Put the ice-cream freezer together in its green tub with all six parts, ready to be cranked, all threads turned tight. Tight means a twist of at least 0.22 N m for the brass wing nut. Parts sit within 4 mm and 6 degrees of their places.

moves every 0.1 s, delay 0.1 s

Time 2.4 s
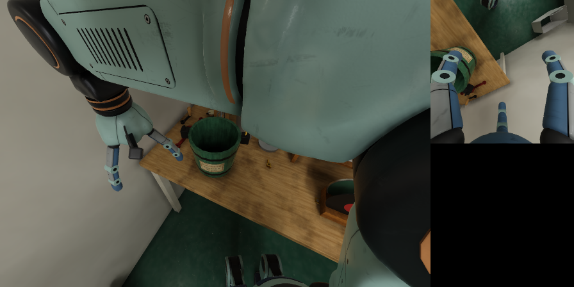C549 R453580302500600499400500496142t500418647i571541647m429541647e527515255

hold
R500498500
R500492500e500492500
R500483500e500483499
R500477501e500478499
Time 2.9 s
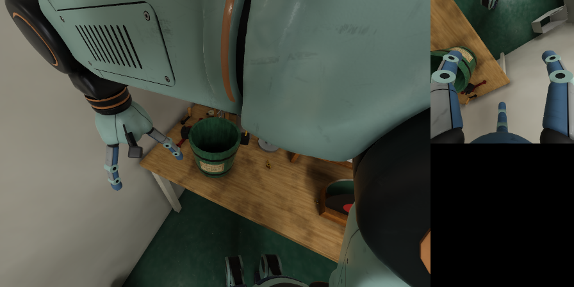C549 R454579302501600499400501496142t500418647i571541647m429541647e527515255

R500475501e499478500
R500475501e499478500
R500476500e500477499
R500479500501500500500e500477499
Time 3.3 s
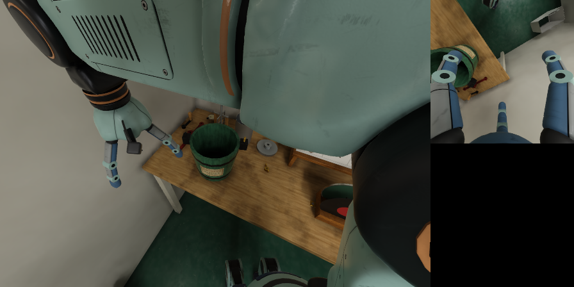C549 R453578302500600499400500496142t500418647i571541647m429541647e527516255

R500481500e500476499
R500481500e499476500
R499482500e499476500
R500487500499500500500e499476500
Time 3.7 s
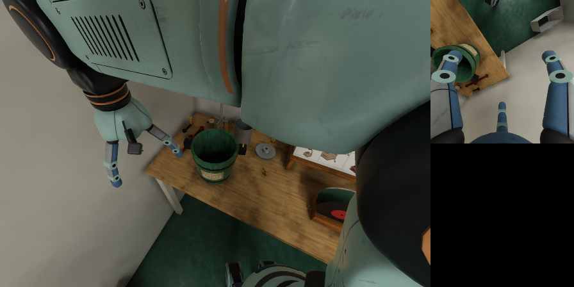C549 R453578303500600500400500496142t500418647i571541647m429541647e527515256

Re499483500
R500500500
hold
hold
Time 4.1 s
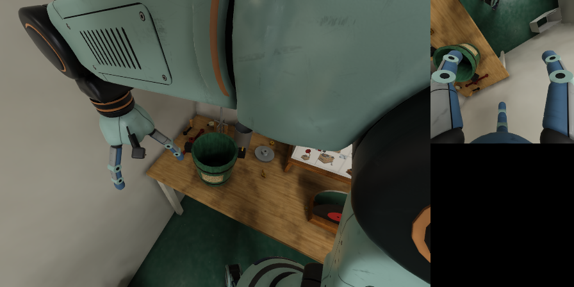C549 R453582303501600499400501496142t500418647i571541647m429541647e526513255

hold
hold
B501501498
B501505494
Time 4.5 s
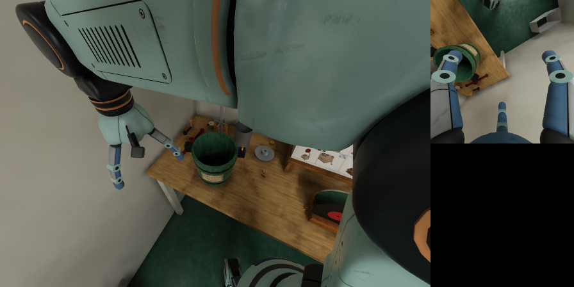C549 R453581303501600499400500496142t500418647i571541647m429541647e526513256

B501509488
B502513483
B503517478
B504520474
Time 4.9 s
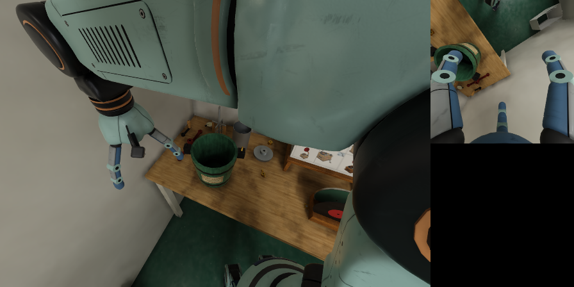C549 R453581303500600500400500496142t500418647i571541647m429541647e527513256

B504523469
B505526464
B506529461
B506531458
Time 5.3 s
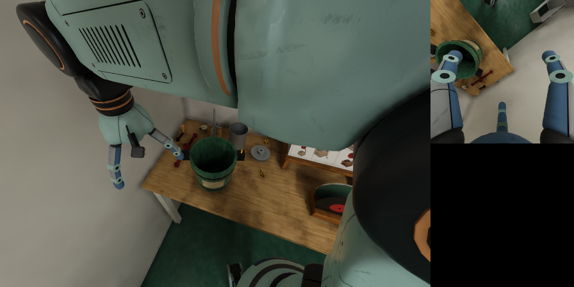C549 R453581303500600500400500496142t500418647i571541647m429541647e528513256

B507534455
B507535453
B507536451
B508537450
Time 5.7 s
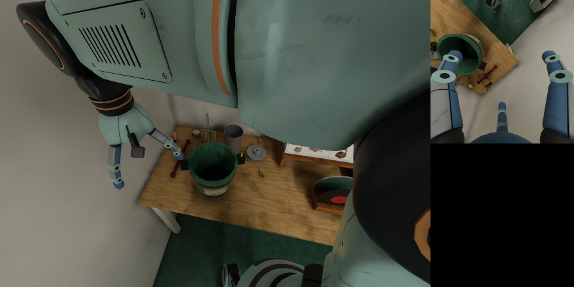C549 R453581303500600499400500496142t500418647i571541647m429541647e528513255

B508538449
B508538449
B508538449
B508537450
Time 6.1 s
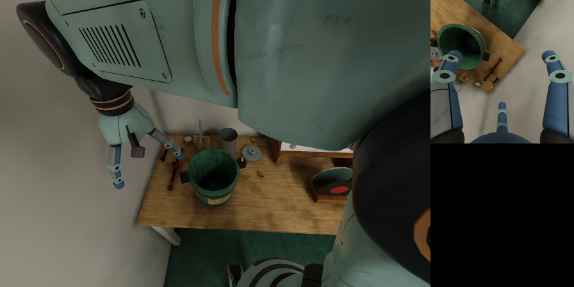C549 R453581303500600499400500496142t500418647i571541647m429541647e528513255

B507535453
B507535454
B506533456
B506530460
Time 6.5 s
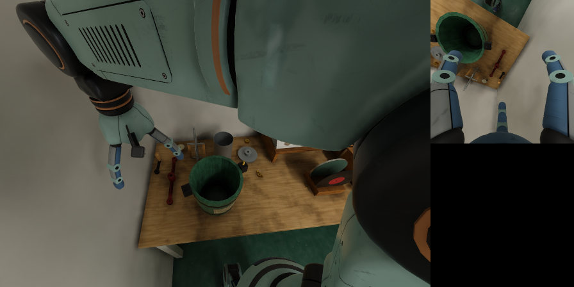C549 R453581303500600499400500496142t500418647i571541647m429541647e528513255

B505527464
B505525467
B504521471
B503518476
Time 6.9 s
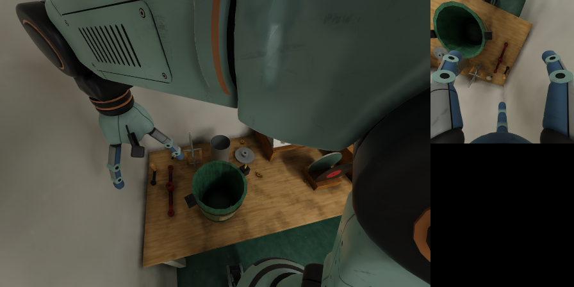C549 R453581303500600499400500496142t500418647i571541647m429541647e528513256

B502514481
B502510486
B501507491
B501503496
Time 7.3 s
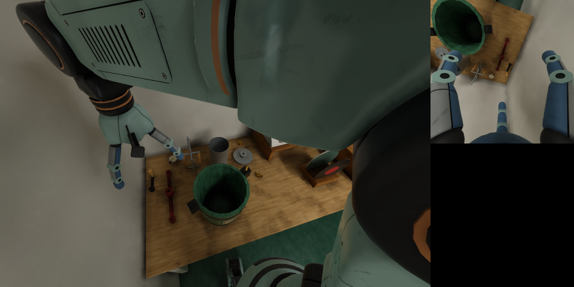C549 R453581303501600499400501496142t500418647i571541647m429541647e527513256

hold
hold
hold
hold
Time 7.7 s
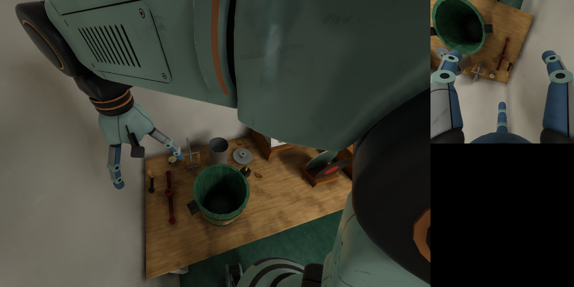C549 R453581303500600500400500496142t500418647i571541647m429541647e526513256

R504503507t500504500i496498500m504498500
R510506516t500505500
R516514524i496498500m504498500
R520522530t500504500i497498500m503498500
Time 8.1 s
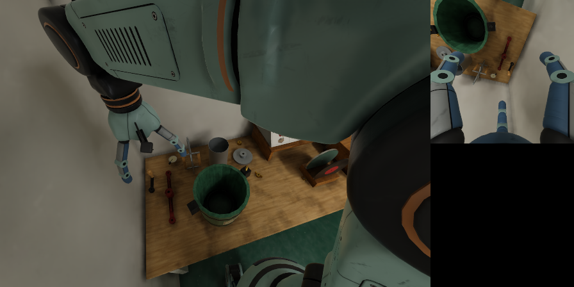C549 R456583308500600499400500496139t500422647i567539647m433539647e527513257

R522527533t500503501i495497501m505497501
R523530535t500513503i482489504m518489504
R523532535t500503501i494497501m505497501
R522531534t500511502i485491502m515491502
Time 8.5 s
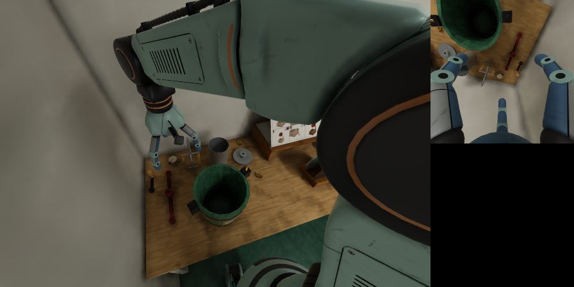C549 R466595322500600499400500496118t500431649i557533649m443533649e527515262

R523532534t500494498i510506497m491506497
R523532534m490506497
R522531534i512507497
R522532535
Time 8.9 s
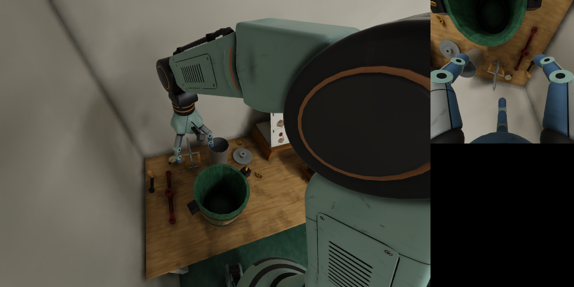C549 R476609337500600499400500496127t500427647i562536648m439536648e526518270

R522532535
R523531534
R523532534
R523533535
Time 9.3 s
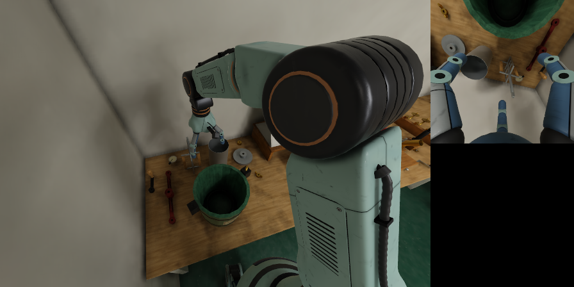C549 R485622350500600499400500496133t500426647i564537647m436537647e525525281

R522532534
R521532533
R520531530
R518530527
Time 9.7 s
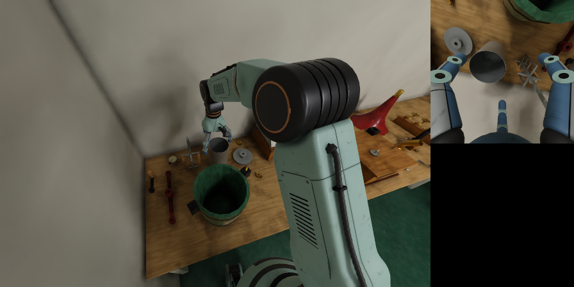C549 R496638367500600499400500496133t500426647i564537647m436537646e526534294

R513524520
R509518513501500500500
R504510506
R501505501501500500500
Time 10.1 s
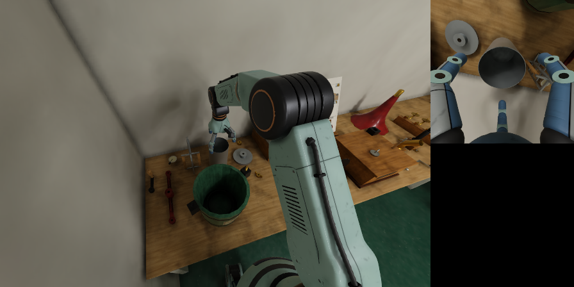C549 R501647374500600499400500496133t500426647i564537647m436537646e527542302

hold
hold
hold
R499507500t500513500i490494500m510494500
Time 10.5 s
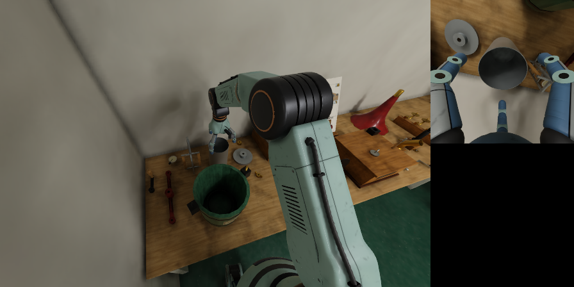C549 R501648374500600500400500496133t500426647i564537647m436537646e527543303

R499515500m511494500
R499519500i490494500m510494500
R499519499t500505500i490494500m510494500
R499517499t500503500i490495500m509494500
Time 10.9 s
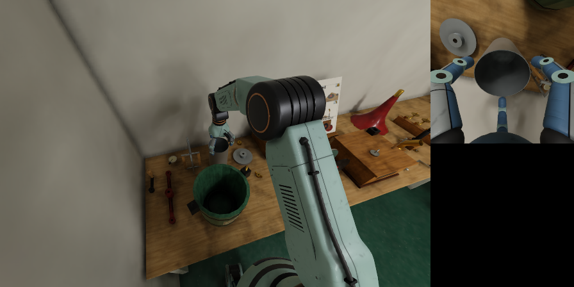C549 R500653374500600500400500496110t500438647i555532647m445532647e526545304

R500515500t500503500i496498500m504497500
R500511500t500503500i501500500m499501500
R500508500i490494500m510494500
R500504500t500511500i479488498m521488498
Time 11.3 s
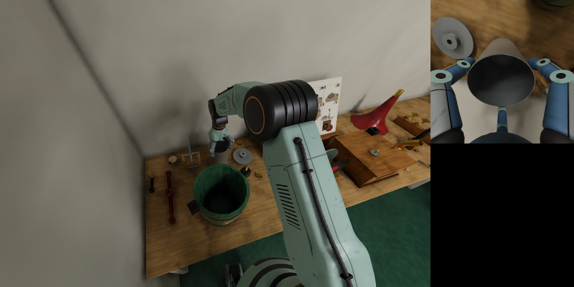C549 R500660374500600500400500496101t500440647i550529647m450529646e525548306

Rt500518500i471483495m529483496
Ri473485495
Rm527485496
Rt500518499
R500499500
R500495500
R500488500
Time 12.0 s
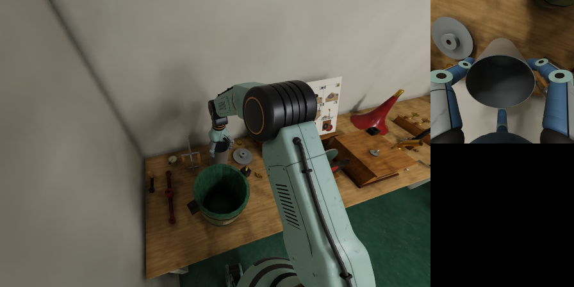C549 R500660374500600500400500496097t500441647i547526647m452527646e525548306

R500479500
R500469500
R500460500
R500451500
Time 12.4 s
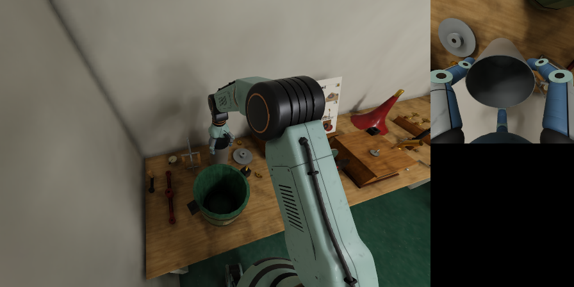C549 R500652374500600500400500496097t500441647i547526647m452527646e526544304

R500446498
R501445494
R501447489
R500449482
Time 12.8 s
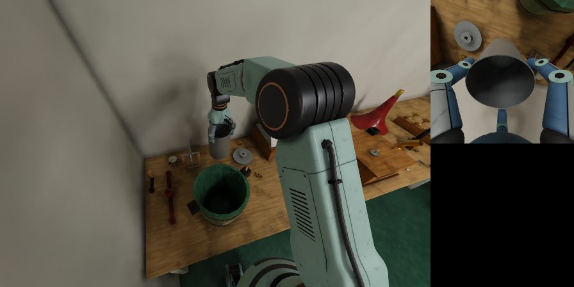C549 R500630373500600500400500496097t500441647i547527647m452527646e528535296

R500452474
R501458466
R501463460
R501472455
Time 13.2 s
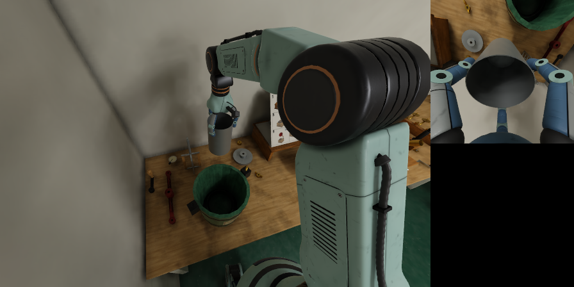C549 R500609362500600500400500496097t500441647i547527647m452527646e532524283

R501477450
R501483448
R501487447500500500500
R502491447
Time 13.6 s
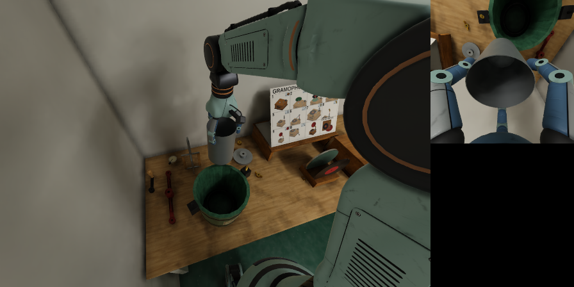C549 R501599342500600501400500496097t500441647i547527647m452527646e537514265

R502495447
R501502451
R500510459
R500516474
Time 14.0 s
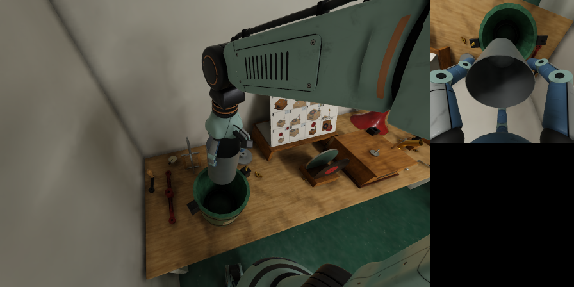C549 R502597319500600502400500496097t500441647i547527647m452527646e545509247

R500517487m526484495
R499512496
R499506499
R500502500
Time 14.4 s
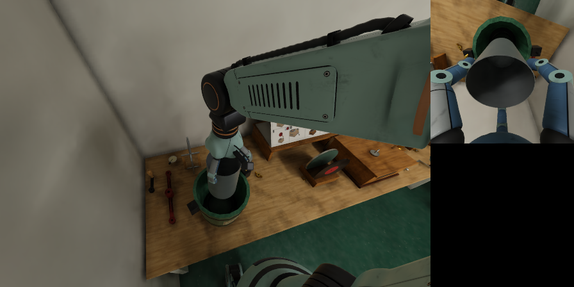C549 R502603311500600501400500496097t500441647i547527647m452527646e547508243

hold
hold
hold
R499507501
R498516501500500499500
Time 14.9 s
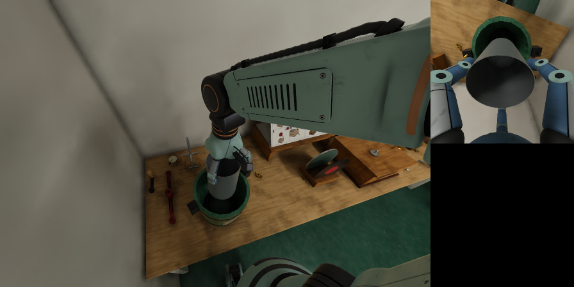C549 R502604311500600501400500496097t500441647i547527647m452527646e547508244

R499522501
R499526501
R500533500
R500539500
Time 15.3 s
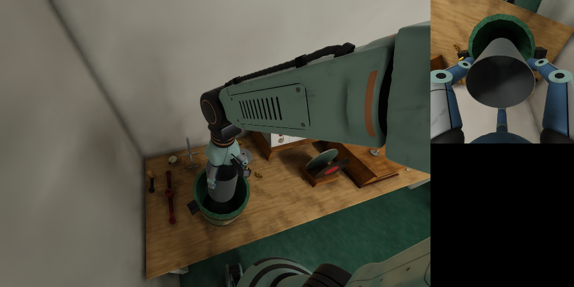C549 R501614312501600500400501496097t500441647i547527647m452527646e544509248

R500543500
R500543500
R500542500i474484496m526484496
R500538500
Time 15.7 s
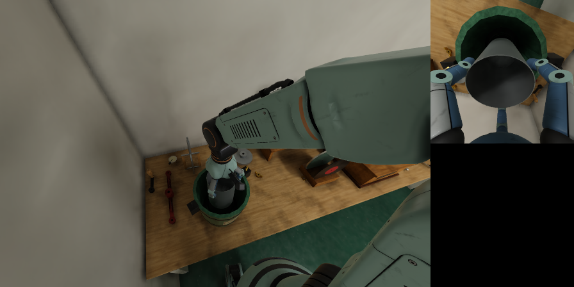C549 R501632312501600500400501496097t500441647i547527647m452527646e538512257

R500530500
R500524500
R500519500
R500518500
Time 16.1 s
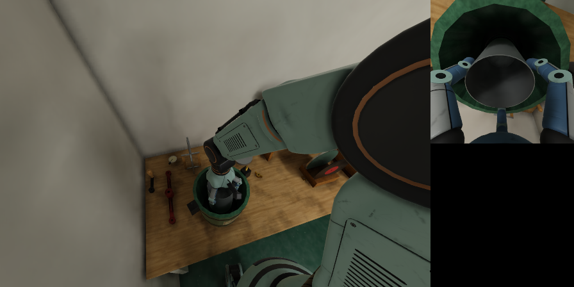C549 R501646312501600500400501496097t500440647i547526647m451526646e532516267

R500516500
R500514500
R500510500
R500505500
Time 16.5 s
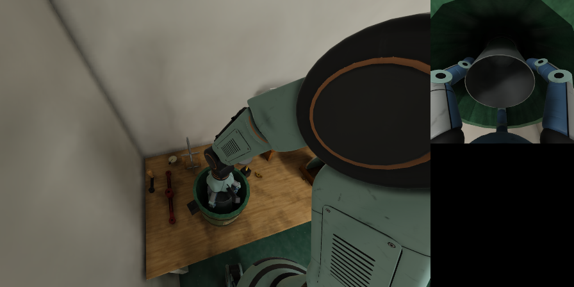C549 R501654312501600500400501496097t500440647i547526647m451526647e529518272

hold
hold
hold
Rt500510500i487492499m513492499
Rt500501500i500500501m500500501
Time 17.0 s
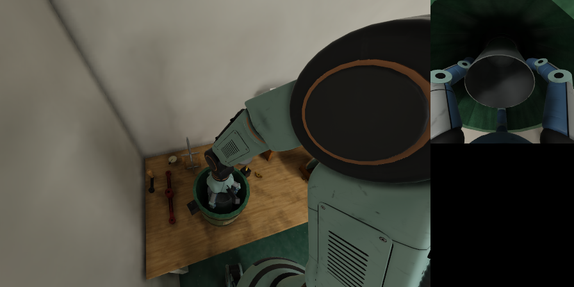C549 R501655312501600501400501496098t500439647i548526647m451526647e529519273

R500500500t500498500i502501500m498501500
Rt500496500i503502500m497502500
R500499500t500493500i508505500m493505500
R500497500i507506500m494505500
R500489500t500499500m496504500
R500481500t500502500i502502499
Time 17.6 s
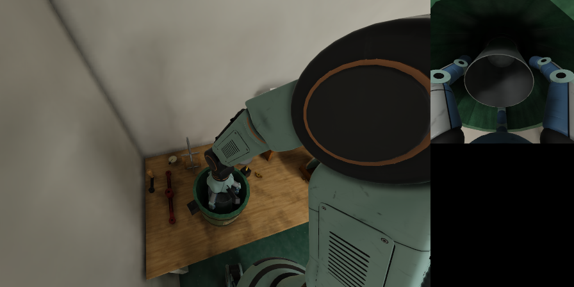C549 R501654312501600501400501496113t500432647i554530647m445531647e529519272

R500476499t500503500
R499476500
R498475502
R496473505
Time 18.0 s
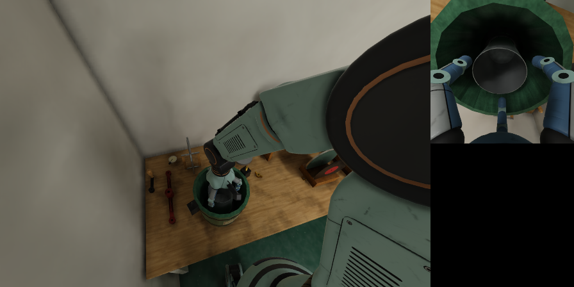C549 R501645312501600501400501496114t500435647i556532646m444532647e533515266

R493476509
R490481513499499500500
R484482522
R478482530
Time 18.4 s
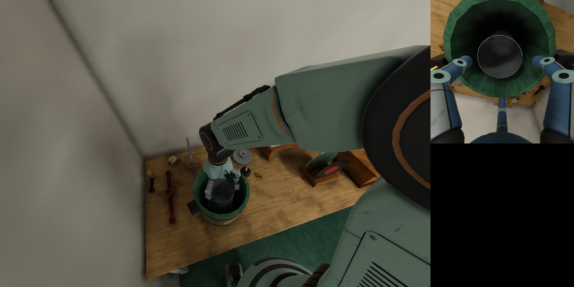C549 R498635316501600500400501495114t500435647i556532646m444532647e535514262

R474482536
R473483539
R473485541
R473487542501499501500
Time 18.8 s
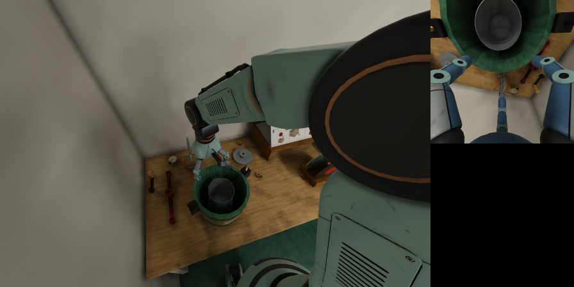C549 R488627330501600500400501495114t500435647i556532646m444532647e529517270

R473489541
R473490541
R473491542
R474492541
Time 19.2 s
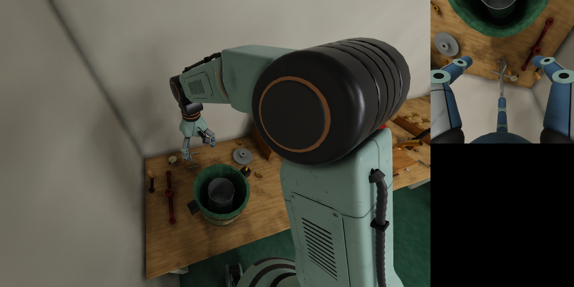C549 R476622348500600500400500494114t500435647i556532646m444532647e521526282

R478497534
R483504526
R490510516500499501500
R495514508
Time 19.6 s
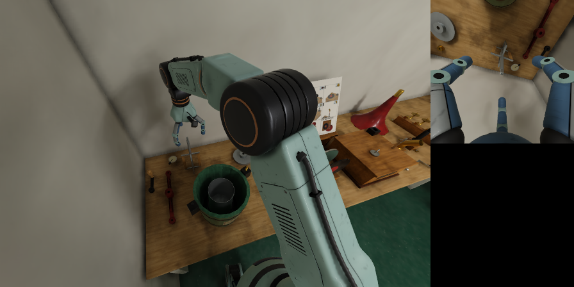C549 R467620362500600500400500494114t500435647i556532646m444532647e513538292

R498512503501500500500
R499506501
R500502500
hold
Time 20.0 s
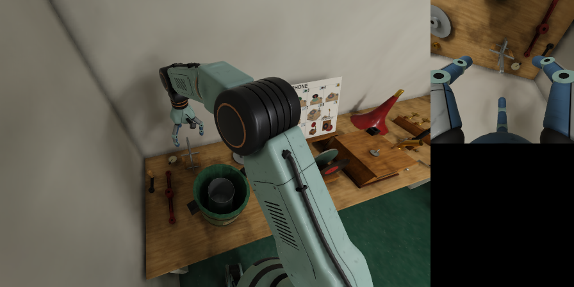C549 R464625366500600500400500494114t500435647i556532646m444532647e512542295

hold
hold
R500509500t500506500i494497500m505498500
R500519500t500512500i489494500m510495500
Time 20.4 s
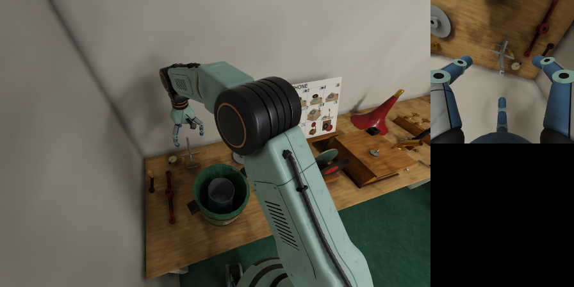C549 R465626365500600500400500494114t500435647i556532646m444532647e512541295

R500523501i489494500m510495500
R500522500t500508500i489494500m510494500
R500518500t500504500i489494500m510494500
R500511500t500504500i489494500m510494500
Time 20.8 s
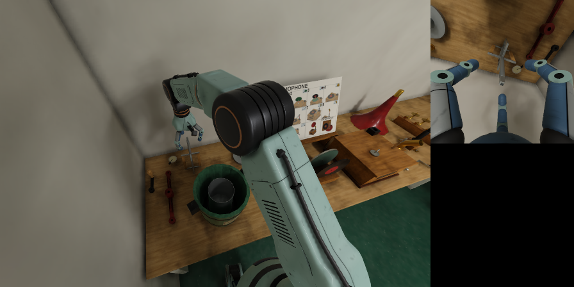C549 R465636365500600500400500494088t500447647i544525646m455526647e511544297

R500506500t500505500i490494500m510494500
Rt500508500i490494500m510494500
R500500500t500512500i490494500m511494500
Rt500512500i490494500m511494500
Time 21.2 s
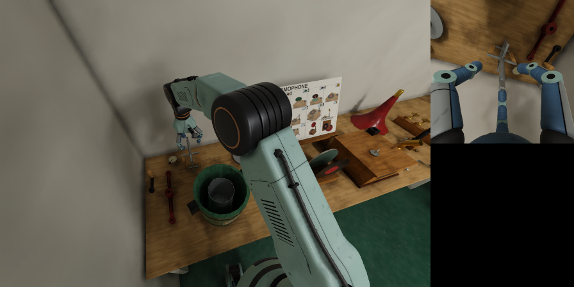C549 R465638366500600500400500494064t500454647i532518646m467519647e510545297

Rt500512500i490494500m511494500
Rt500512500i490494500m511493500
Rt500512500i490494500m511493500
Rt500512500i490494500m511493500
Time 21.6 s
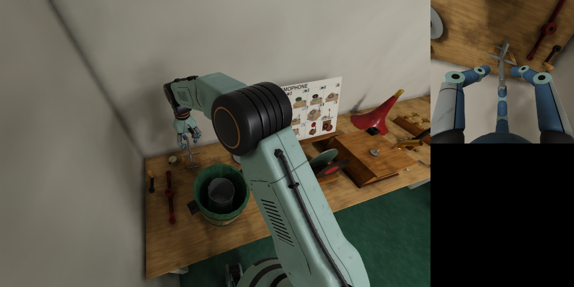C549 R465638366500600500400500494039t500468647i522512647m478513647e510545297

Rt500512500i495497500m506497499
Rt500512500i495497500m506497499
Rt500503499i495497498m506497498
Rt500510494i484491491m517490491
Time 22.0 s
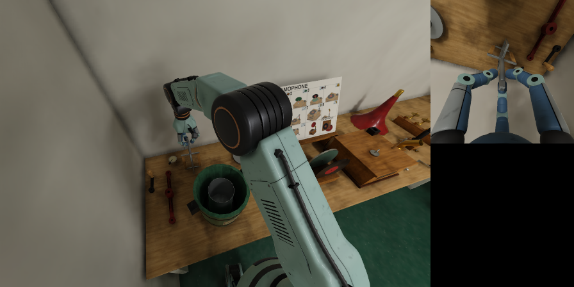C549 R465638366500600500400500494014t500484647i513507647m488507647e510545297

Rt500516490i475486483m526485482
Rt500517490i477487483m524486482
R500498500t500514492i481489486m520489485
R500493500t500515491i481489486m520488485
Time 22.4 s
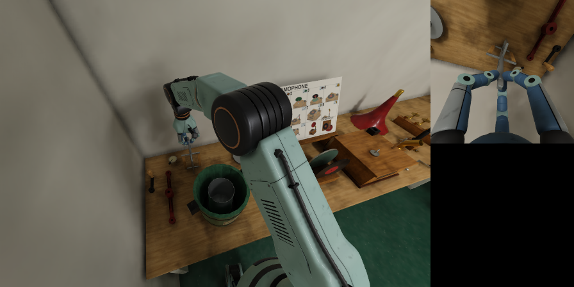C549 R465638365500600500400500494005t500485645i508504644m493504645e510545297

R500485500t500517491i479488485m522487484
R500480499t500519489i476486481m524486480
R500475499t500521487i474485478m527484477
R501468500
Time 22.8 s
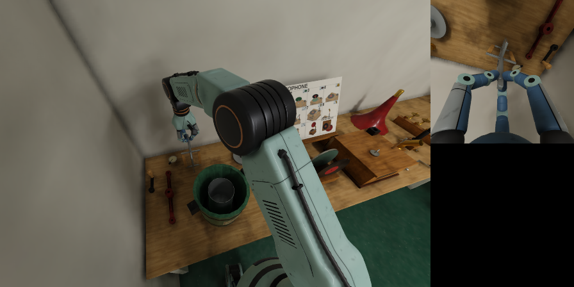C549 R465632365500600500400500494005t500486645i507504644m493504645e511543296

R501463499499501500500
R502457497499502500500i474484478
R504453494500503500500
R507449491500505500500
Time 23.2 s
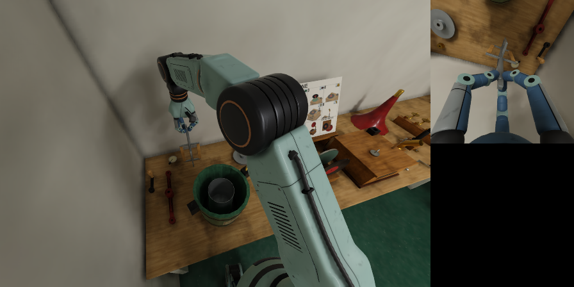C549 R465615365500600500400500496004t500486645i507504644m493504645e513539293

R509449487500508500500
R512452482500511500500
R516455477500514500500
R520460472499518500500
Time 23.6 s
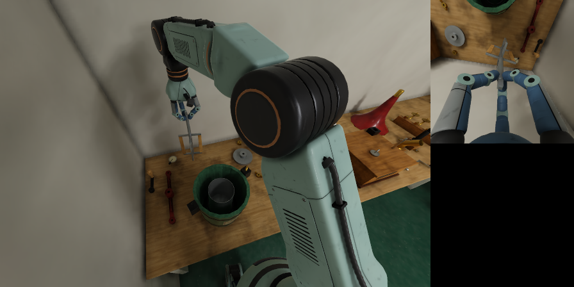C549 R470594358500600500400500510004t500486645i507504644m493504645e517531286

R523465468499521500500
R526470463499523500500
R528475460499525500500
R530481458499527500500
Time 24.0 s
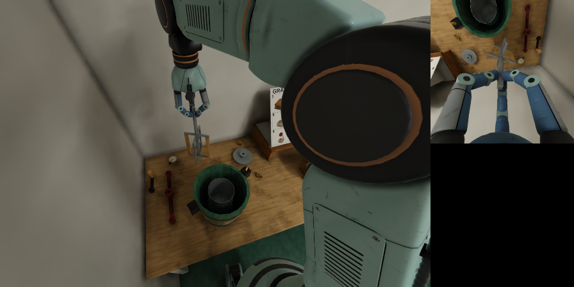C549 R480580344499600500409499541004t500486645i507504644m493504645e527520273

R531487457499527500500
R530492458499527499500m526483477
R528498460499525499500
R523503467499521500500
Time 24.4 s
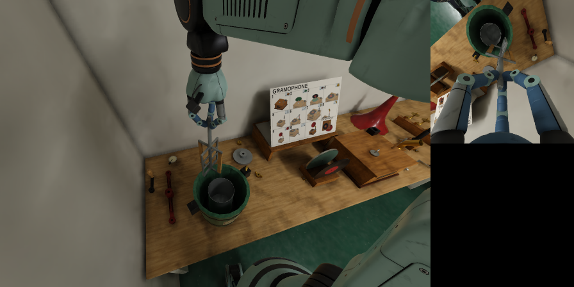C549 R493575326500600500432500573004t500486645i507504644m493504645e540511255

R519506473499518500500
R515507478499514500500
R513507482500511500500
R508507489500507500500
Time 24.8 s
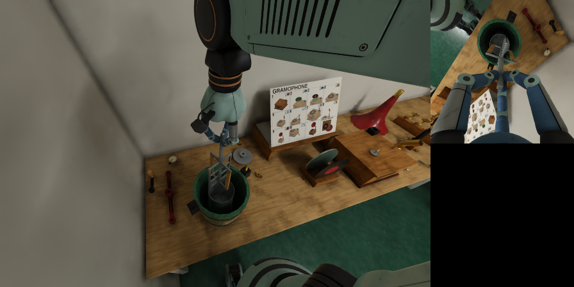C549 R501578314499600500453500588004t500486645i507504644m493504645e548508242

R504507494500504499500
R501506499
hold
R500500500i475483478
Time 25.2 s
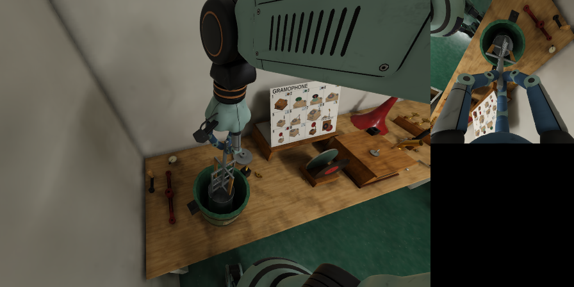C549 R503581312500600500458500591004t500486645i507504644m493504645e550508239

hold
hold
hold
R500505501
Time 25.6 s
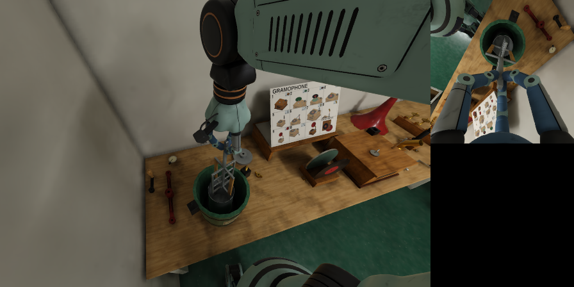C549 R503581312500600500458500591004t500485645i508503644m493503645e550508239

R501512501
R501515502499501501500
R501515502m525482477
R501516502
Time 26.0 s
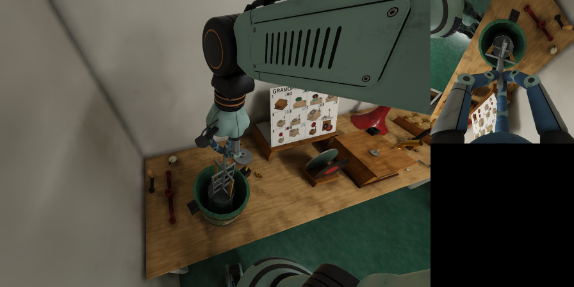C549 R503587312499600499458500591004t500485645i508503644m493503645e550508240

R501518500
R500521500
R500526500
R500534501
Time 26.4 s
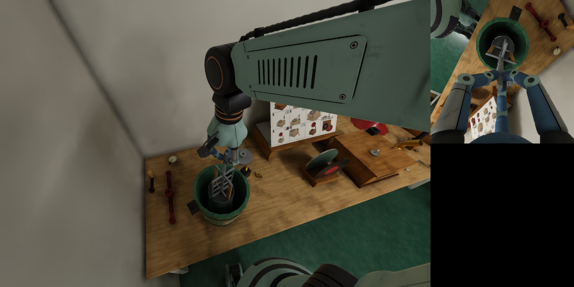C549 R503596313499600499459500591004t500485645i508503644m493503645e548508242

R500542501
R499548501
R499548501
R500543500
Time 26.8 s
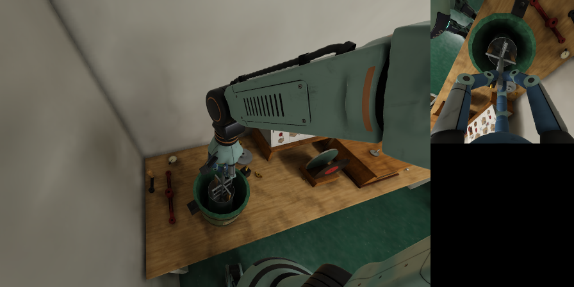C549 R503615313500600499459501591004t500485645i507503644m493503645e545509248

R500534500
R500524500
R500517500
R500509500
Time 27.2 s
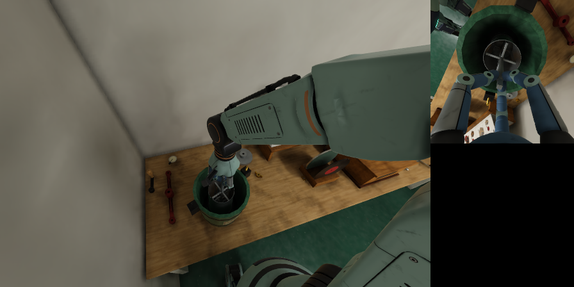C549 R503629313499600499459501591004t500485645i507503644m493503645e540511256

R500504500
Ri476483478
hold
hold
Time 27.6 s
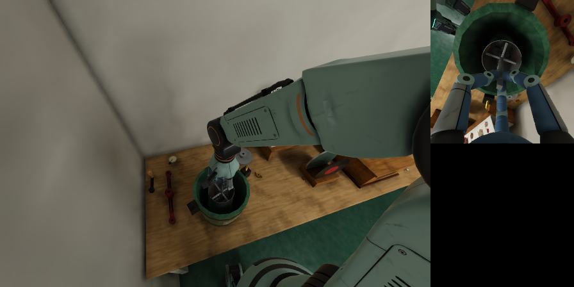C549 R503631313499600499459500591004t500485645i508503644m493503645e539512258

R500500499t500512494i487491491m514490490
Rt500501500i499500500m500500501
R500499500t500498500i502501500m498501500
R501497500t500496500i503502500m497502500
R501489500t500489500i512507500m487508500
R501479500t500475501i526516500m473516500
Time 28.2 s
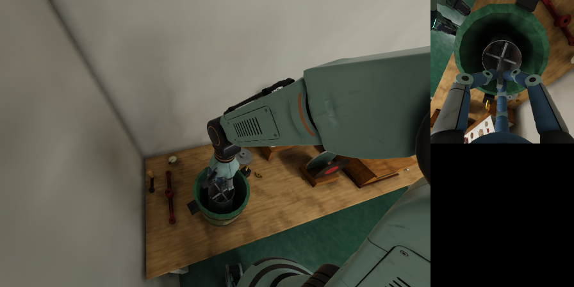C549 R503631313499600499459500591010t500482645i510505645m491505646e539511257

R501475501t500480501i530518499m476514501
R502477505t500488500i519512500
R507484515500499500500t500498500i506504501m494504500
R512491526i498499501
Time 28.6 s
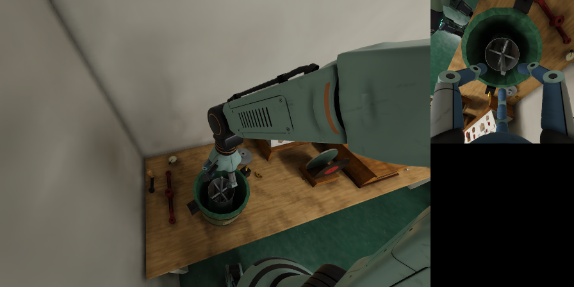C549 R503621314499600499459500591064t500460646i537521645m467519646e542510253

R517502537500498499500
R521511544500497499500
R522518546t500499500
R522522546501498500500
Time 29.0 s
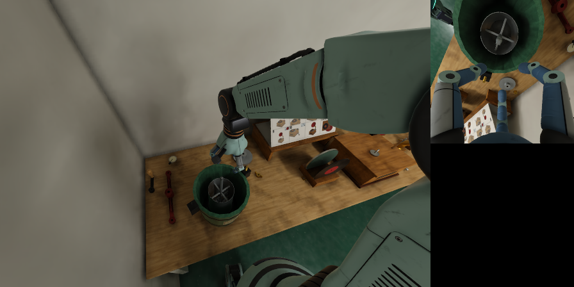C549 R510621329499600499456501590064t500461646i535520646m465520646e540512261

R522524545501497499500
R521525544501497499500
R521527545501497500500
R521528544501498500500
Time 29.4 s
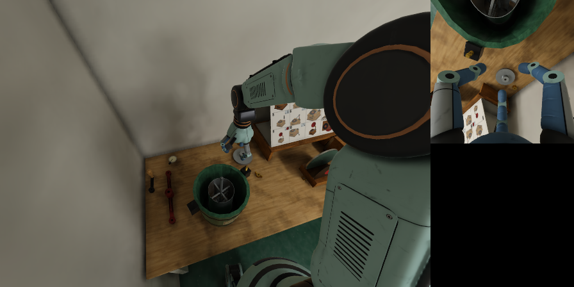C549 R519630346500600499453501588064t500460646i535520646m465520646e539520279

R520530542501498499500
R519532540502498499500
R518535538502498500500
R517539536501498500500
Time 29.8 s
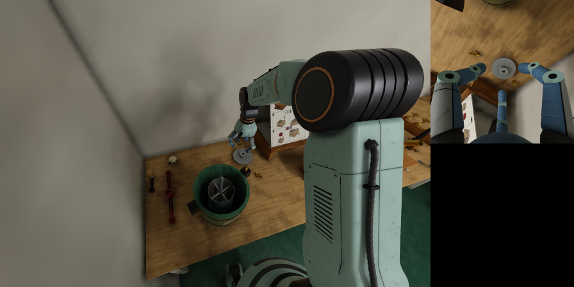C549 R529644366500600499450501586064t500460646i535520646m465520646e540532295

R514543532501498500500
R512546527501498499500
R508548520
R505546514501499500500
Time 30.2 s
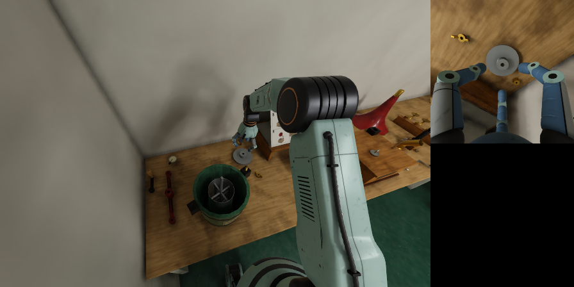C549 R535662380500600499447501585064t500460646i535520646m465520646e542548310

R503537507
R501526503
R500514501
R500506500
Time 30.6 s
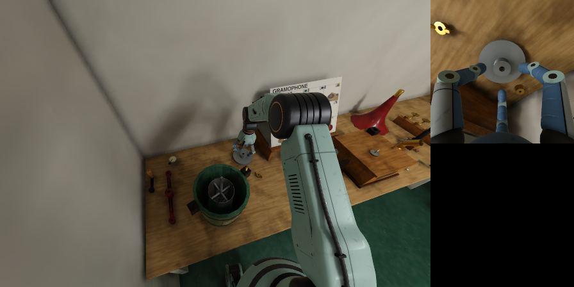C549 R537678384500600500446500584064t500460646i535520646m465520646e542560317

R500502500
hold
hold
R500509499t500505500i495498500m505497500
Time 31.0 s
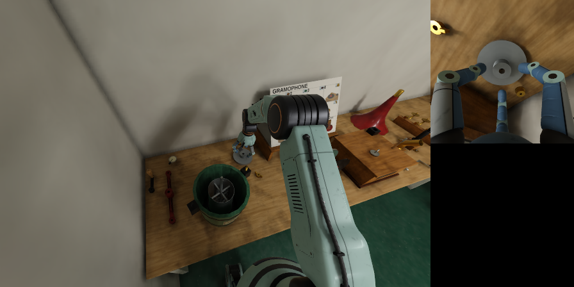C549 R537680384500600500446500584064t500460646i535520646m465520646e542561317

R500518499t500511500i490495500m510494500
R500519499t500511500i490494500
R500513500t500511500i490494500m510494500
R500507500t500502500i498498500m503499500
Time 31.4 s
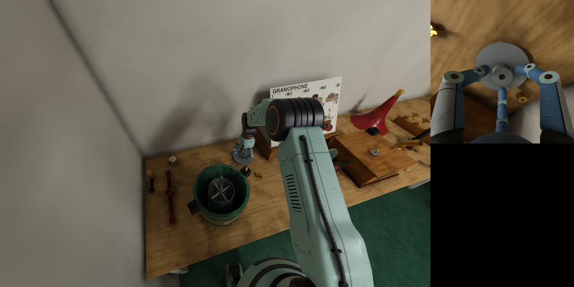C549 R537686384500600500446500584047t500469646i528516646m473516646e542564319

Rt500510497i487493495m513492495
Rt500504500i496498500m499500500
Rt500501500i499500500m501499500
Rt500510496i487493495m514492494
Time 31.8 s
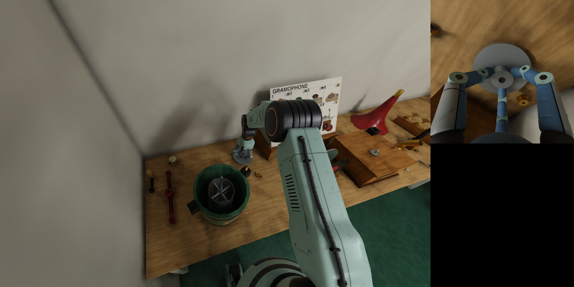C549 R537688384500600500446500584035t500474646i522513646m478513646e542566319

Rt500519491i476486486m526485485
Rt500517492i478487488m524487487
R500497500i478487488
R500494500t500517492i478487488m523487488
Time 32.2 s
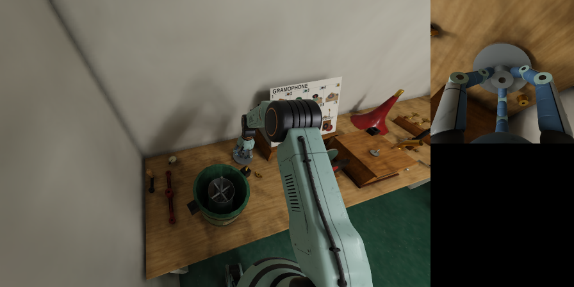C549 R537688384500600500446500584033t500475646i521512645m479512645e542566319

R500488500t500518492i477487487m523486487
R500482499i476487487
R500472499t500520490i474486485m525485485
R499463498t500522488i472485482m528483482
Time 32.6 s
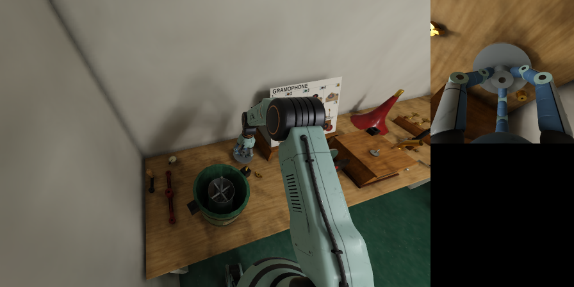C549 R537683384500600500446500584033t500475646i521512645m479512645e542562318

R498457495t500524488i470484481m529482481
R497452492t500523488
R495449489
R493451485
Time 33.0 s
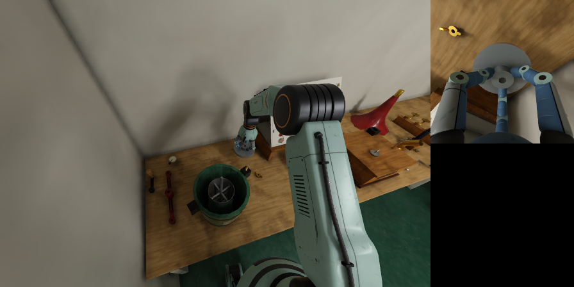C549 R536664382500600501446500584032t500476645i521512645m479512645e542550311

R490453480
R488455476
R487459473
R485460469
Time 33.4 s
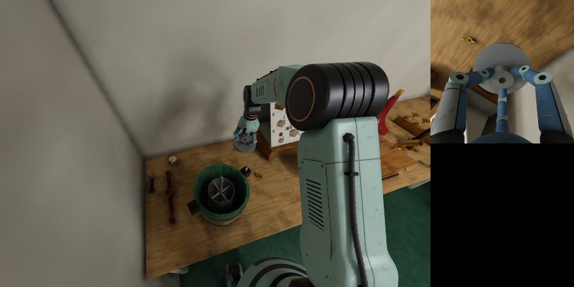C549 R532644374500600501446499584032t500476645i521512645m479512645e541536299

R483464465
R482467462
R481472461
R480475460
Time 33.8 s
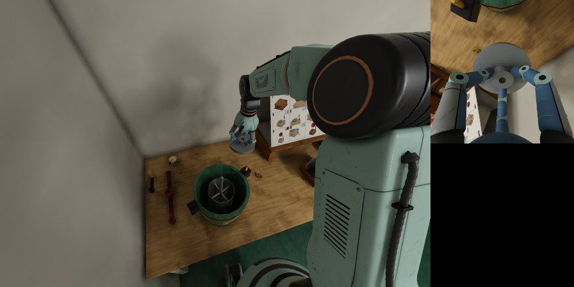C549 R525628359500600501446499584032t500476645i521512645m479512645e540523284

R479476459
R479477459
R479478458
R479478456
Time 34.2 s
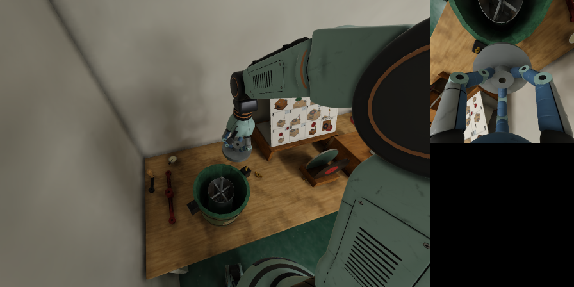C549 R516618342500600501446499584032t500476645i521512645m479512645e540515267

R478481456
R478485457
R481493462
R484500468
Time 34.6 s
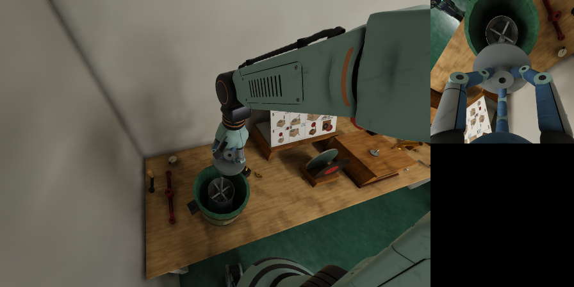C549 R507609323501600501446500584032t500476645i521512645m479512645e543510252

R489508480
R494513490
R497511496
R499505499
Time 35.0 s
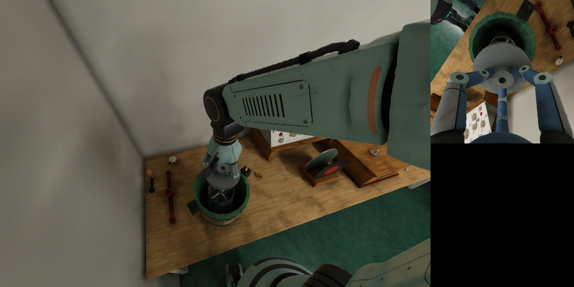C549 R502612313501600500446500584032t500476645i521512645m479512645e545509248

R500502500
hold
hold
R500507500
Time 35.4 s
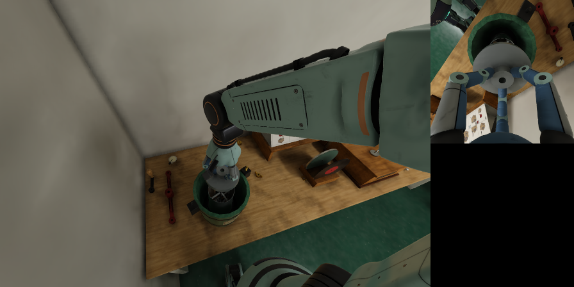C549 R502614312500600500446500584032t500476645i521512645m479512645e544509248

R501515499501500501500
R501520499
R500522500
R499523500
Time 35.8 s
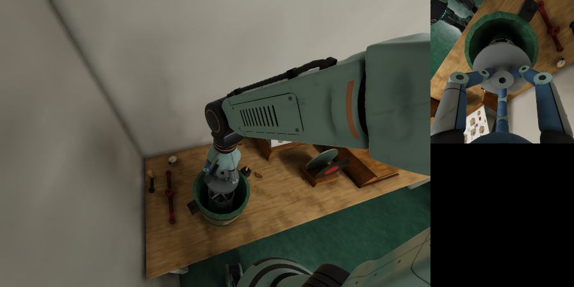C549 R502618312500600501446499584032t500476645i521512645m479512645e543509250

R500523500
R500529500
R500533500
R500529500
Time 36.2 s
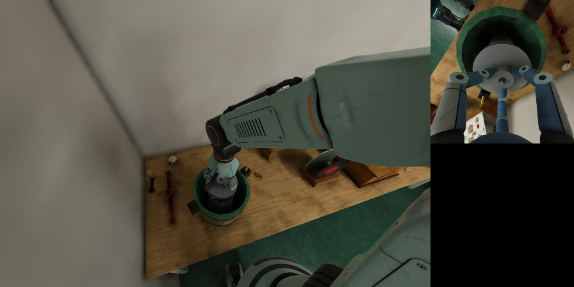C549 R502630312500600501446499584032t500476645i521512645m479512645e539511256

R500524500
R500519500
R500515500
R500509500
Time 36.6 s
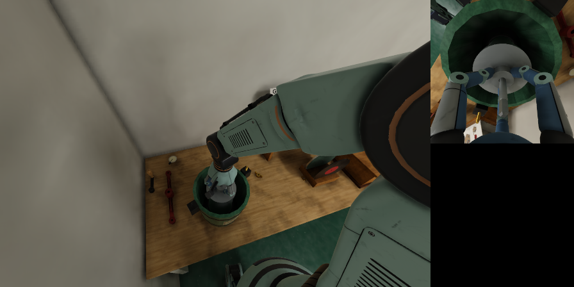C549 R502642312500600501446499584032t500476645i521512645m479512645e535514263

R500505500
hold
hold
Rt500511495i484491492m516490492
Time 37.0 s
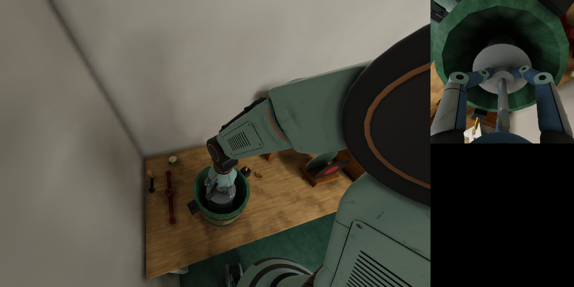C549 R502644312500600501446499584033t500476645i521512645m479513645e534515265

Rt500499500i499500500m501500500
R500500499t500498500i502501500m498501500
R500498499t500496500i503502500m497502500
R500489499t500489500i509505500m490505500
R500477500t500488501i512507500m488506500
R500467499i509505501m491505501
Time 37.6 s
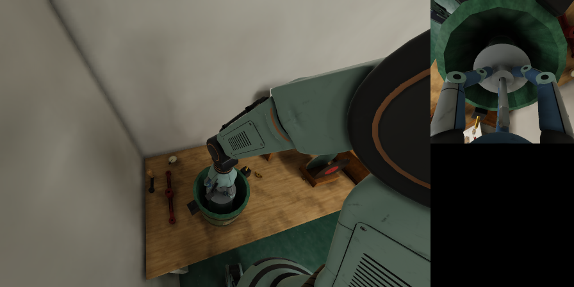C549 R502642312500600501446499584043t500470645i525515646m475515646e535514263

R500463499t500496501
R500467500
R499472501
R494473501
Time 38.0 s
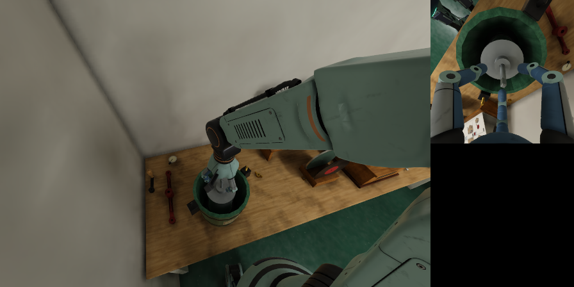C549 R502628312499600501446499584062t500461646i534520646m466520647e541511254

R488473502500499500500
R477482504500498500500
R467495507499497500500
R458510510499496500500
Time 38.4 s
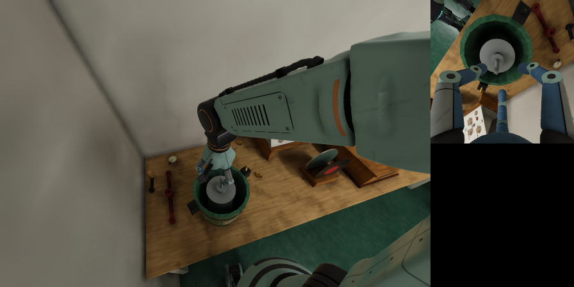C549 R496617313499600502445498584062t500461646i534520647m466520647e541510252

R454520511500495500500
R454526510500495500500
R455530509500495500500
R456532509500495501500
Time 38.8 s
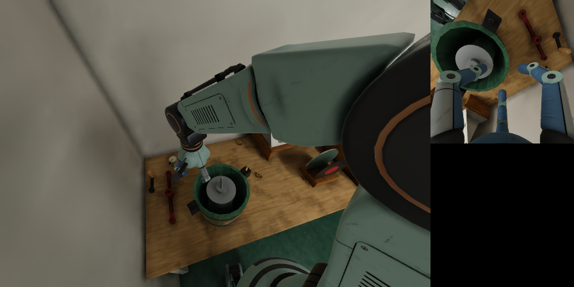C549 R478624317500600500440500580062t500461646i534520647m466520647e529515263

R457533510500496501500
R457535510500496501500
R460537509500496501500
R463540508501496501500
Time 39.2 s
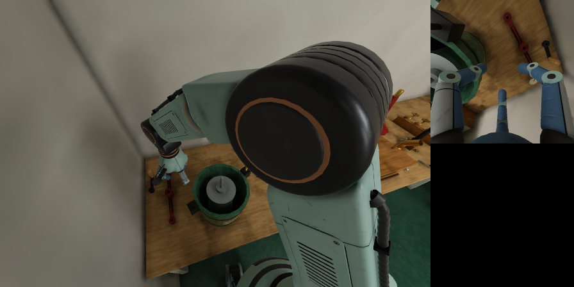C549 R459638321501600500434501575062t500461646i534520647m466520647e513525274

R467542507501497501500
R472546506500497501500
R477548506500497501500
R484549504
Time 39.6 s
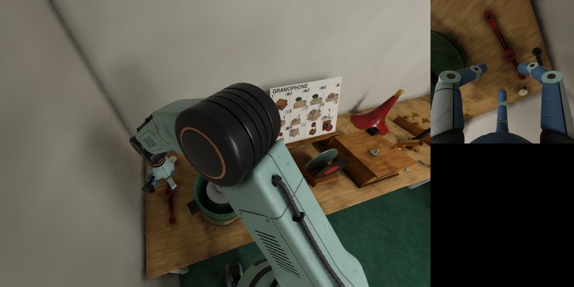C549 R445656324501600500431501572062t500461646i534520647m466520647e499539282

R490545503
R495535502
R498525501
R500514500
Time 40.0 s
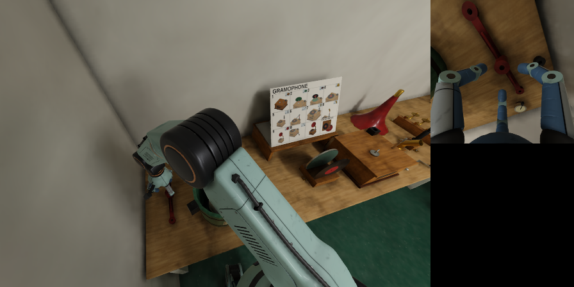C549 R440675325500600500430501571062t500461646i534520647m466520647e490552288

R500507500
R501503500500499500500
hold
hold
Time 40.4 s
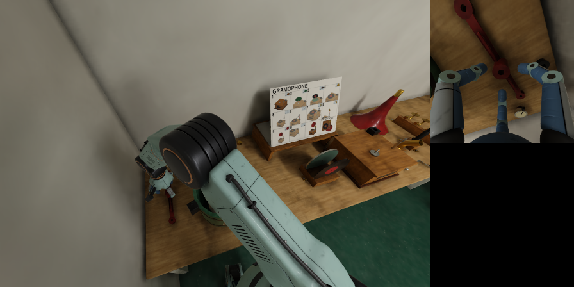C549 R440679325500600500429500571062t500461646i534520647m466520647e489555289

hold
R501509500t500511500i490494500m510494500
R502517500
R501519500t500512500i490494500m511494500
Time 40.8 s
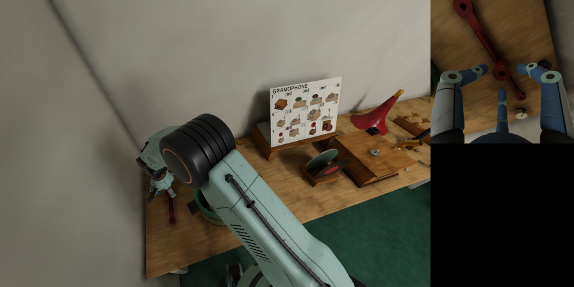C549 R440682325500600500429500570053t500467647i530518647m470518647e489556289

R500514500t500505500i496497500m504497500
R500508500t500507498i491494497m509494497
Rt500504500i496498500m504497500
Rt500501499i498499499m502499499
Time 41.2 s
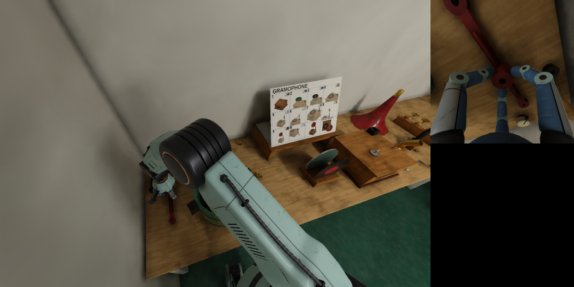C549 R440687325500600500429500570035t500475646i522512646m478513646e487559290

Rt500511496i486492494m515492494
Rt500521490i474485484m526485484
Rt500526487i468482479m532482479
R500499500i469483480
R500497500t500524487
R500494500
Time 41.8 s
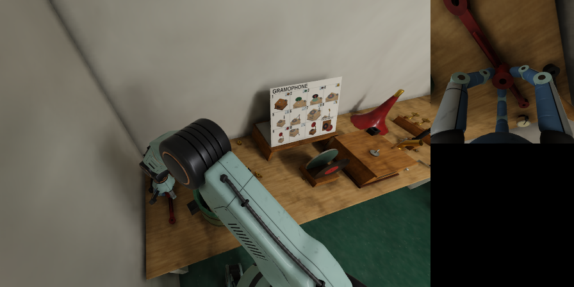C549 R440687325500600500429500570031t500477646i521511646m479511646e487560290

R500486500
R500479500
R500468500
R500460499
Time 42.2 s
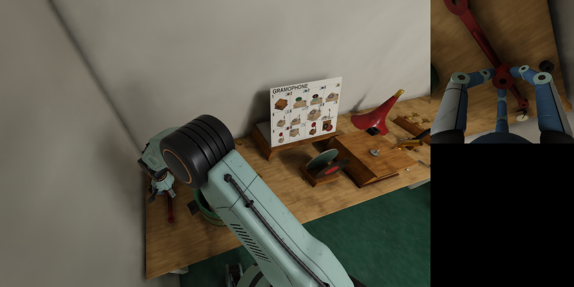C549 R440681325500600500429500570031t500478645i521512646m479511646e489556289

R500453499
R501449500
R501444500
R501446500
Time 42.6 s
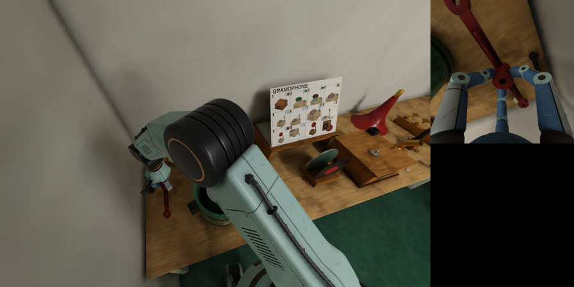C549 R440661325500600500429500570031t500478645i521512646m479511646e494545285

R501446500
R502446499500498500500
R506446498500495500500
R511448497500491500500
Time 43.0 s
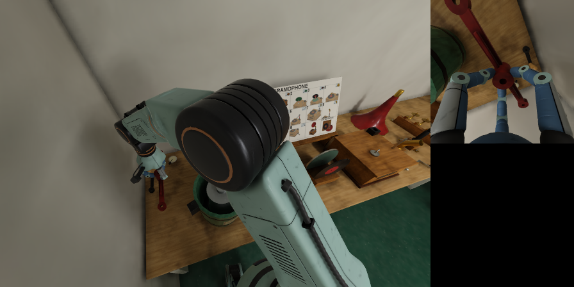C549 R441638325500600500427500569031t500478645i521512646m479511646e501535279

R519450496500484500500
R527455494500477499500t500523488i469483480m532484479
R535462492500470499500
R541468491500463499500
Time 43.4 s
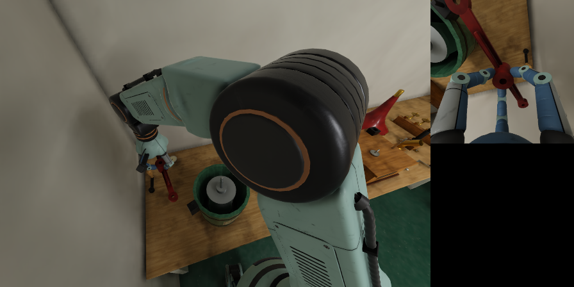C549 R450618323500600500411500546031t500478645i521512646m479511646e512525272

R545476490500459499500
R548484490500458499500
R550489489500456499500
R549492489500456499500
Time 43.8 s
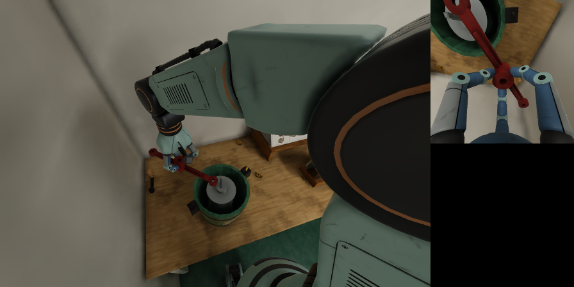C549 R470610319499600500401499487031t500478645i521512646m479512646e527515263

R549494489500456499500
R549496489500456499500
R545500490500459499500
R540504491500464499500
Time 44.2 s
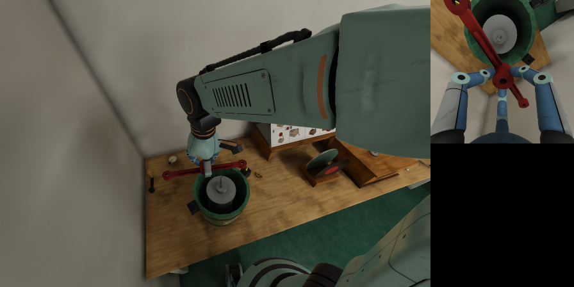C549 R491608314499600500430499429031t500478645i521512646m479512646e540510253

R528508494500474499500
R517510497500484499500
R507508499500492499500
R502503500i468484479m532484479
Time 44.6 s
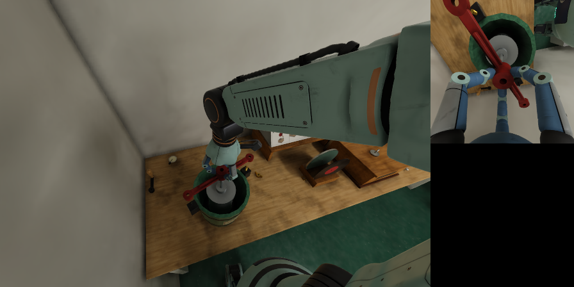C549 R502612312499600499458499409031t500478645i521512646m479512646e545509247

hold
hold
R500504501499501500500
R499510502498501500500
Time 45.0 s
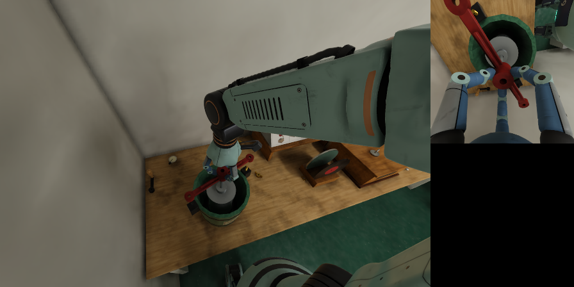C549 R502613312500600500458499409031t500478645i521512646m479512646e545509248

R499515502
R500517501
R501519499
R500519499
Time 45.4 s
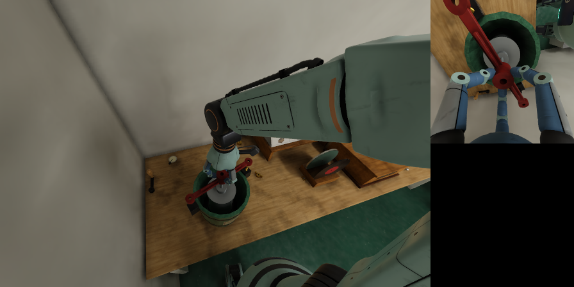C549 R502620312500600498458498409031t500478645i521512646m479512646e542510252

R500517500
R500516500
R500515500
R500513499
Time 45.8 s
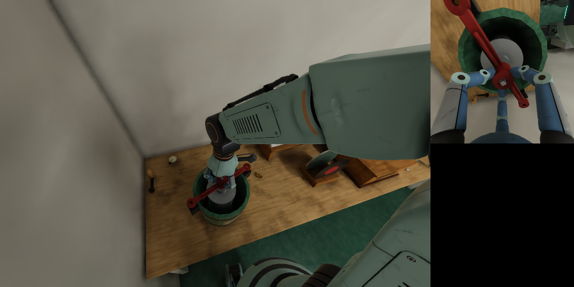C549 R502629312500600498458498409031t500478645i521512646m479512646e540511256

R500509500
R500504500
Rt500522489i468485480m532484479
hold
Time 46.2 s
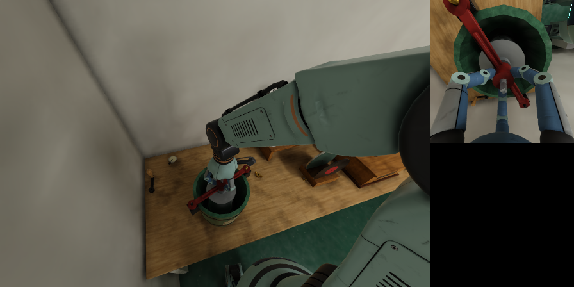C549 R502633313500600498458498409031t500478645i521512646m479512646e538512259

hold
R500502500t500511495i482492492m518492492
R500501500t500499500i499500500m501500500
Rt500498500i502501500m498501500
R500499500t500496500i503502500m497502500
R500490500t500489500i508505500m491505500
R500480500t500486501i511507500m488506500
R500476500t500490501i508505500m492504500
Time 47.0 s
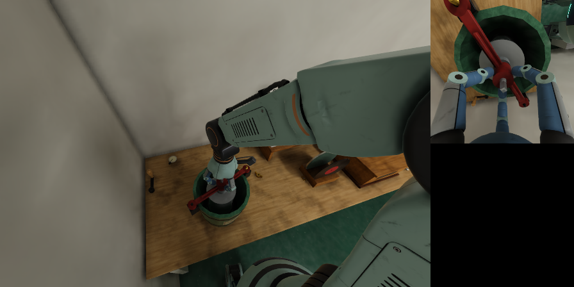C549 R502631312500600498458498409041t500472645i525514646m475515646e539512258

R502476501i504502500
R506473505
R512472510500502499500
R522480517500504499500
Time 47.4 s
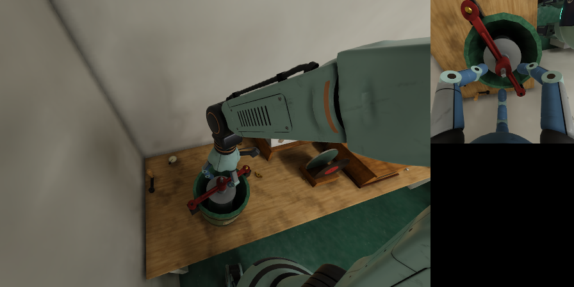C549 R503620313500600498458498409059t500463646i533519646m467519646e542510252

R531492524500505500500
R536504528500506500500
R539514530500506499500
R539520530501506499500
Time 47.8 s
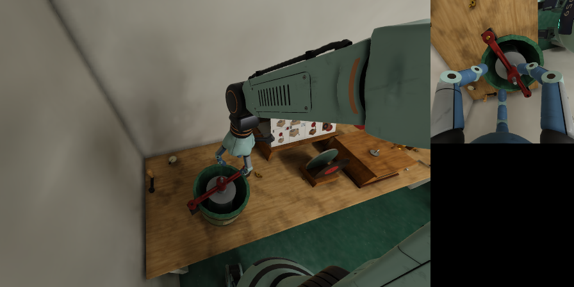C549 R515616323499600498451498413059t500463646i533519646m467519646e544510253

R538524529501506499500
R538526528501506499500
R537528528501506499500
R535531526501506499500
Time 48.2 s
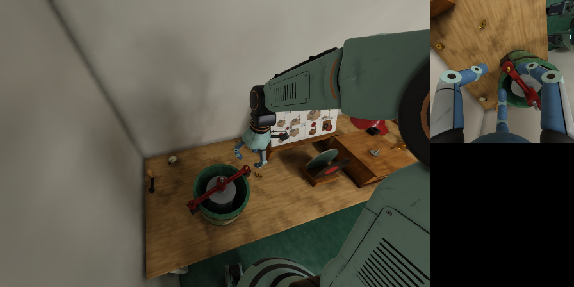C549 R532625335500600498443498418059t500463646i533519646m467519646e544514265

R532535525502506499500
R529538522502505500500
R526542520501504500500
R522546517501503499500
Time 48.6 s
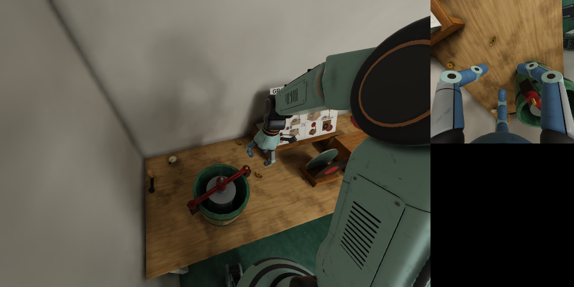C549 R546640346499600499437499423059t500463646i533519646m467519646e548520280

R516548514501503499500
R512551510
R508552507501501500500
R504549504501501500500
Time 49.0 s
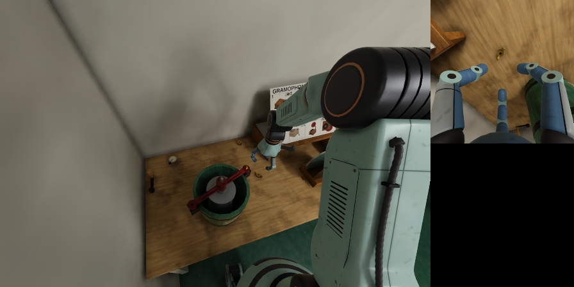C549 R554661352500600499434499425059t500463646i533519646m467519646e551532295

R502544501
R500535500
R500524500
R500514500
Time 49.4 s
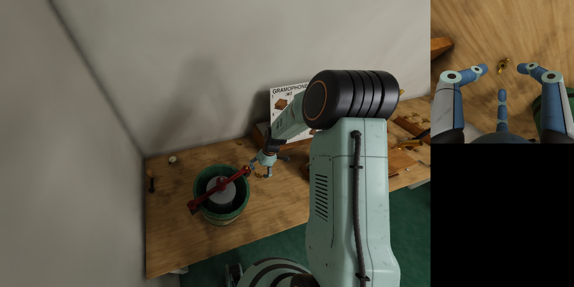C549 R555680353500600500433500426059t500463646i533519646m467519646e552543306

R500506500
hold
hold
R499511499t500505500i495498500m505497500
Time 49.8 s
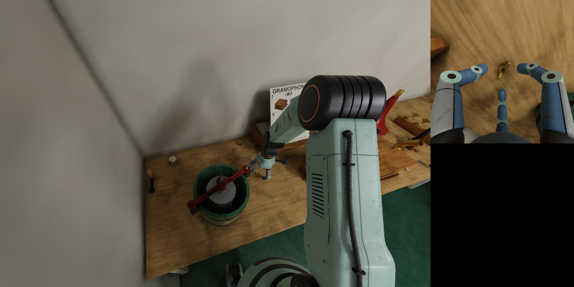C549 R555683353500600500433500426059t500463646i533519646m467519646e552546308

R498521499500501500500t500511500i490495500m510494500
R499521499t500512500i490495500m510494500
R500515499t500512500i490494500m510494500
R500508500t500512500i490494500m510494500
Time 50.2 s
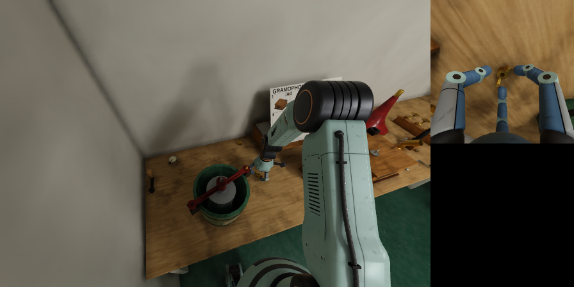C549 R555690352500600500432500426042t500472646i526515646m475515646e552550311

R500503500t500512500i490494500m510494500
Rt500505500i490494500m510495500
Rt500499500i496497500m501500500
Ri495496499
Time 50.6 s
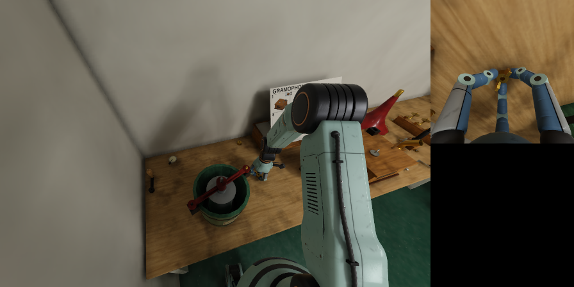C549 R555692353500600500432500426020t500483647i516510647m485509647e552552312

Rt500506498i496497498m504497498
Rt500511496i492495495m510494495
Rt500513495i491494495m513492494
Rt500509496i493495496m509493495
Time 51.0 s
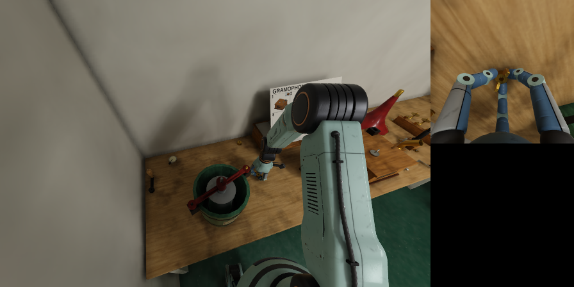C549 R555692352500600500432500426018t500483647i513508647m486510647e552552312

R500498500m509492495
R500494500m508491495
R500488500
R500482499
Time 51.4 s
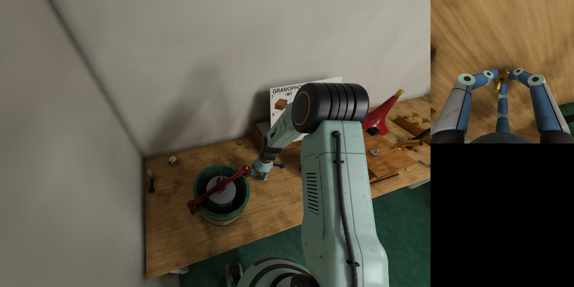C549 R555691352500600500432500426017t500483647i513508646m486510647e552551312

R500472500
R499464500
R498456498
R496452495500501500500t500510496i492495496m509490495
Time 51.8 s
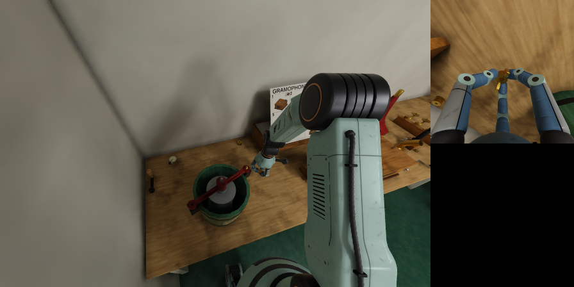C549 R555680352500600500432500426017t500483647i513508646m486509647e552543306

R492451493500503500500t500511495i491494495m511489493
R488451490499504500500t500512495i490493495m512489493
R484452486499504500500
R480455483500505500500m512489493
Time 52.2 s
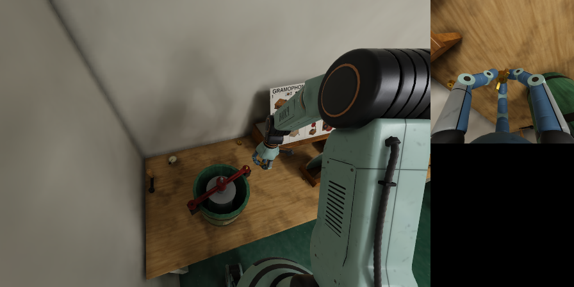C549 R551658350500600501430500429016t500483647i513508646m486509647e550529292

R477458481500506500500
R475459479499506501500
R476460479499507501500
R476460480499507501500i491494495m511488493
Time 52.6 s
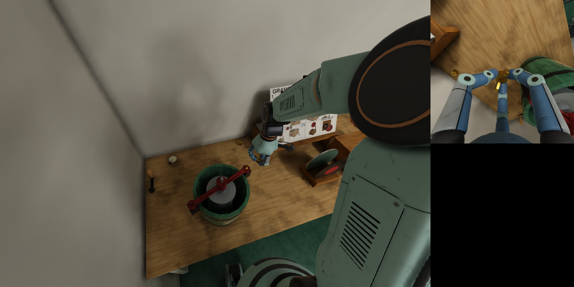C549 R542639341500600501424501435016t500483647i513508646m486509647e546518276

R477464481500506501500
R479472482500505500500
R482484485499505500500
R485497489499504501500
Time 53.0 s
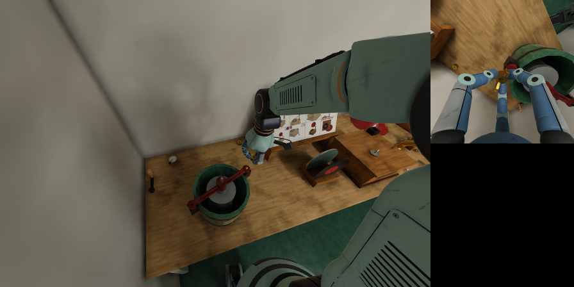C549 R532624333500600501418501442016t500483647i513508646m486508647e545512261

R490509494
R496515497
R499512499500501500500
R500506500
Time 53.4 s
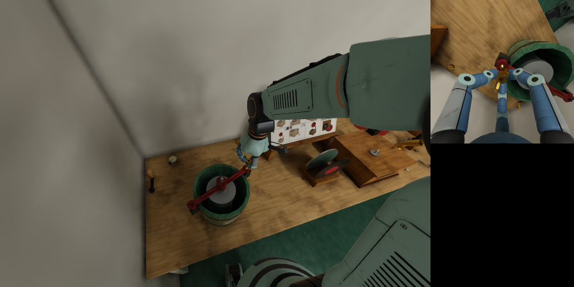C549 R528625330500600501416500445016t500483647i513508646m486508647e544512260

R500502500i492494495m511487492
R500501500
hold
hold
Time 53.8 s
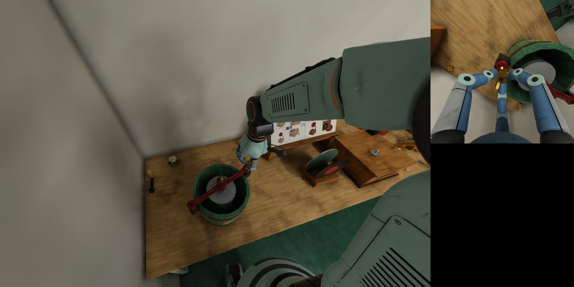C549 R528628330500600501416500446016t500483647i513508646m486508647e544512261

R500504499501500499500
R500507499502500499500i493495496m512488492
R499508500502500499500
R499508500502500499500
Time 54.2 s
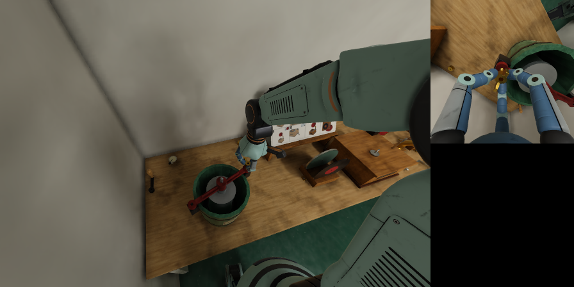C549 R528629329500600502416502446016t500483647i512508646m486508647e544512261

R500509500
R500508500
R500506500
R500503500500502500500i494495497
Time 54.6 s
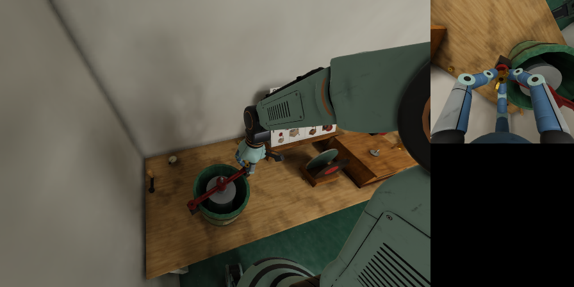C549 R527633329501600504416503446016t500483647i513508646m486508647e543513263

R500502500500513500500
R500501500500527500500
R499501500500538500500
R499501500500543500500
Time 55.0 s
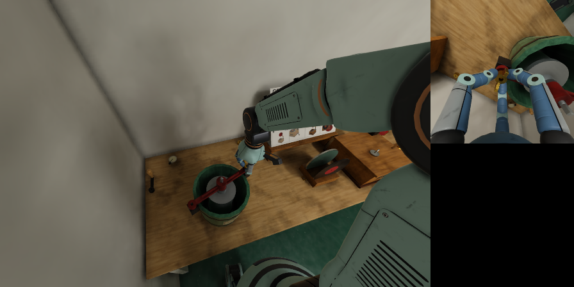C549 R527634329502600504407503464016t500483647i513507646m486508647e543513264

R500501500500541501500
R500501500500534501500
R500501499500521500500
R500501499500509500500
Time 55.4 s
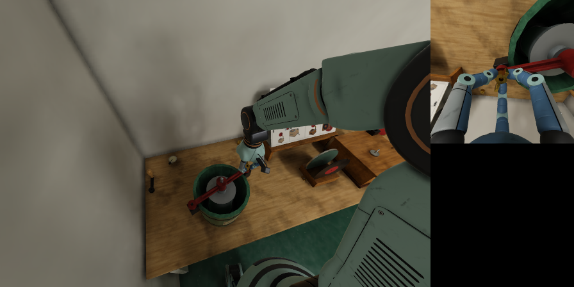C549 R527634329504600502402503522016t500483647i513507646m486508647e542513265

hold
hold
R500501499499513500500t499510495i496497498m509491494
R499501500499527501500t500503498i499499499m503497498
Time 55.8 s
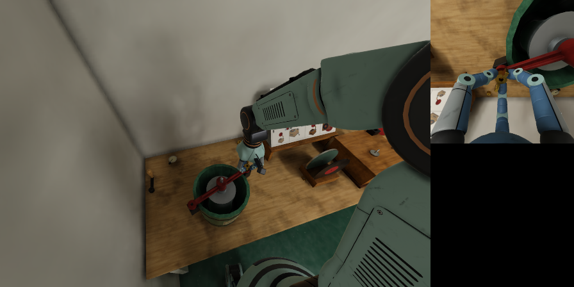C549 R527634329504600502405503530016t500483647i513507646m486508647e542514265

R499501500500536501500t500499500i501500500m499500500
R499500500500537500500t500497500i503502500m497501500
R498496503500524501500t500495500i504503500m495502500
R497491505500508502500t500484499i514509500m485507499
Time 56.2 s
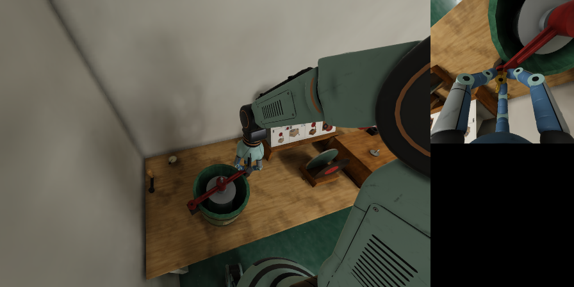C549 R527634330504600499429503571020t500481647i514507646m485511647e542514266

R494490504501501502500t500478498i517510500m480510499
R490493502501500502500t500483499m486507500
R485497500500499502500t500495500m494503500
R483499500
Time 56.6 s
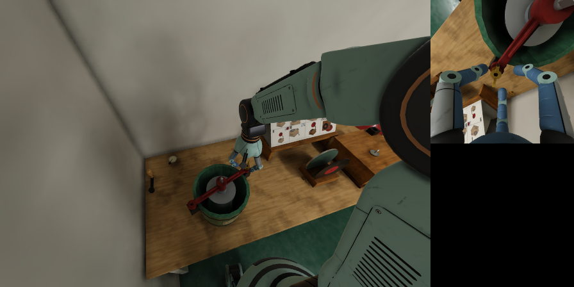C549 R525631331502600500434501576052t500463646i527515646m471517646e542514265

R483500504500498501500t500503500
R483500509t500502500
R487500515500499500500t500503500
R493500519500499500500t500504500
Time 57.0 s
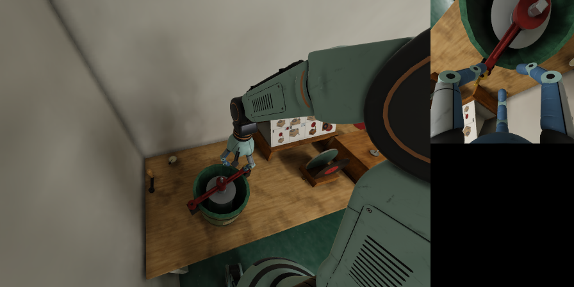C549 R517630333500600500433500574060t500460647i532518646m468519646e540515267

R502500520500498500500t500505500
R509500518
R515500513501499500500
R518500507501498500500t500502499
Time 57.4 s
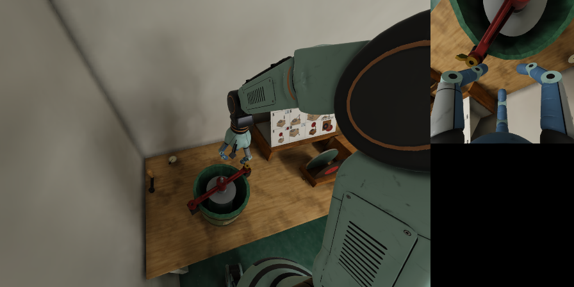C549 R517630341500600499431501573058t500464647i532518646m468519646e539517273

R520501499
R519501492500498500500t500499500
R514500485t500497500
R508500481500499500500t500496501
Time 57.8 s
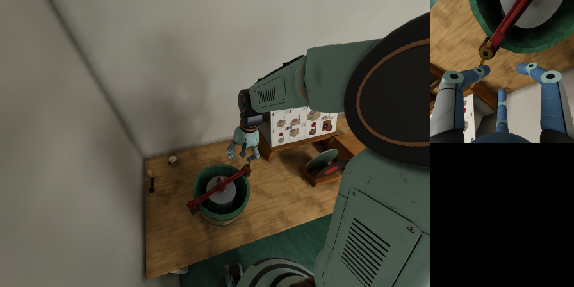C549 R525630341500600500430500571055t500467646i532518646m468519646e541516272

R500500479500499500500t500495501
R493500480500498500500t500494501
R486500484
R482500490499499500500t500496501
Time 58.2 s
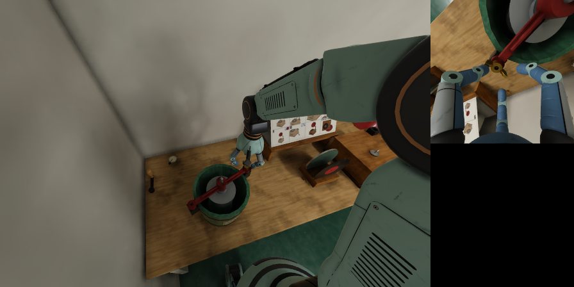C549 R525630333500600501428499569058t500464646i532518646m468519646e542514265

R479500498499499500500
R480501506500499500500
R484501512500498500500t500502500
R489500517t500503499
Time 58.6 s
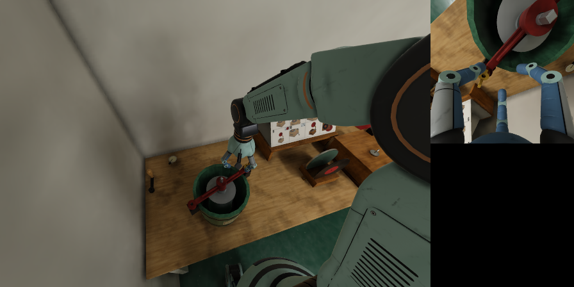C549 R517630331500600500427500568061t500459647i532518646m468519646e540514266

R496500519500499500500t500505499
R504500520t500506499
R511500517500498501500
R516500511t500504499
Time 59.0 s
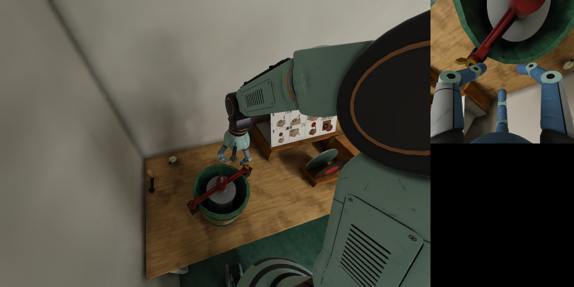C549 R515630338501600500426501567060t500460647i532518646m468519646e538517272

R520500504501498500500
R520500497
R517500489500498499500t500498501
R513501483t500497501
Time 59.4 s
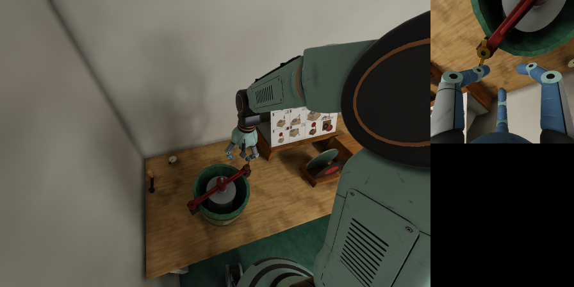C549 R523630341500600500424500565056t500467645i532518646m468519646e541517272

R505501480500499500500t500495501
R498500479500499500500t500495501
R490500481500498500500t500494501
R484500485
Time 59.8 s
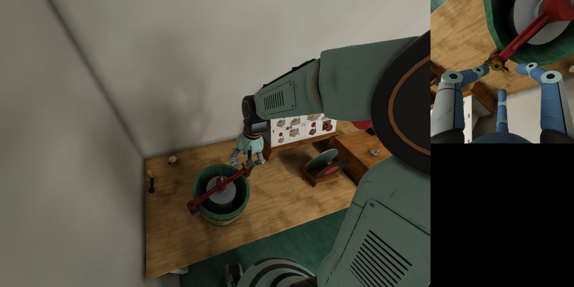C549 R525630334500600500423500563057t500465646i532518646m468519646e542514266

R481500493500499500500
R479500501499499500500
R481500508499499500500
R485500514500499500500t500503500
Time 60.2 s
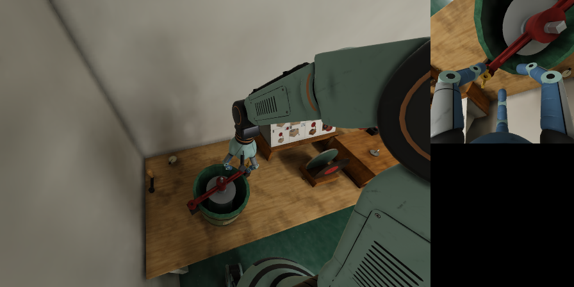C549 R518630330500600500421500561061t500459647i532518646m468519646e540514265

R492500518500498501500t500504500
R499500520t500505499
R507500519500499500500t500505499
R513500515501498500500t500504499
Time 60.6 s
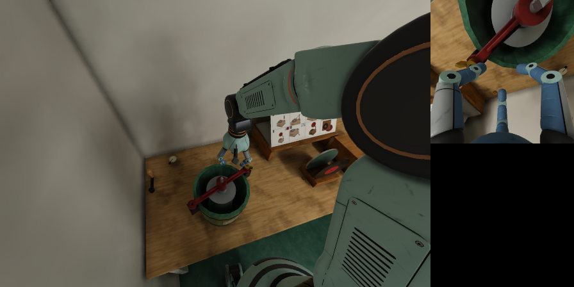C549 R514630337500600500420500560060t500461647i532518646m468519646e538516271

R518501508501498500500t500503500
R520500502t500501500
R519500494500498500500
R516500487t500497500
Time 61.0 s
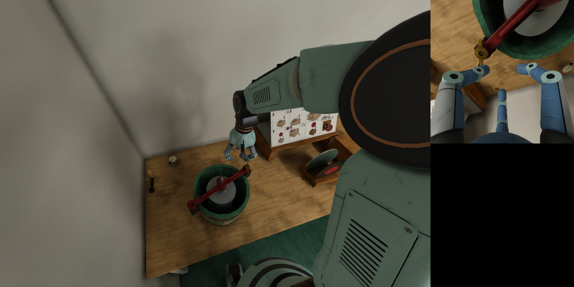C549 R521631341500600500419500558056t500467646i532518646m468519646e540517272

R510501482500499499500t500496501
R503500479500498499500t500494501
R495500479
R489500482500499500500t500495501
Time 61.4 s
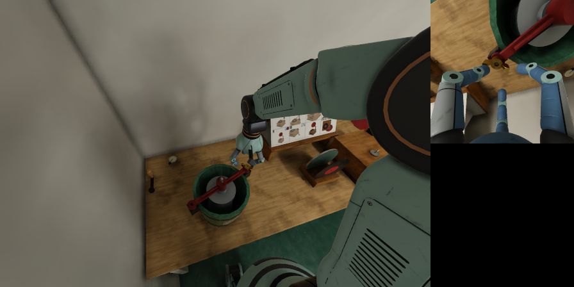C549 R525631335500600500418500557056t500467646i532518646m468519646e542514267

R483501488500499500500t500496501
R479500495499499500500
R480500503499499500500t500501500
R482500511500498501500
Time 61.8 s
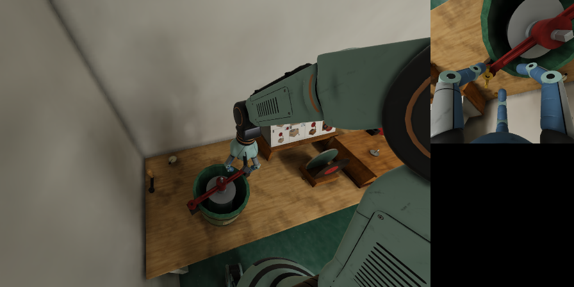C549 R519631329501600500416500555061t500459647i532518646m468519646e541513264

R487500516t500504499
R494500520500499500500t500505499
R502500520500499500500t500505499
R509501518500498500500t500505499
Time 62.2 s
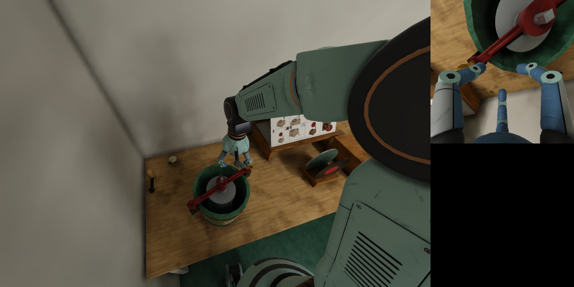C549 R514631335500600500415500553060t500460647i532518646m468519646e538516270

R515501513
R519500506501498500500
R520500498
R519500491500499500500t500498501
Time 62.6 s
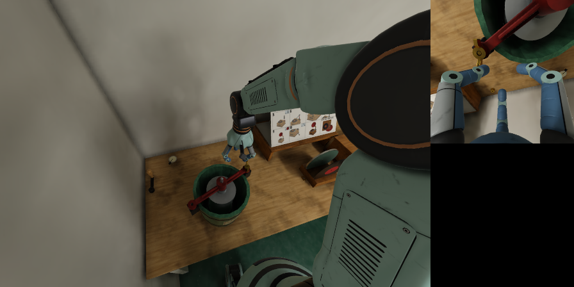C549 R518631340500600500414500551056t500466646i532518646m468519646e540517272

R514500485500498500500t500497501
R508500481t500495502
R502501482500499500500t500494501
R498501485t500494501
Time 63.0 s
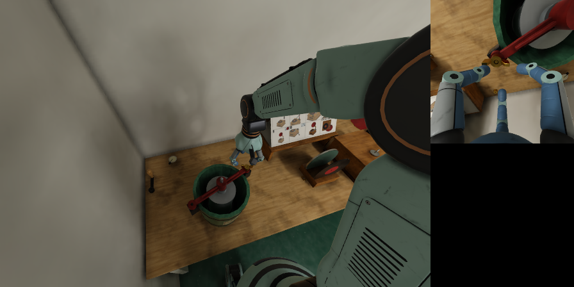C549 R525631335500600501413500549056t500467646i532518646m468519646e542515267

R496500490
R497500494499499500500t500497501
R504500500
R511500502500500500500
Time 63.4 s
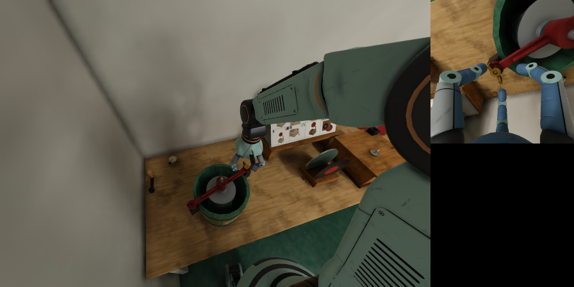C549 R524631330500600500412500548060t500461647i532518646m468519646e542513264

R510500500t500502499
R504500496t500503499
hold
hold
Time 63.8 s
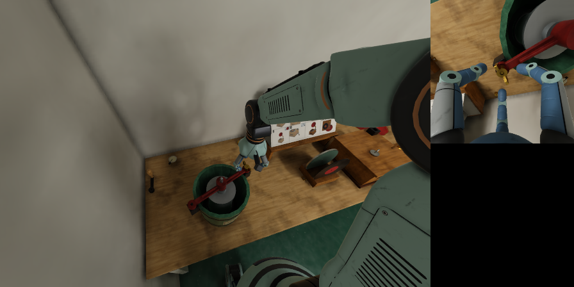C549 R527631330500600500412500548059t500462647i532518646m468519646e543513264

R500500500
hold
R500500501t500506500i496498500m505497500
R500501505t500512500i490495500m510494500
R500502509t500512500i490495500
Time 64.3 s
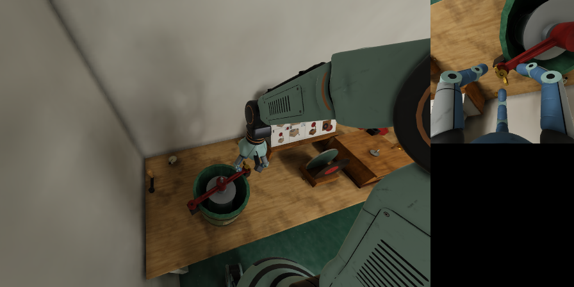C549 R527631330500600500412500548057t500464647i532518646m468518646e543513264

R501502508t500505500i492495500m504498500
R501501506t500503500i496498500m504498500
Rt500503499i498498499m503498499
R500500501500502500500t500510497i491495496m511494496
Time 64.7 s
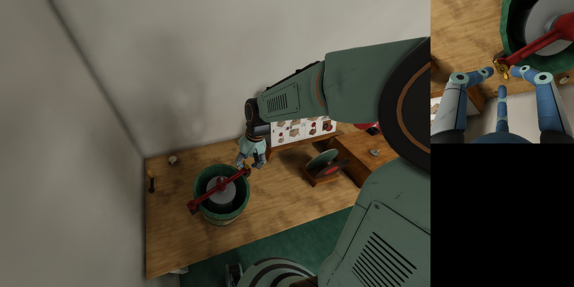C549 R528632333500600500412500548036t500474647i522513646m476514646e543514266

R501500500500513500500t500503499i497498499m503498499
R502500499500525500500t500506498i491495497m508495497
R504500499500535500500t500495502i504502503m496502503
R504500498500542500500
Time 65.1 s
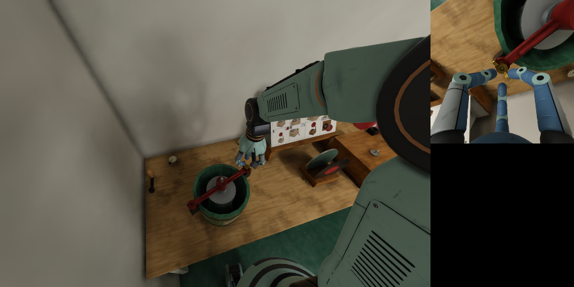C549 R528632333500600500423500563023t500480645i516510644m483510644e543514266

R504500497500543500500i505503503
R504501497500544501500i503503501
R503501497500544501500m499501500
R501500496500544500500
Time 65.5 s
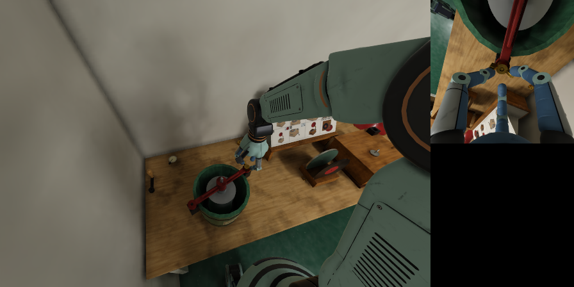C549 R530632332500600500475500597032t500477646i523512647m480512647e543514266

R500500495500543500500t500498500i498501499
R499500495500545500500
R498500496500544500500i496501499
R497500496500543501500t500497501
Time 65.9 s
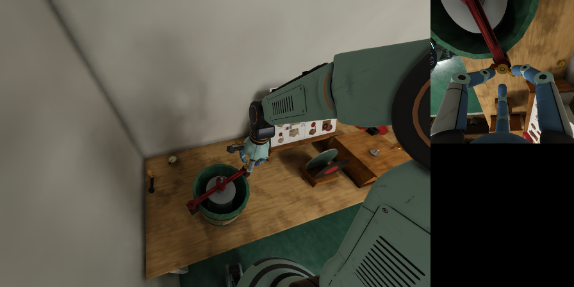C549 R530632330500600500540500592034t500477646i524513647m479512647e544513264

R496499497501539501500i495500499
R496499498501532500500t500496502
R496499500500521500500t500495502i493500499
R496499502500510501500t500494502i490500498
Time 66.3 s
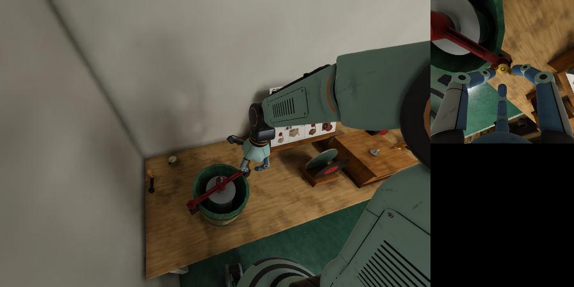C549 R530632328501600500583500556034t500478646i527513648m479512647e544513263

Rt500493502i488500497
Rt500492502i486500497
Ri485500496
Rt500491502i484499496
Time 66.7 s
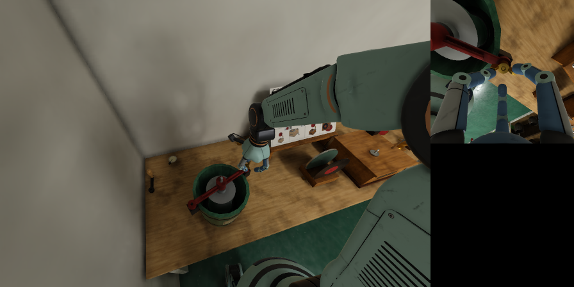C549 R530632328500600500587500550035t500479646i528513648m479512647e544513263

R497500502500500500500t500485502i488502496m495503500
R498499503500494500500t500480501i491505496m492504500
R498498503500489501500t500478501m493504500
R497498502500488501500t500479501i493506496
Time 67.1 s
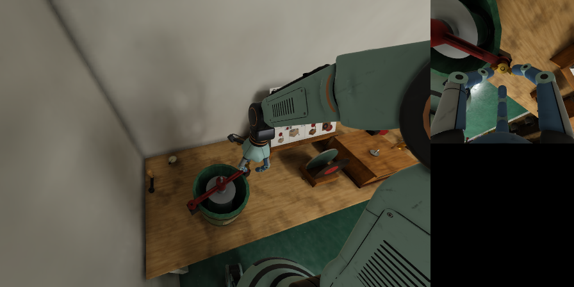C549 R530632328501600499583500556042t500473645i526513647m474515647e544513263

R498497502501490500500t500485501i494505497
R500492500t500504500i498503499
R501485500t500510500i502501501
R500482500t500511500i507498503
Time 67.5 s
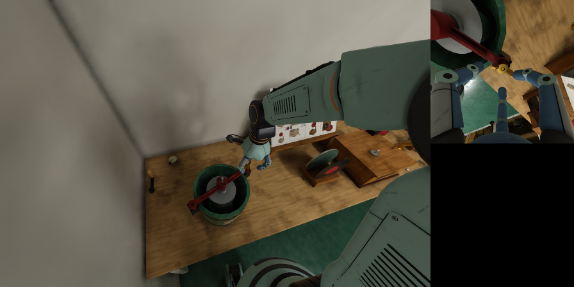C549 R530629329500600500576500565052t500458647i520519644m472516647e544512262

R500484500i508497503
R500491500t500503500
hold
hold
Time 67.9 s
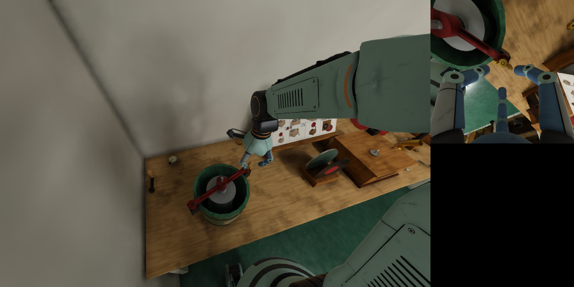C549 R530624329500600500576500564050t500467647i528516647m472516647e545511258

R495492500500496500500t500505500i495497500m505497500
R487485500500490500500
R474488500500482501500t500505500
R462495501500473501500t500504499i495497499m504497499
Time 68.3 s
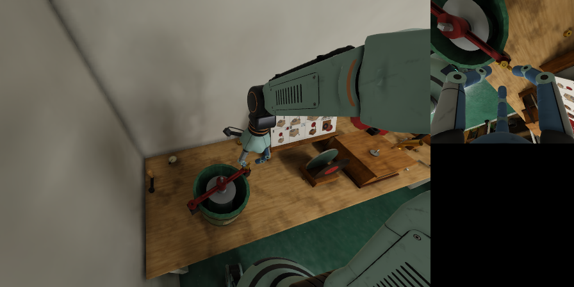C549 R526620329500600501569500572041t500471647i524514647m475514647e545511257

R454502502500468501500t500511496i487492494m513492494
R450508502500465502500t500504499i495497498m505497498
R449512502500464503500t500499501i503502501m498501501
R449514501501464503500i507504503m494504503
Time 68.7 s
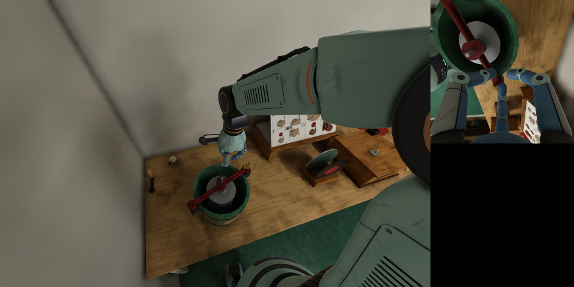C549 R506621330498600500527501596023t500478645i516509644m483509644e540512261

R449515501501464502500
R449516502501464502500
R450517502502464503500
R450518502502464503500
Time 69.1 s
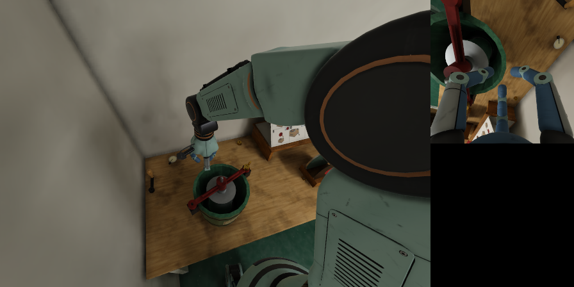C549 R483628330495600499473500596035t500474646i522513646m478513646e530517270

R450518502502465503500
R450519502503465503500
R450519501503465503500
R451520501503465502500
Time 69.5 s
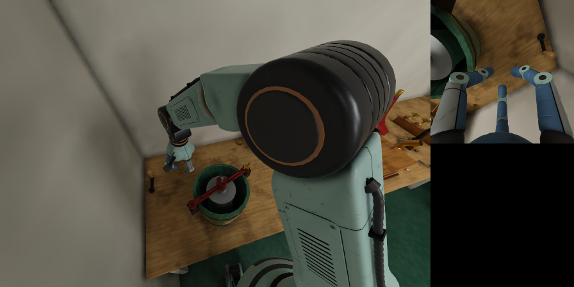C549 R462636331492600499428495569035t500474646i522513646m478513646e518525277

R451522502503465502500
R452523502503466503500
R453525501504466503500
R455526501504468503500
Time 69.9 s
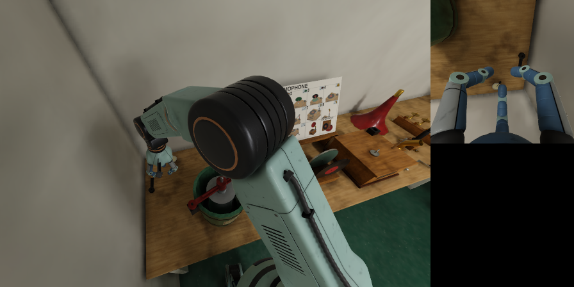C549 R440646331490599498403491523035t500474646i522513646m478513646e504536283

R456530501504470503500
R459533502504472503500
R467535502503477502500
R475535501503483501500
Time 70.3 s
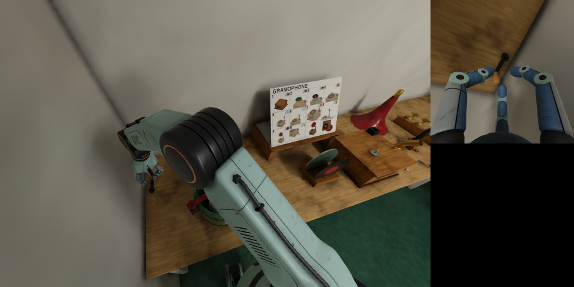C549 R422659332487599498403487478035t500474646i522513646m478513646e491551287

R485530501502489501500
R493523500501495501500
R498513500
R499506500500500501500
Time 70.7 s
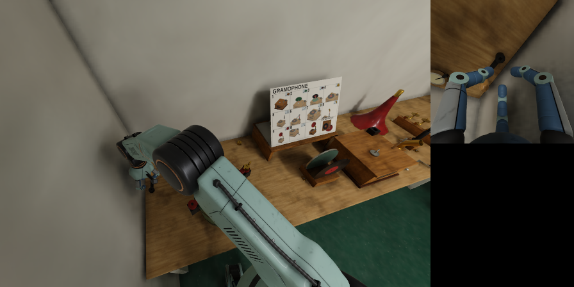C549 R416671332487599498407487465035t500474646i522513646m478513646e484562289

hold
hold
hold
R501509500
R500518500
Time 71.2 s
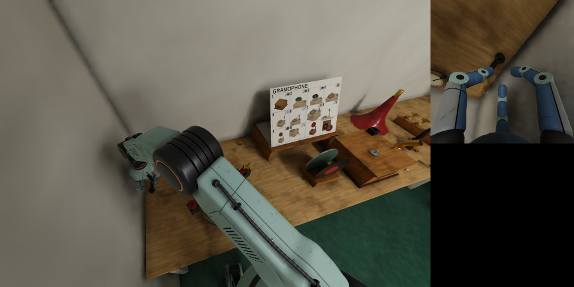C549 R416672332486599498407486465035t500474646i522513646m478513646e484563289

R500523500500501500500
R500523501
R500524500
R499523500
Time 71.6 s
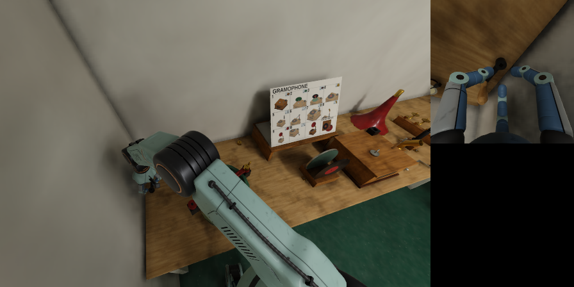C549 R416681332486599498407487466035t500474646i522513646m478513646e482568291

R500520500
R500516500
R499512500
R499508500
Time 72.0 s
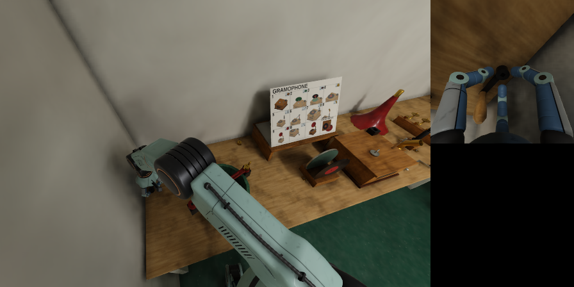C549 R416690332486599498407487466035t500474646i522513646m478513646e481574292

R500504500
hold
hold
R500503500t500510500i492495500m508495500
R500504499t500506498i492495497m508495497
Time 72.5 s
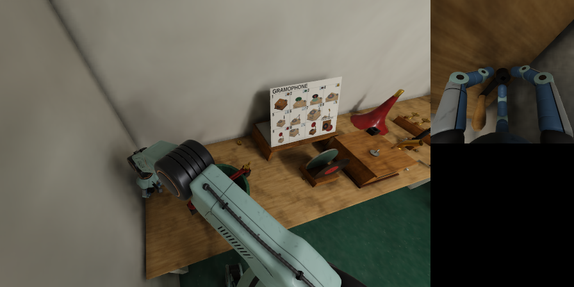C549 R416692332486599498407487466035t500475646i522513646m478513646e480576292

R500504499t500516493i479488489m520488489
Rt500522487i471483479m529483479
Rt500524486i469483477m531482477
Ri470483479
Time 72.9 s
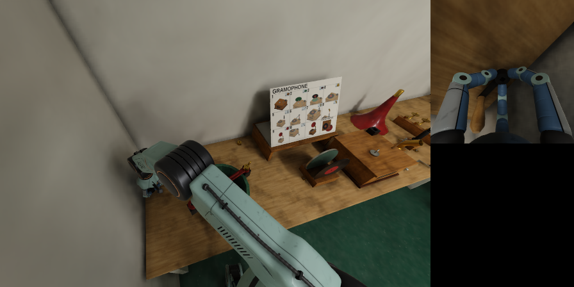C549 R416693332486599498407487465022t500482644i517509645m483510645e480577292

Rt500523487
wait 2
R499499500
R500496500
R500489500501501501500
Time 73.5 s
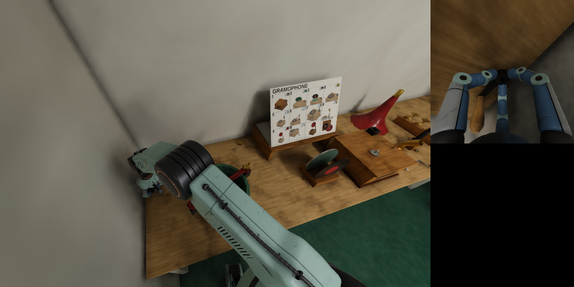C549 R416692332486599498407487466021t500482644i516509645m483510645e480577292

R501481500
R504472499500501500500
R509465498500503499500
R516459497500506499500
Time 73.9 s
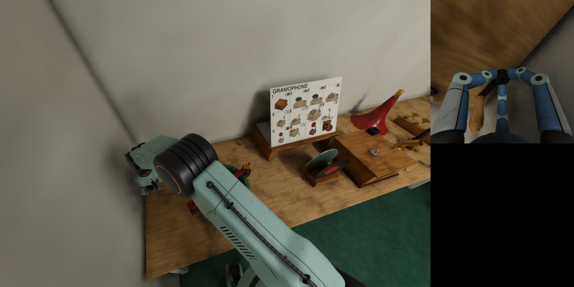C549 R417683331486599499407486467021t500482644i516510645m483510645e482570291

R523457494499509499500
R529457493499511499500
R533460493500512499500
R535462493500513499500
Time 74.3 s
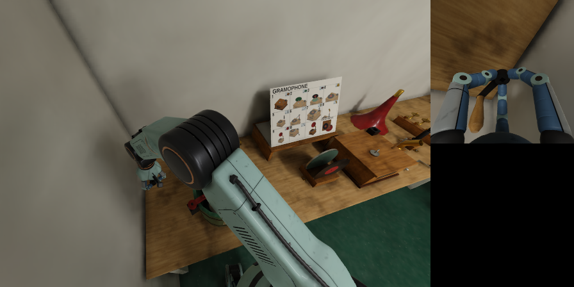C549 R427665329487599501403487481021t500482644i516510645m483510645e490552287

R536464492500514499500
R538466491500515499500i472482479m529481478
R540467490499516499500
R542468490499517499500
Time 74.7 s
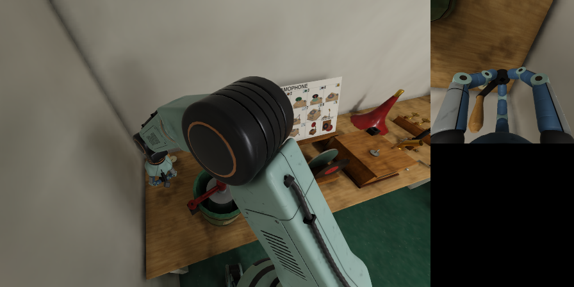C549 R443649325488599504401487502021t500482644i516509645m483509645e503535280

R542469491500516499500
R542469491500516499500
R541470491500517499500
R541470490500517499500
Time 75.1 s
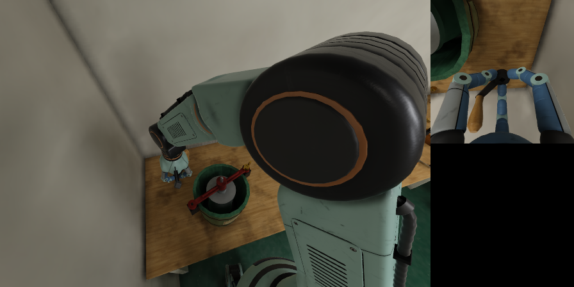C549 R461636321489599507404488526021t500482644i516509645m483509645e518522271

R542470490500517499500
R543470490500517500500
R543471490500517500500
R544474490501517500500
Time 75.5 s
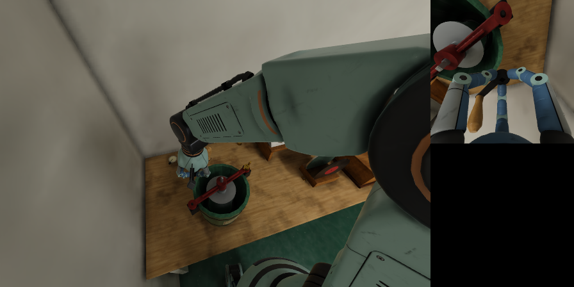C549 R477624318491599509412487547021t500482644i516509645m483509645e533513259

R543478490501517500500
R539485491500515500500
R531494493500512499500
R520504496500509499500
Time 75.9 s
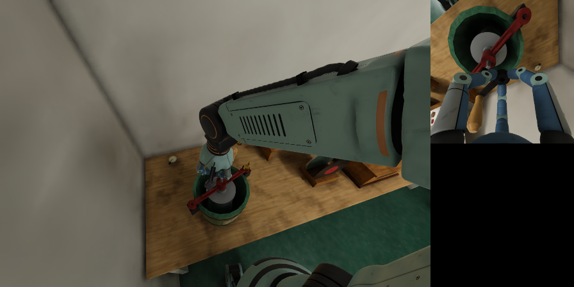C549 R497615313492599513428486568021t500482644i516509645m483509645e546509246

R510511498500505500500
R505510500
R502505500500500499500
R500502500
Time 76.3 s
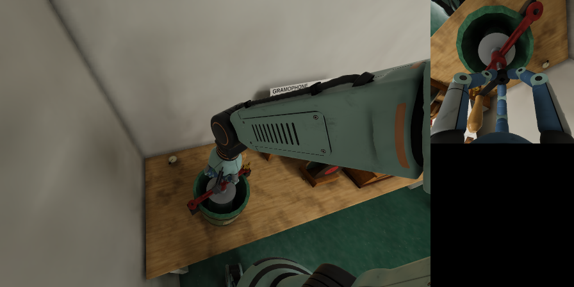C549 R502618312493599513433486572021t500482644i516509645m483509645e547508243

hold
hold
hold
R500501500500499499500i473481480m530481477
R500503500500497498500
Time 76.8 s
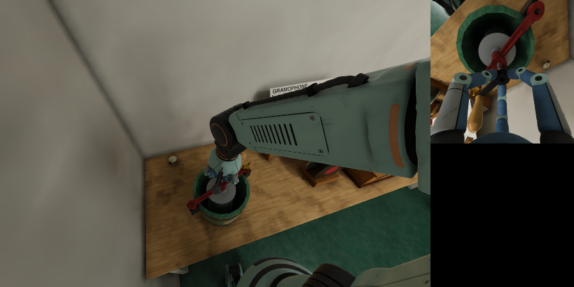C549 R501618312494599513432486572021t500482644i516509645m483509645e547508244

R500505499500496498500
R500506499500497498500
R500507500
R500510500
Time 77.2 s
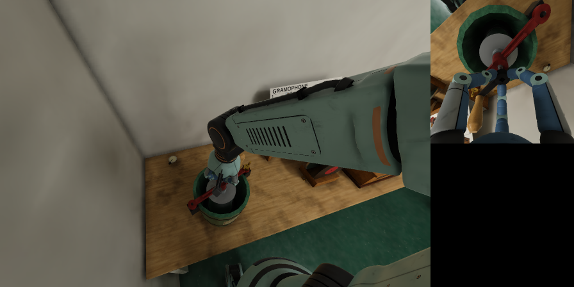C549 R502621312496599513429488569021t500482644i516509645m483509645e546509245

R500511500
R501513499500499500500
R501514500i471483478m530483478
R501514500
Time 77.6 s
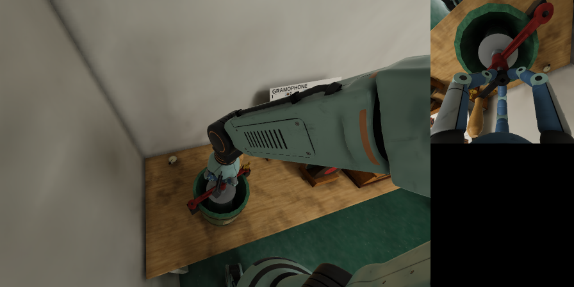C549 R501623312495599514428487568021t500482644i516508644m484510644e545509247

R500513500
hold
hold
hold
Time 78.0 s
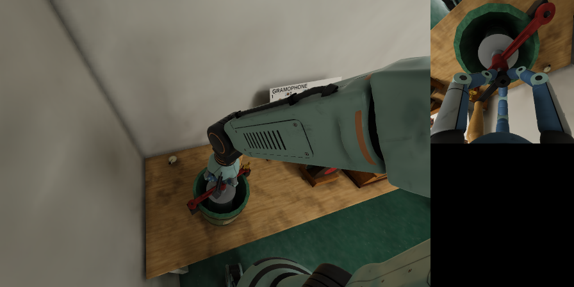C549 R501624312496599514428487568021t500482644i516508644m485511644e545509247

R501504500
R501498500
R501495500498500501500
R501493500498500502500
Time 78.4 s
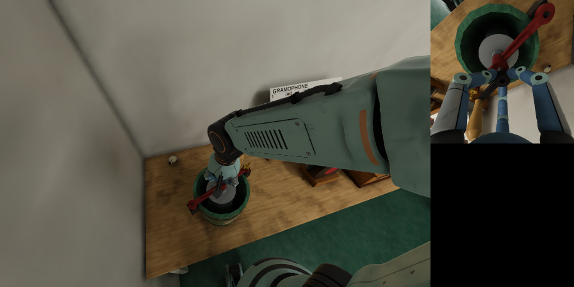C549 R502623312496599513428488568021t500481644i516508644m484510644e545509247

R501492500498500503500
R501493500498499503500
hold
hold
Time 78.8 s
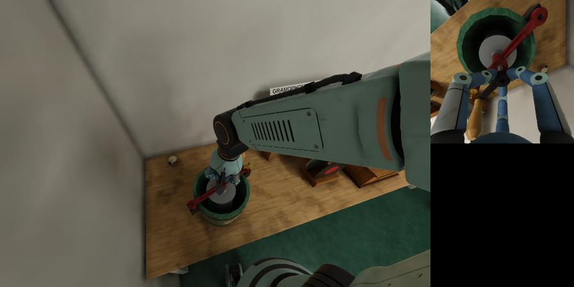C549 R502620312491599510428487568021t500481644i516508644m484510644e546509245

hold
R501501500499501501500
R501503501498501501500
R501504502
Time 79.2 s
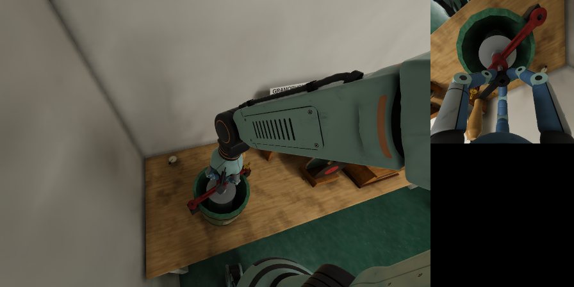C549 R502620312491599509429487569021t500481644i516508644m484510644e546509245

R501503502499500500500i471485480m530483479
R501502501
hold
hold
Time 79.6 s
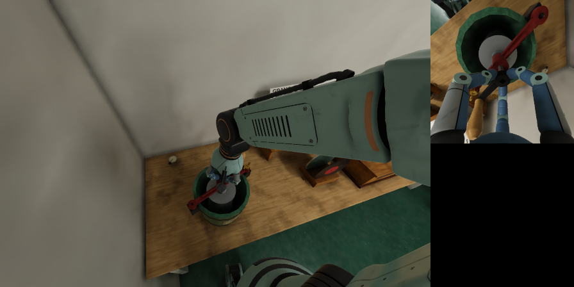C549 R502621313490599507429488569021t500482644i516508644m484511645e546509247

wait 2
R499501499
R499503499
R500505500
R500507500
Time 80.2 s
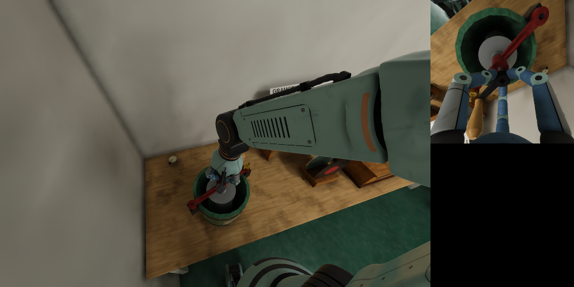C549 R502622312490599507429488569021t500482644i516508644m484511645e545509247

R500507500
R500508500
R500509500500501500500
R500507500m530483477
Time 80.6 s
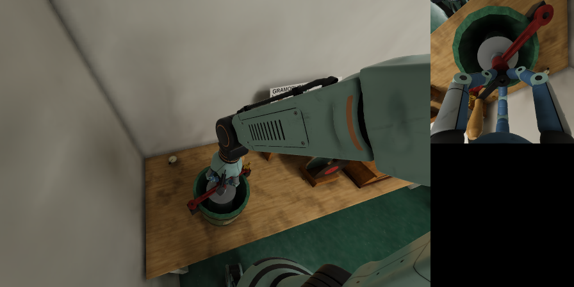C549 R502626312490599507429488569021t500482644i516508644m484511645e544509249

R500504500
R500502500
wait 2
Rt500512494i484491492m517490491
R500500500t500499500i499500500m501500500
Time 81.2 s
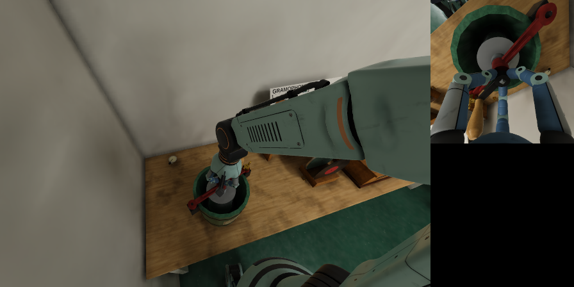C549 R502627312490599507429488570021t500482644i516508644m484511644e543510250

R500499500t500498500i502501500m498501500
R500498500t500496500i503502500m497502500
R500490500t500489500i510506500m491505500
R500480500t500475501i523515501m477512501
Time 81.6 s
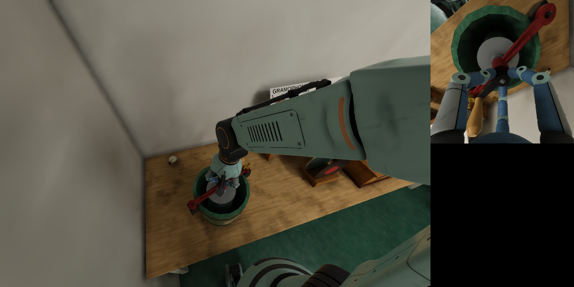C549 R502627312490599507429488570027t500479645i519509645m482512645e544509250

R501473499t500472501i525516501m474514501
R501468499t500479501i519512501m480510501
R500471499
R500475499499500500500
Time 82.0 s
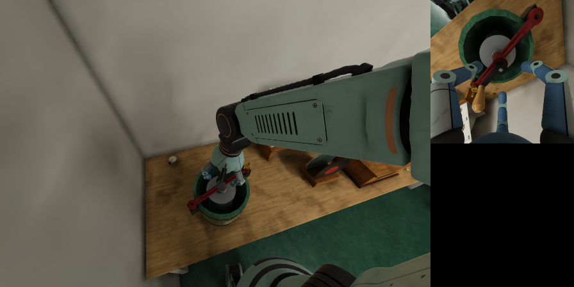C549 R502616312490599507429488570082t500451646i542524646m458525647e547508244

R502471497
R505466492499500499500
R510465483498500497500
R515469474497500496500
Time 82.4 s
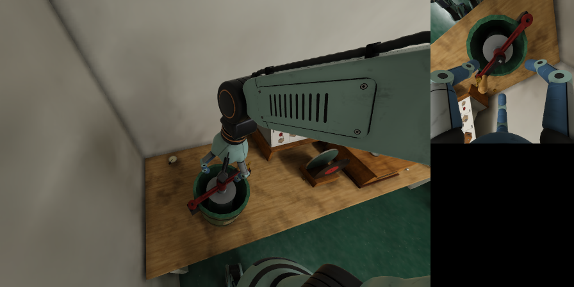C549 R503603310491599506429489570089t500447646i545526646m455526647e551508237

R518478469497500495500
R518489468496500495500
R515496473496500496500
R511499481497500497500
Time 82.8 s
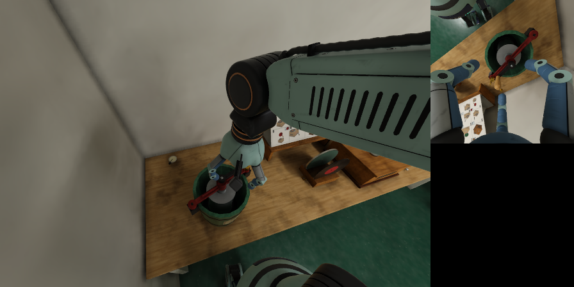C549 R510593298497600502429496570089t500447646i545526646m455526647e559509226

R505500491499500498500
hold
hold
R500501500
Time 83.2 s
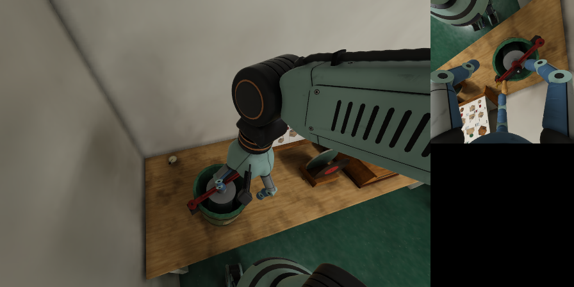C549 R513592293500600501429499570089t500447646i545526646m455526647e561509222

hold
hold
hold
hold
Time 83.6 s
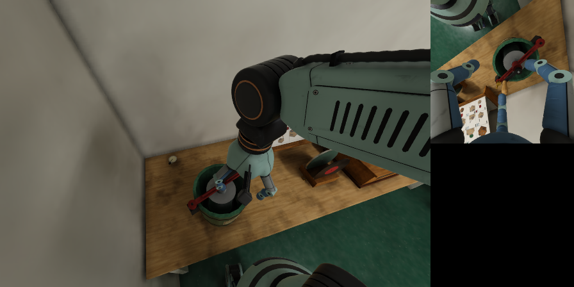C549 R513593293500600500429500570089t500447646i545526646m455526647e561509222

hold
hold
hold
hold
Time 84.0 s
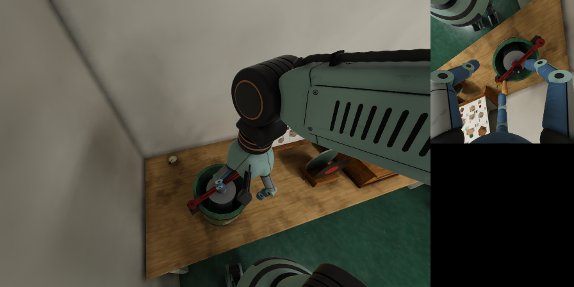C549 R513593293500600500429500570089t500447646i545526646m455526647e561509222

hold
hold
hold
hold
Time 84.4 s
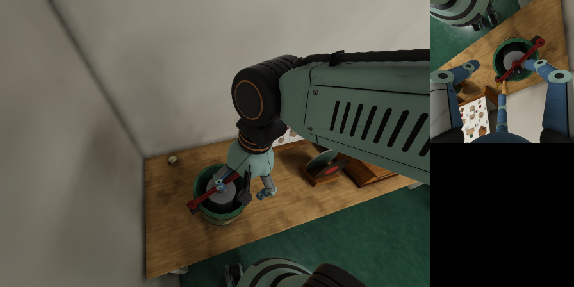C549 R513593293500600500429500570089t500447646i545526646m455526647e561509222

done
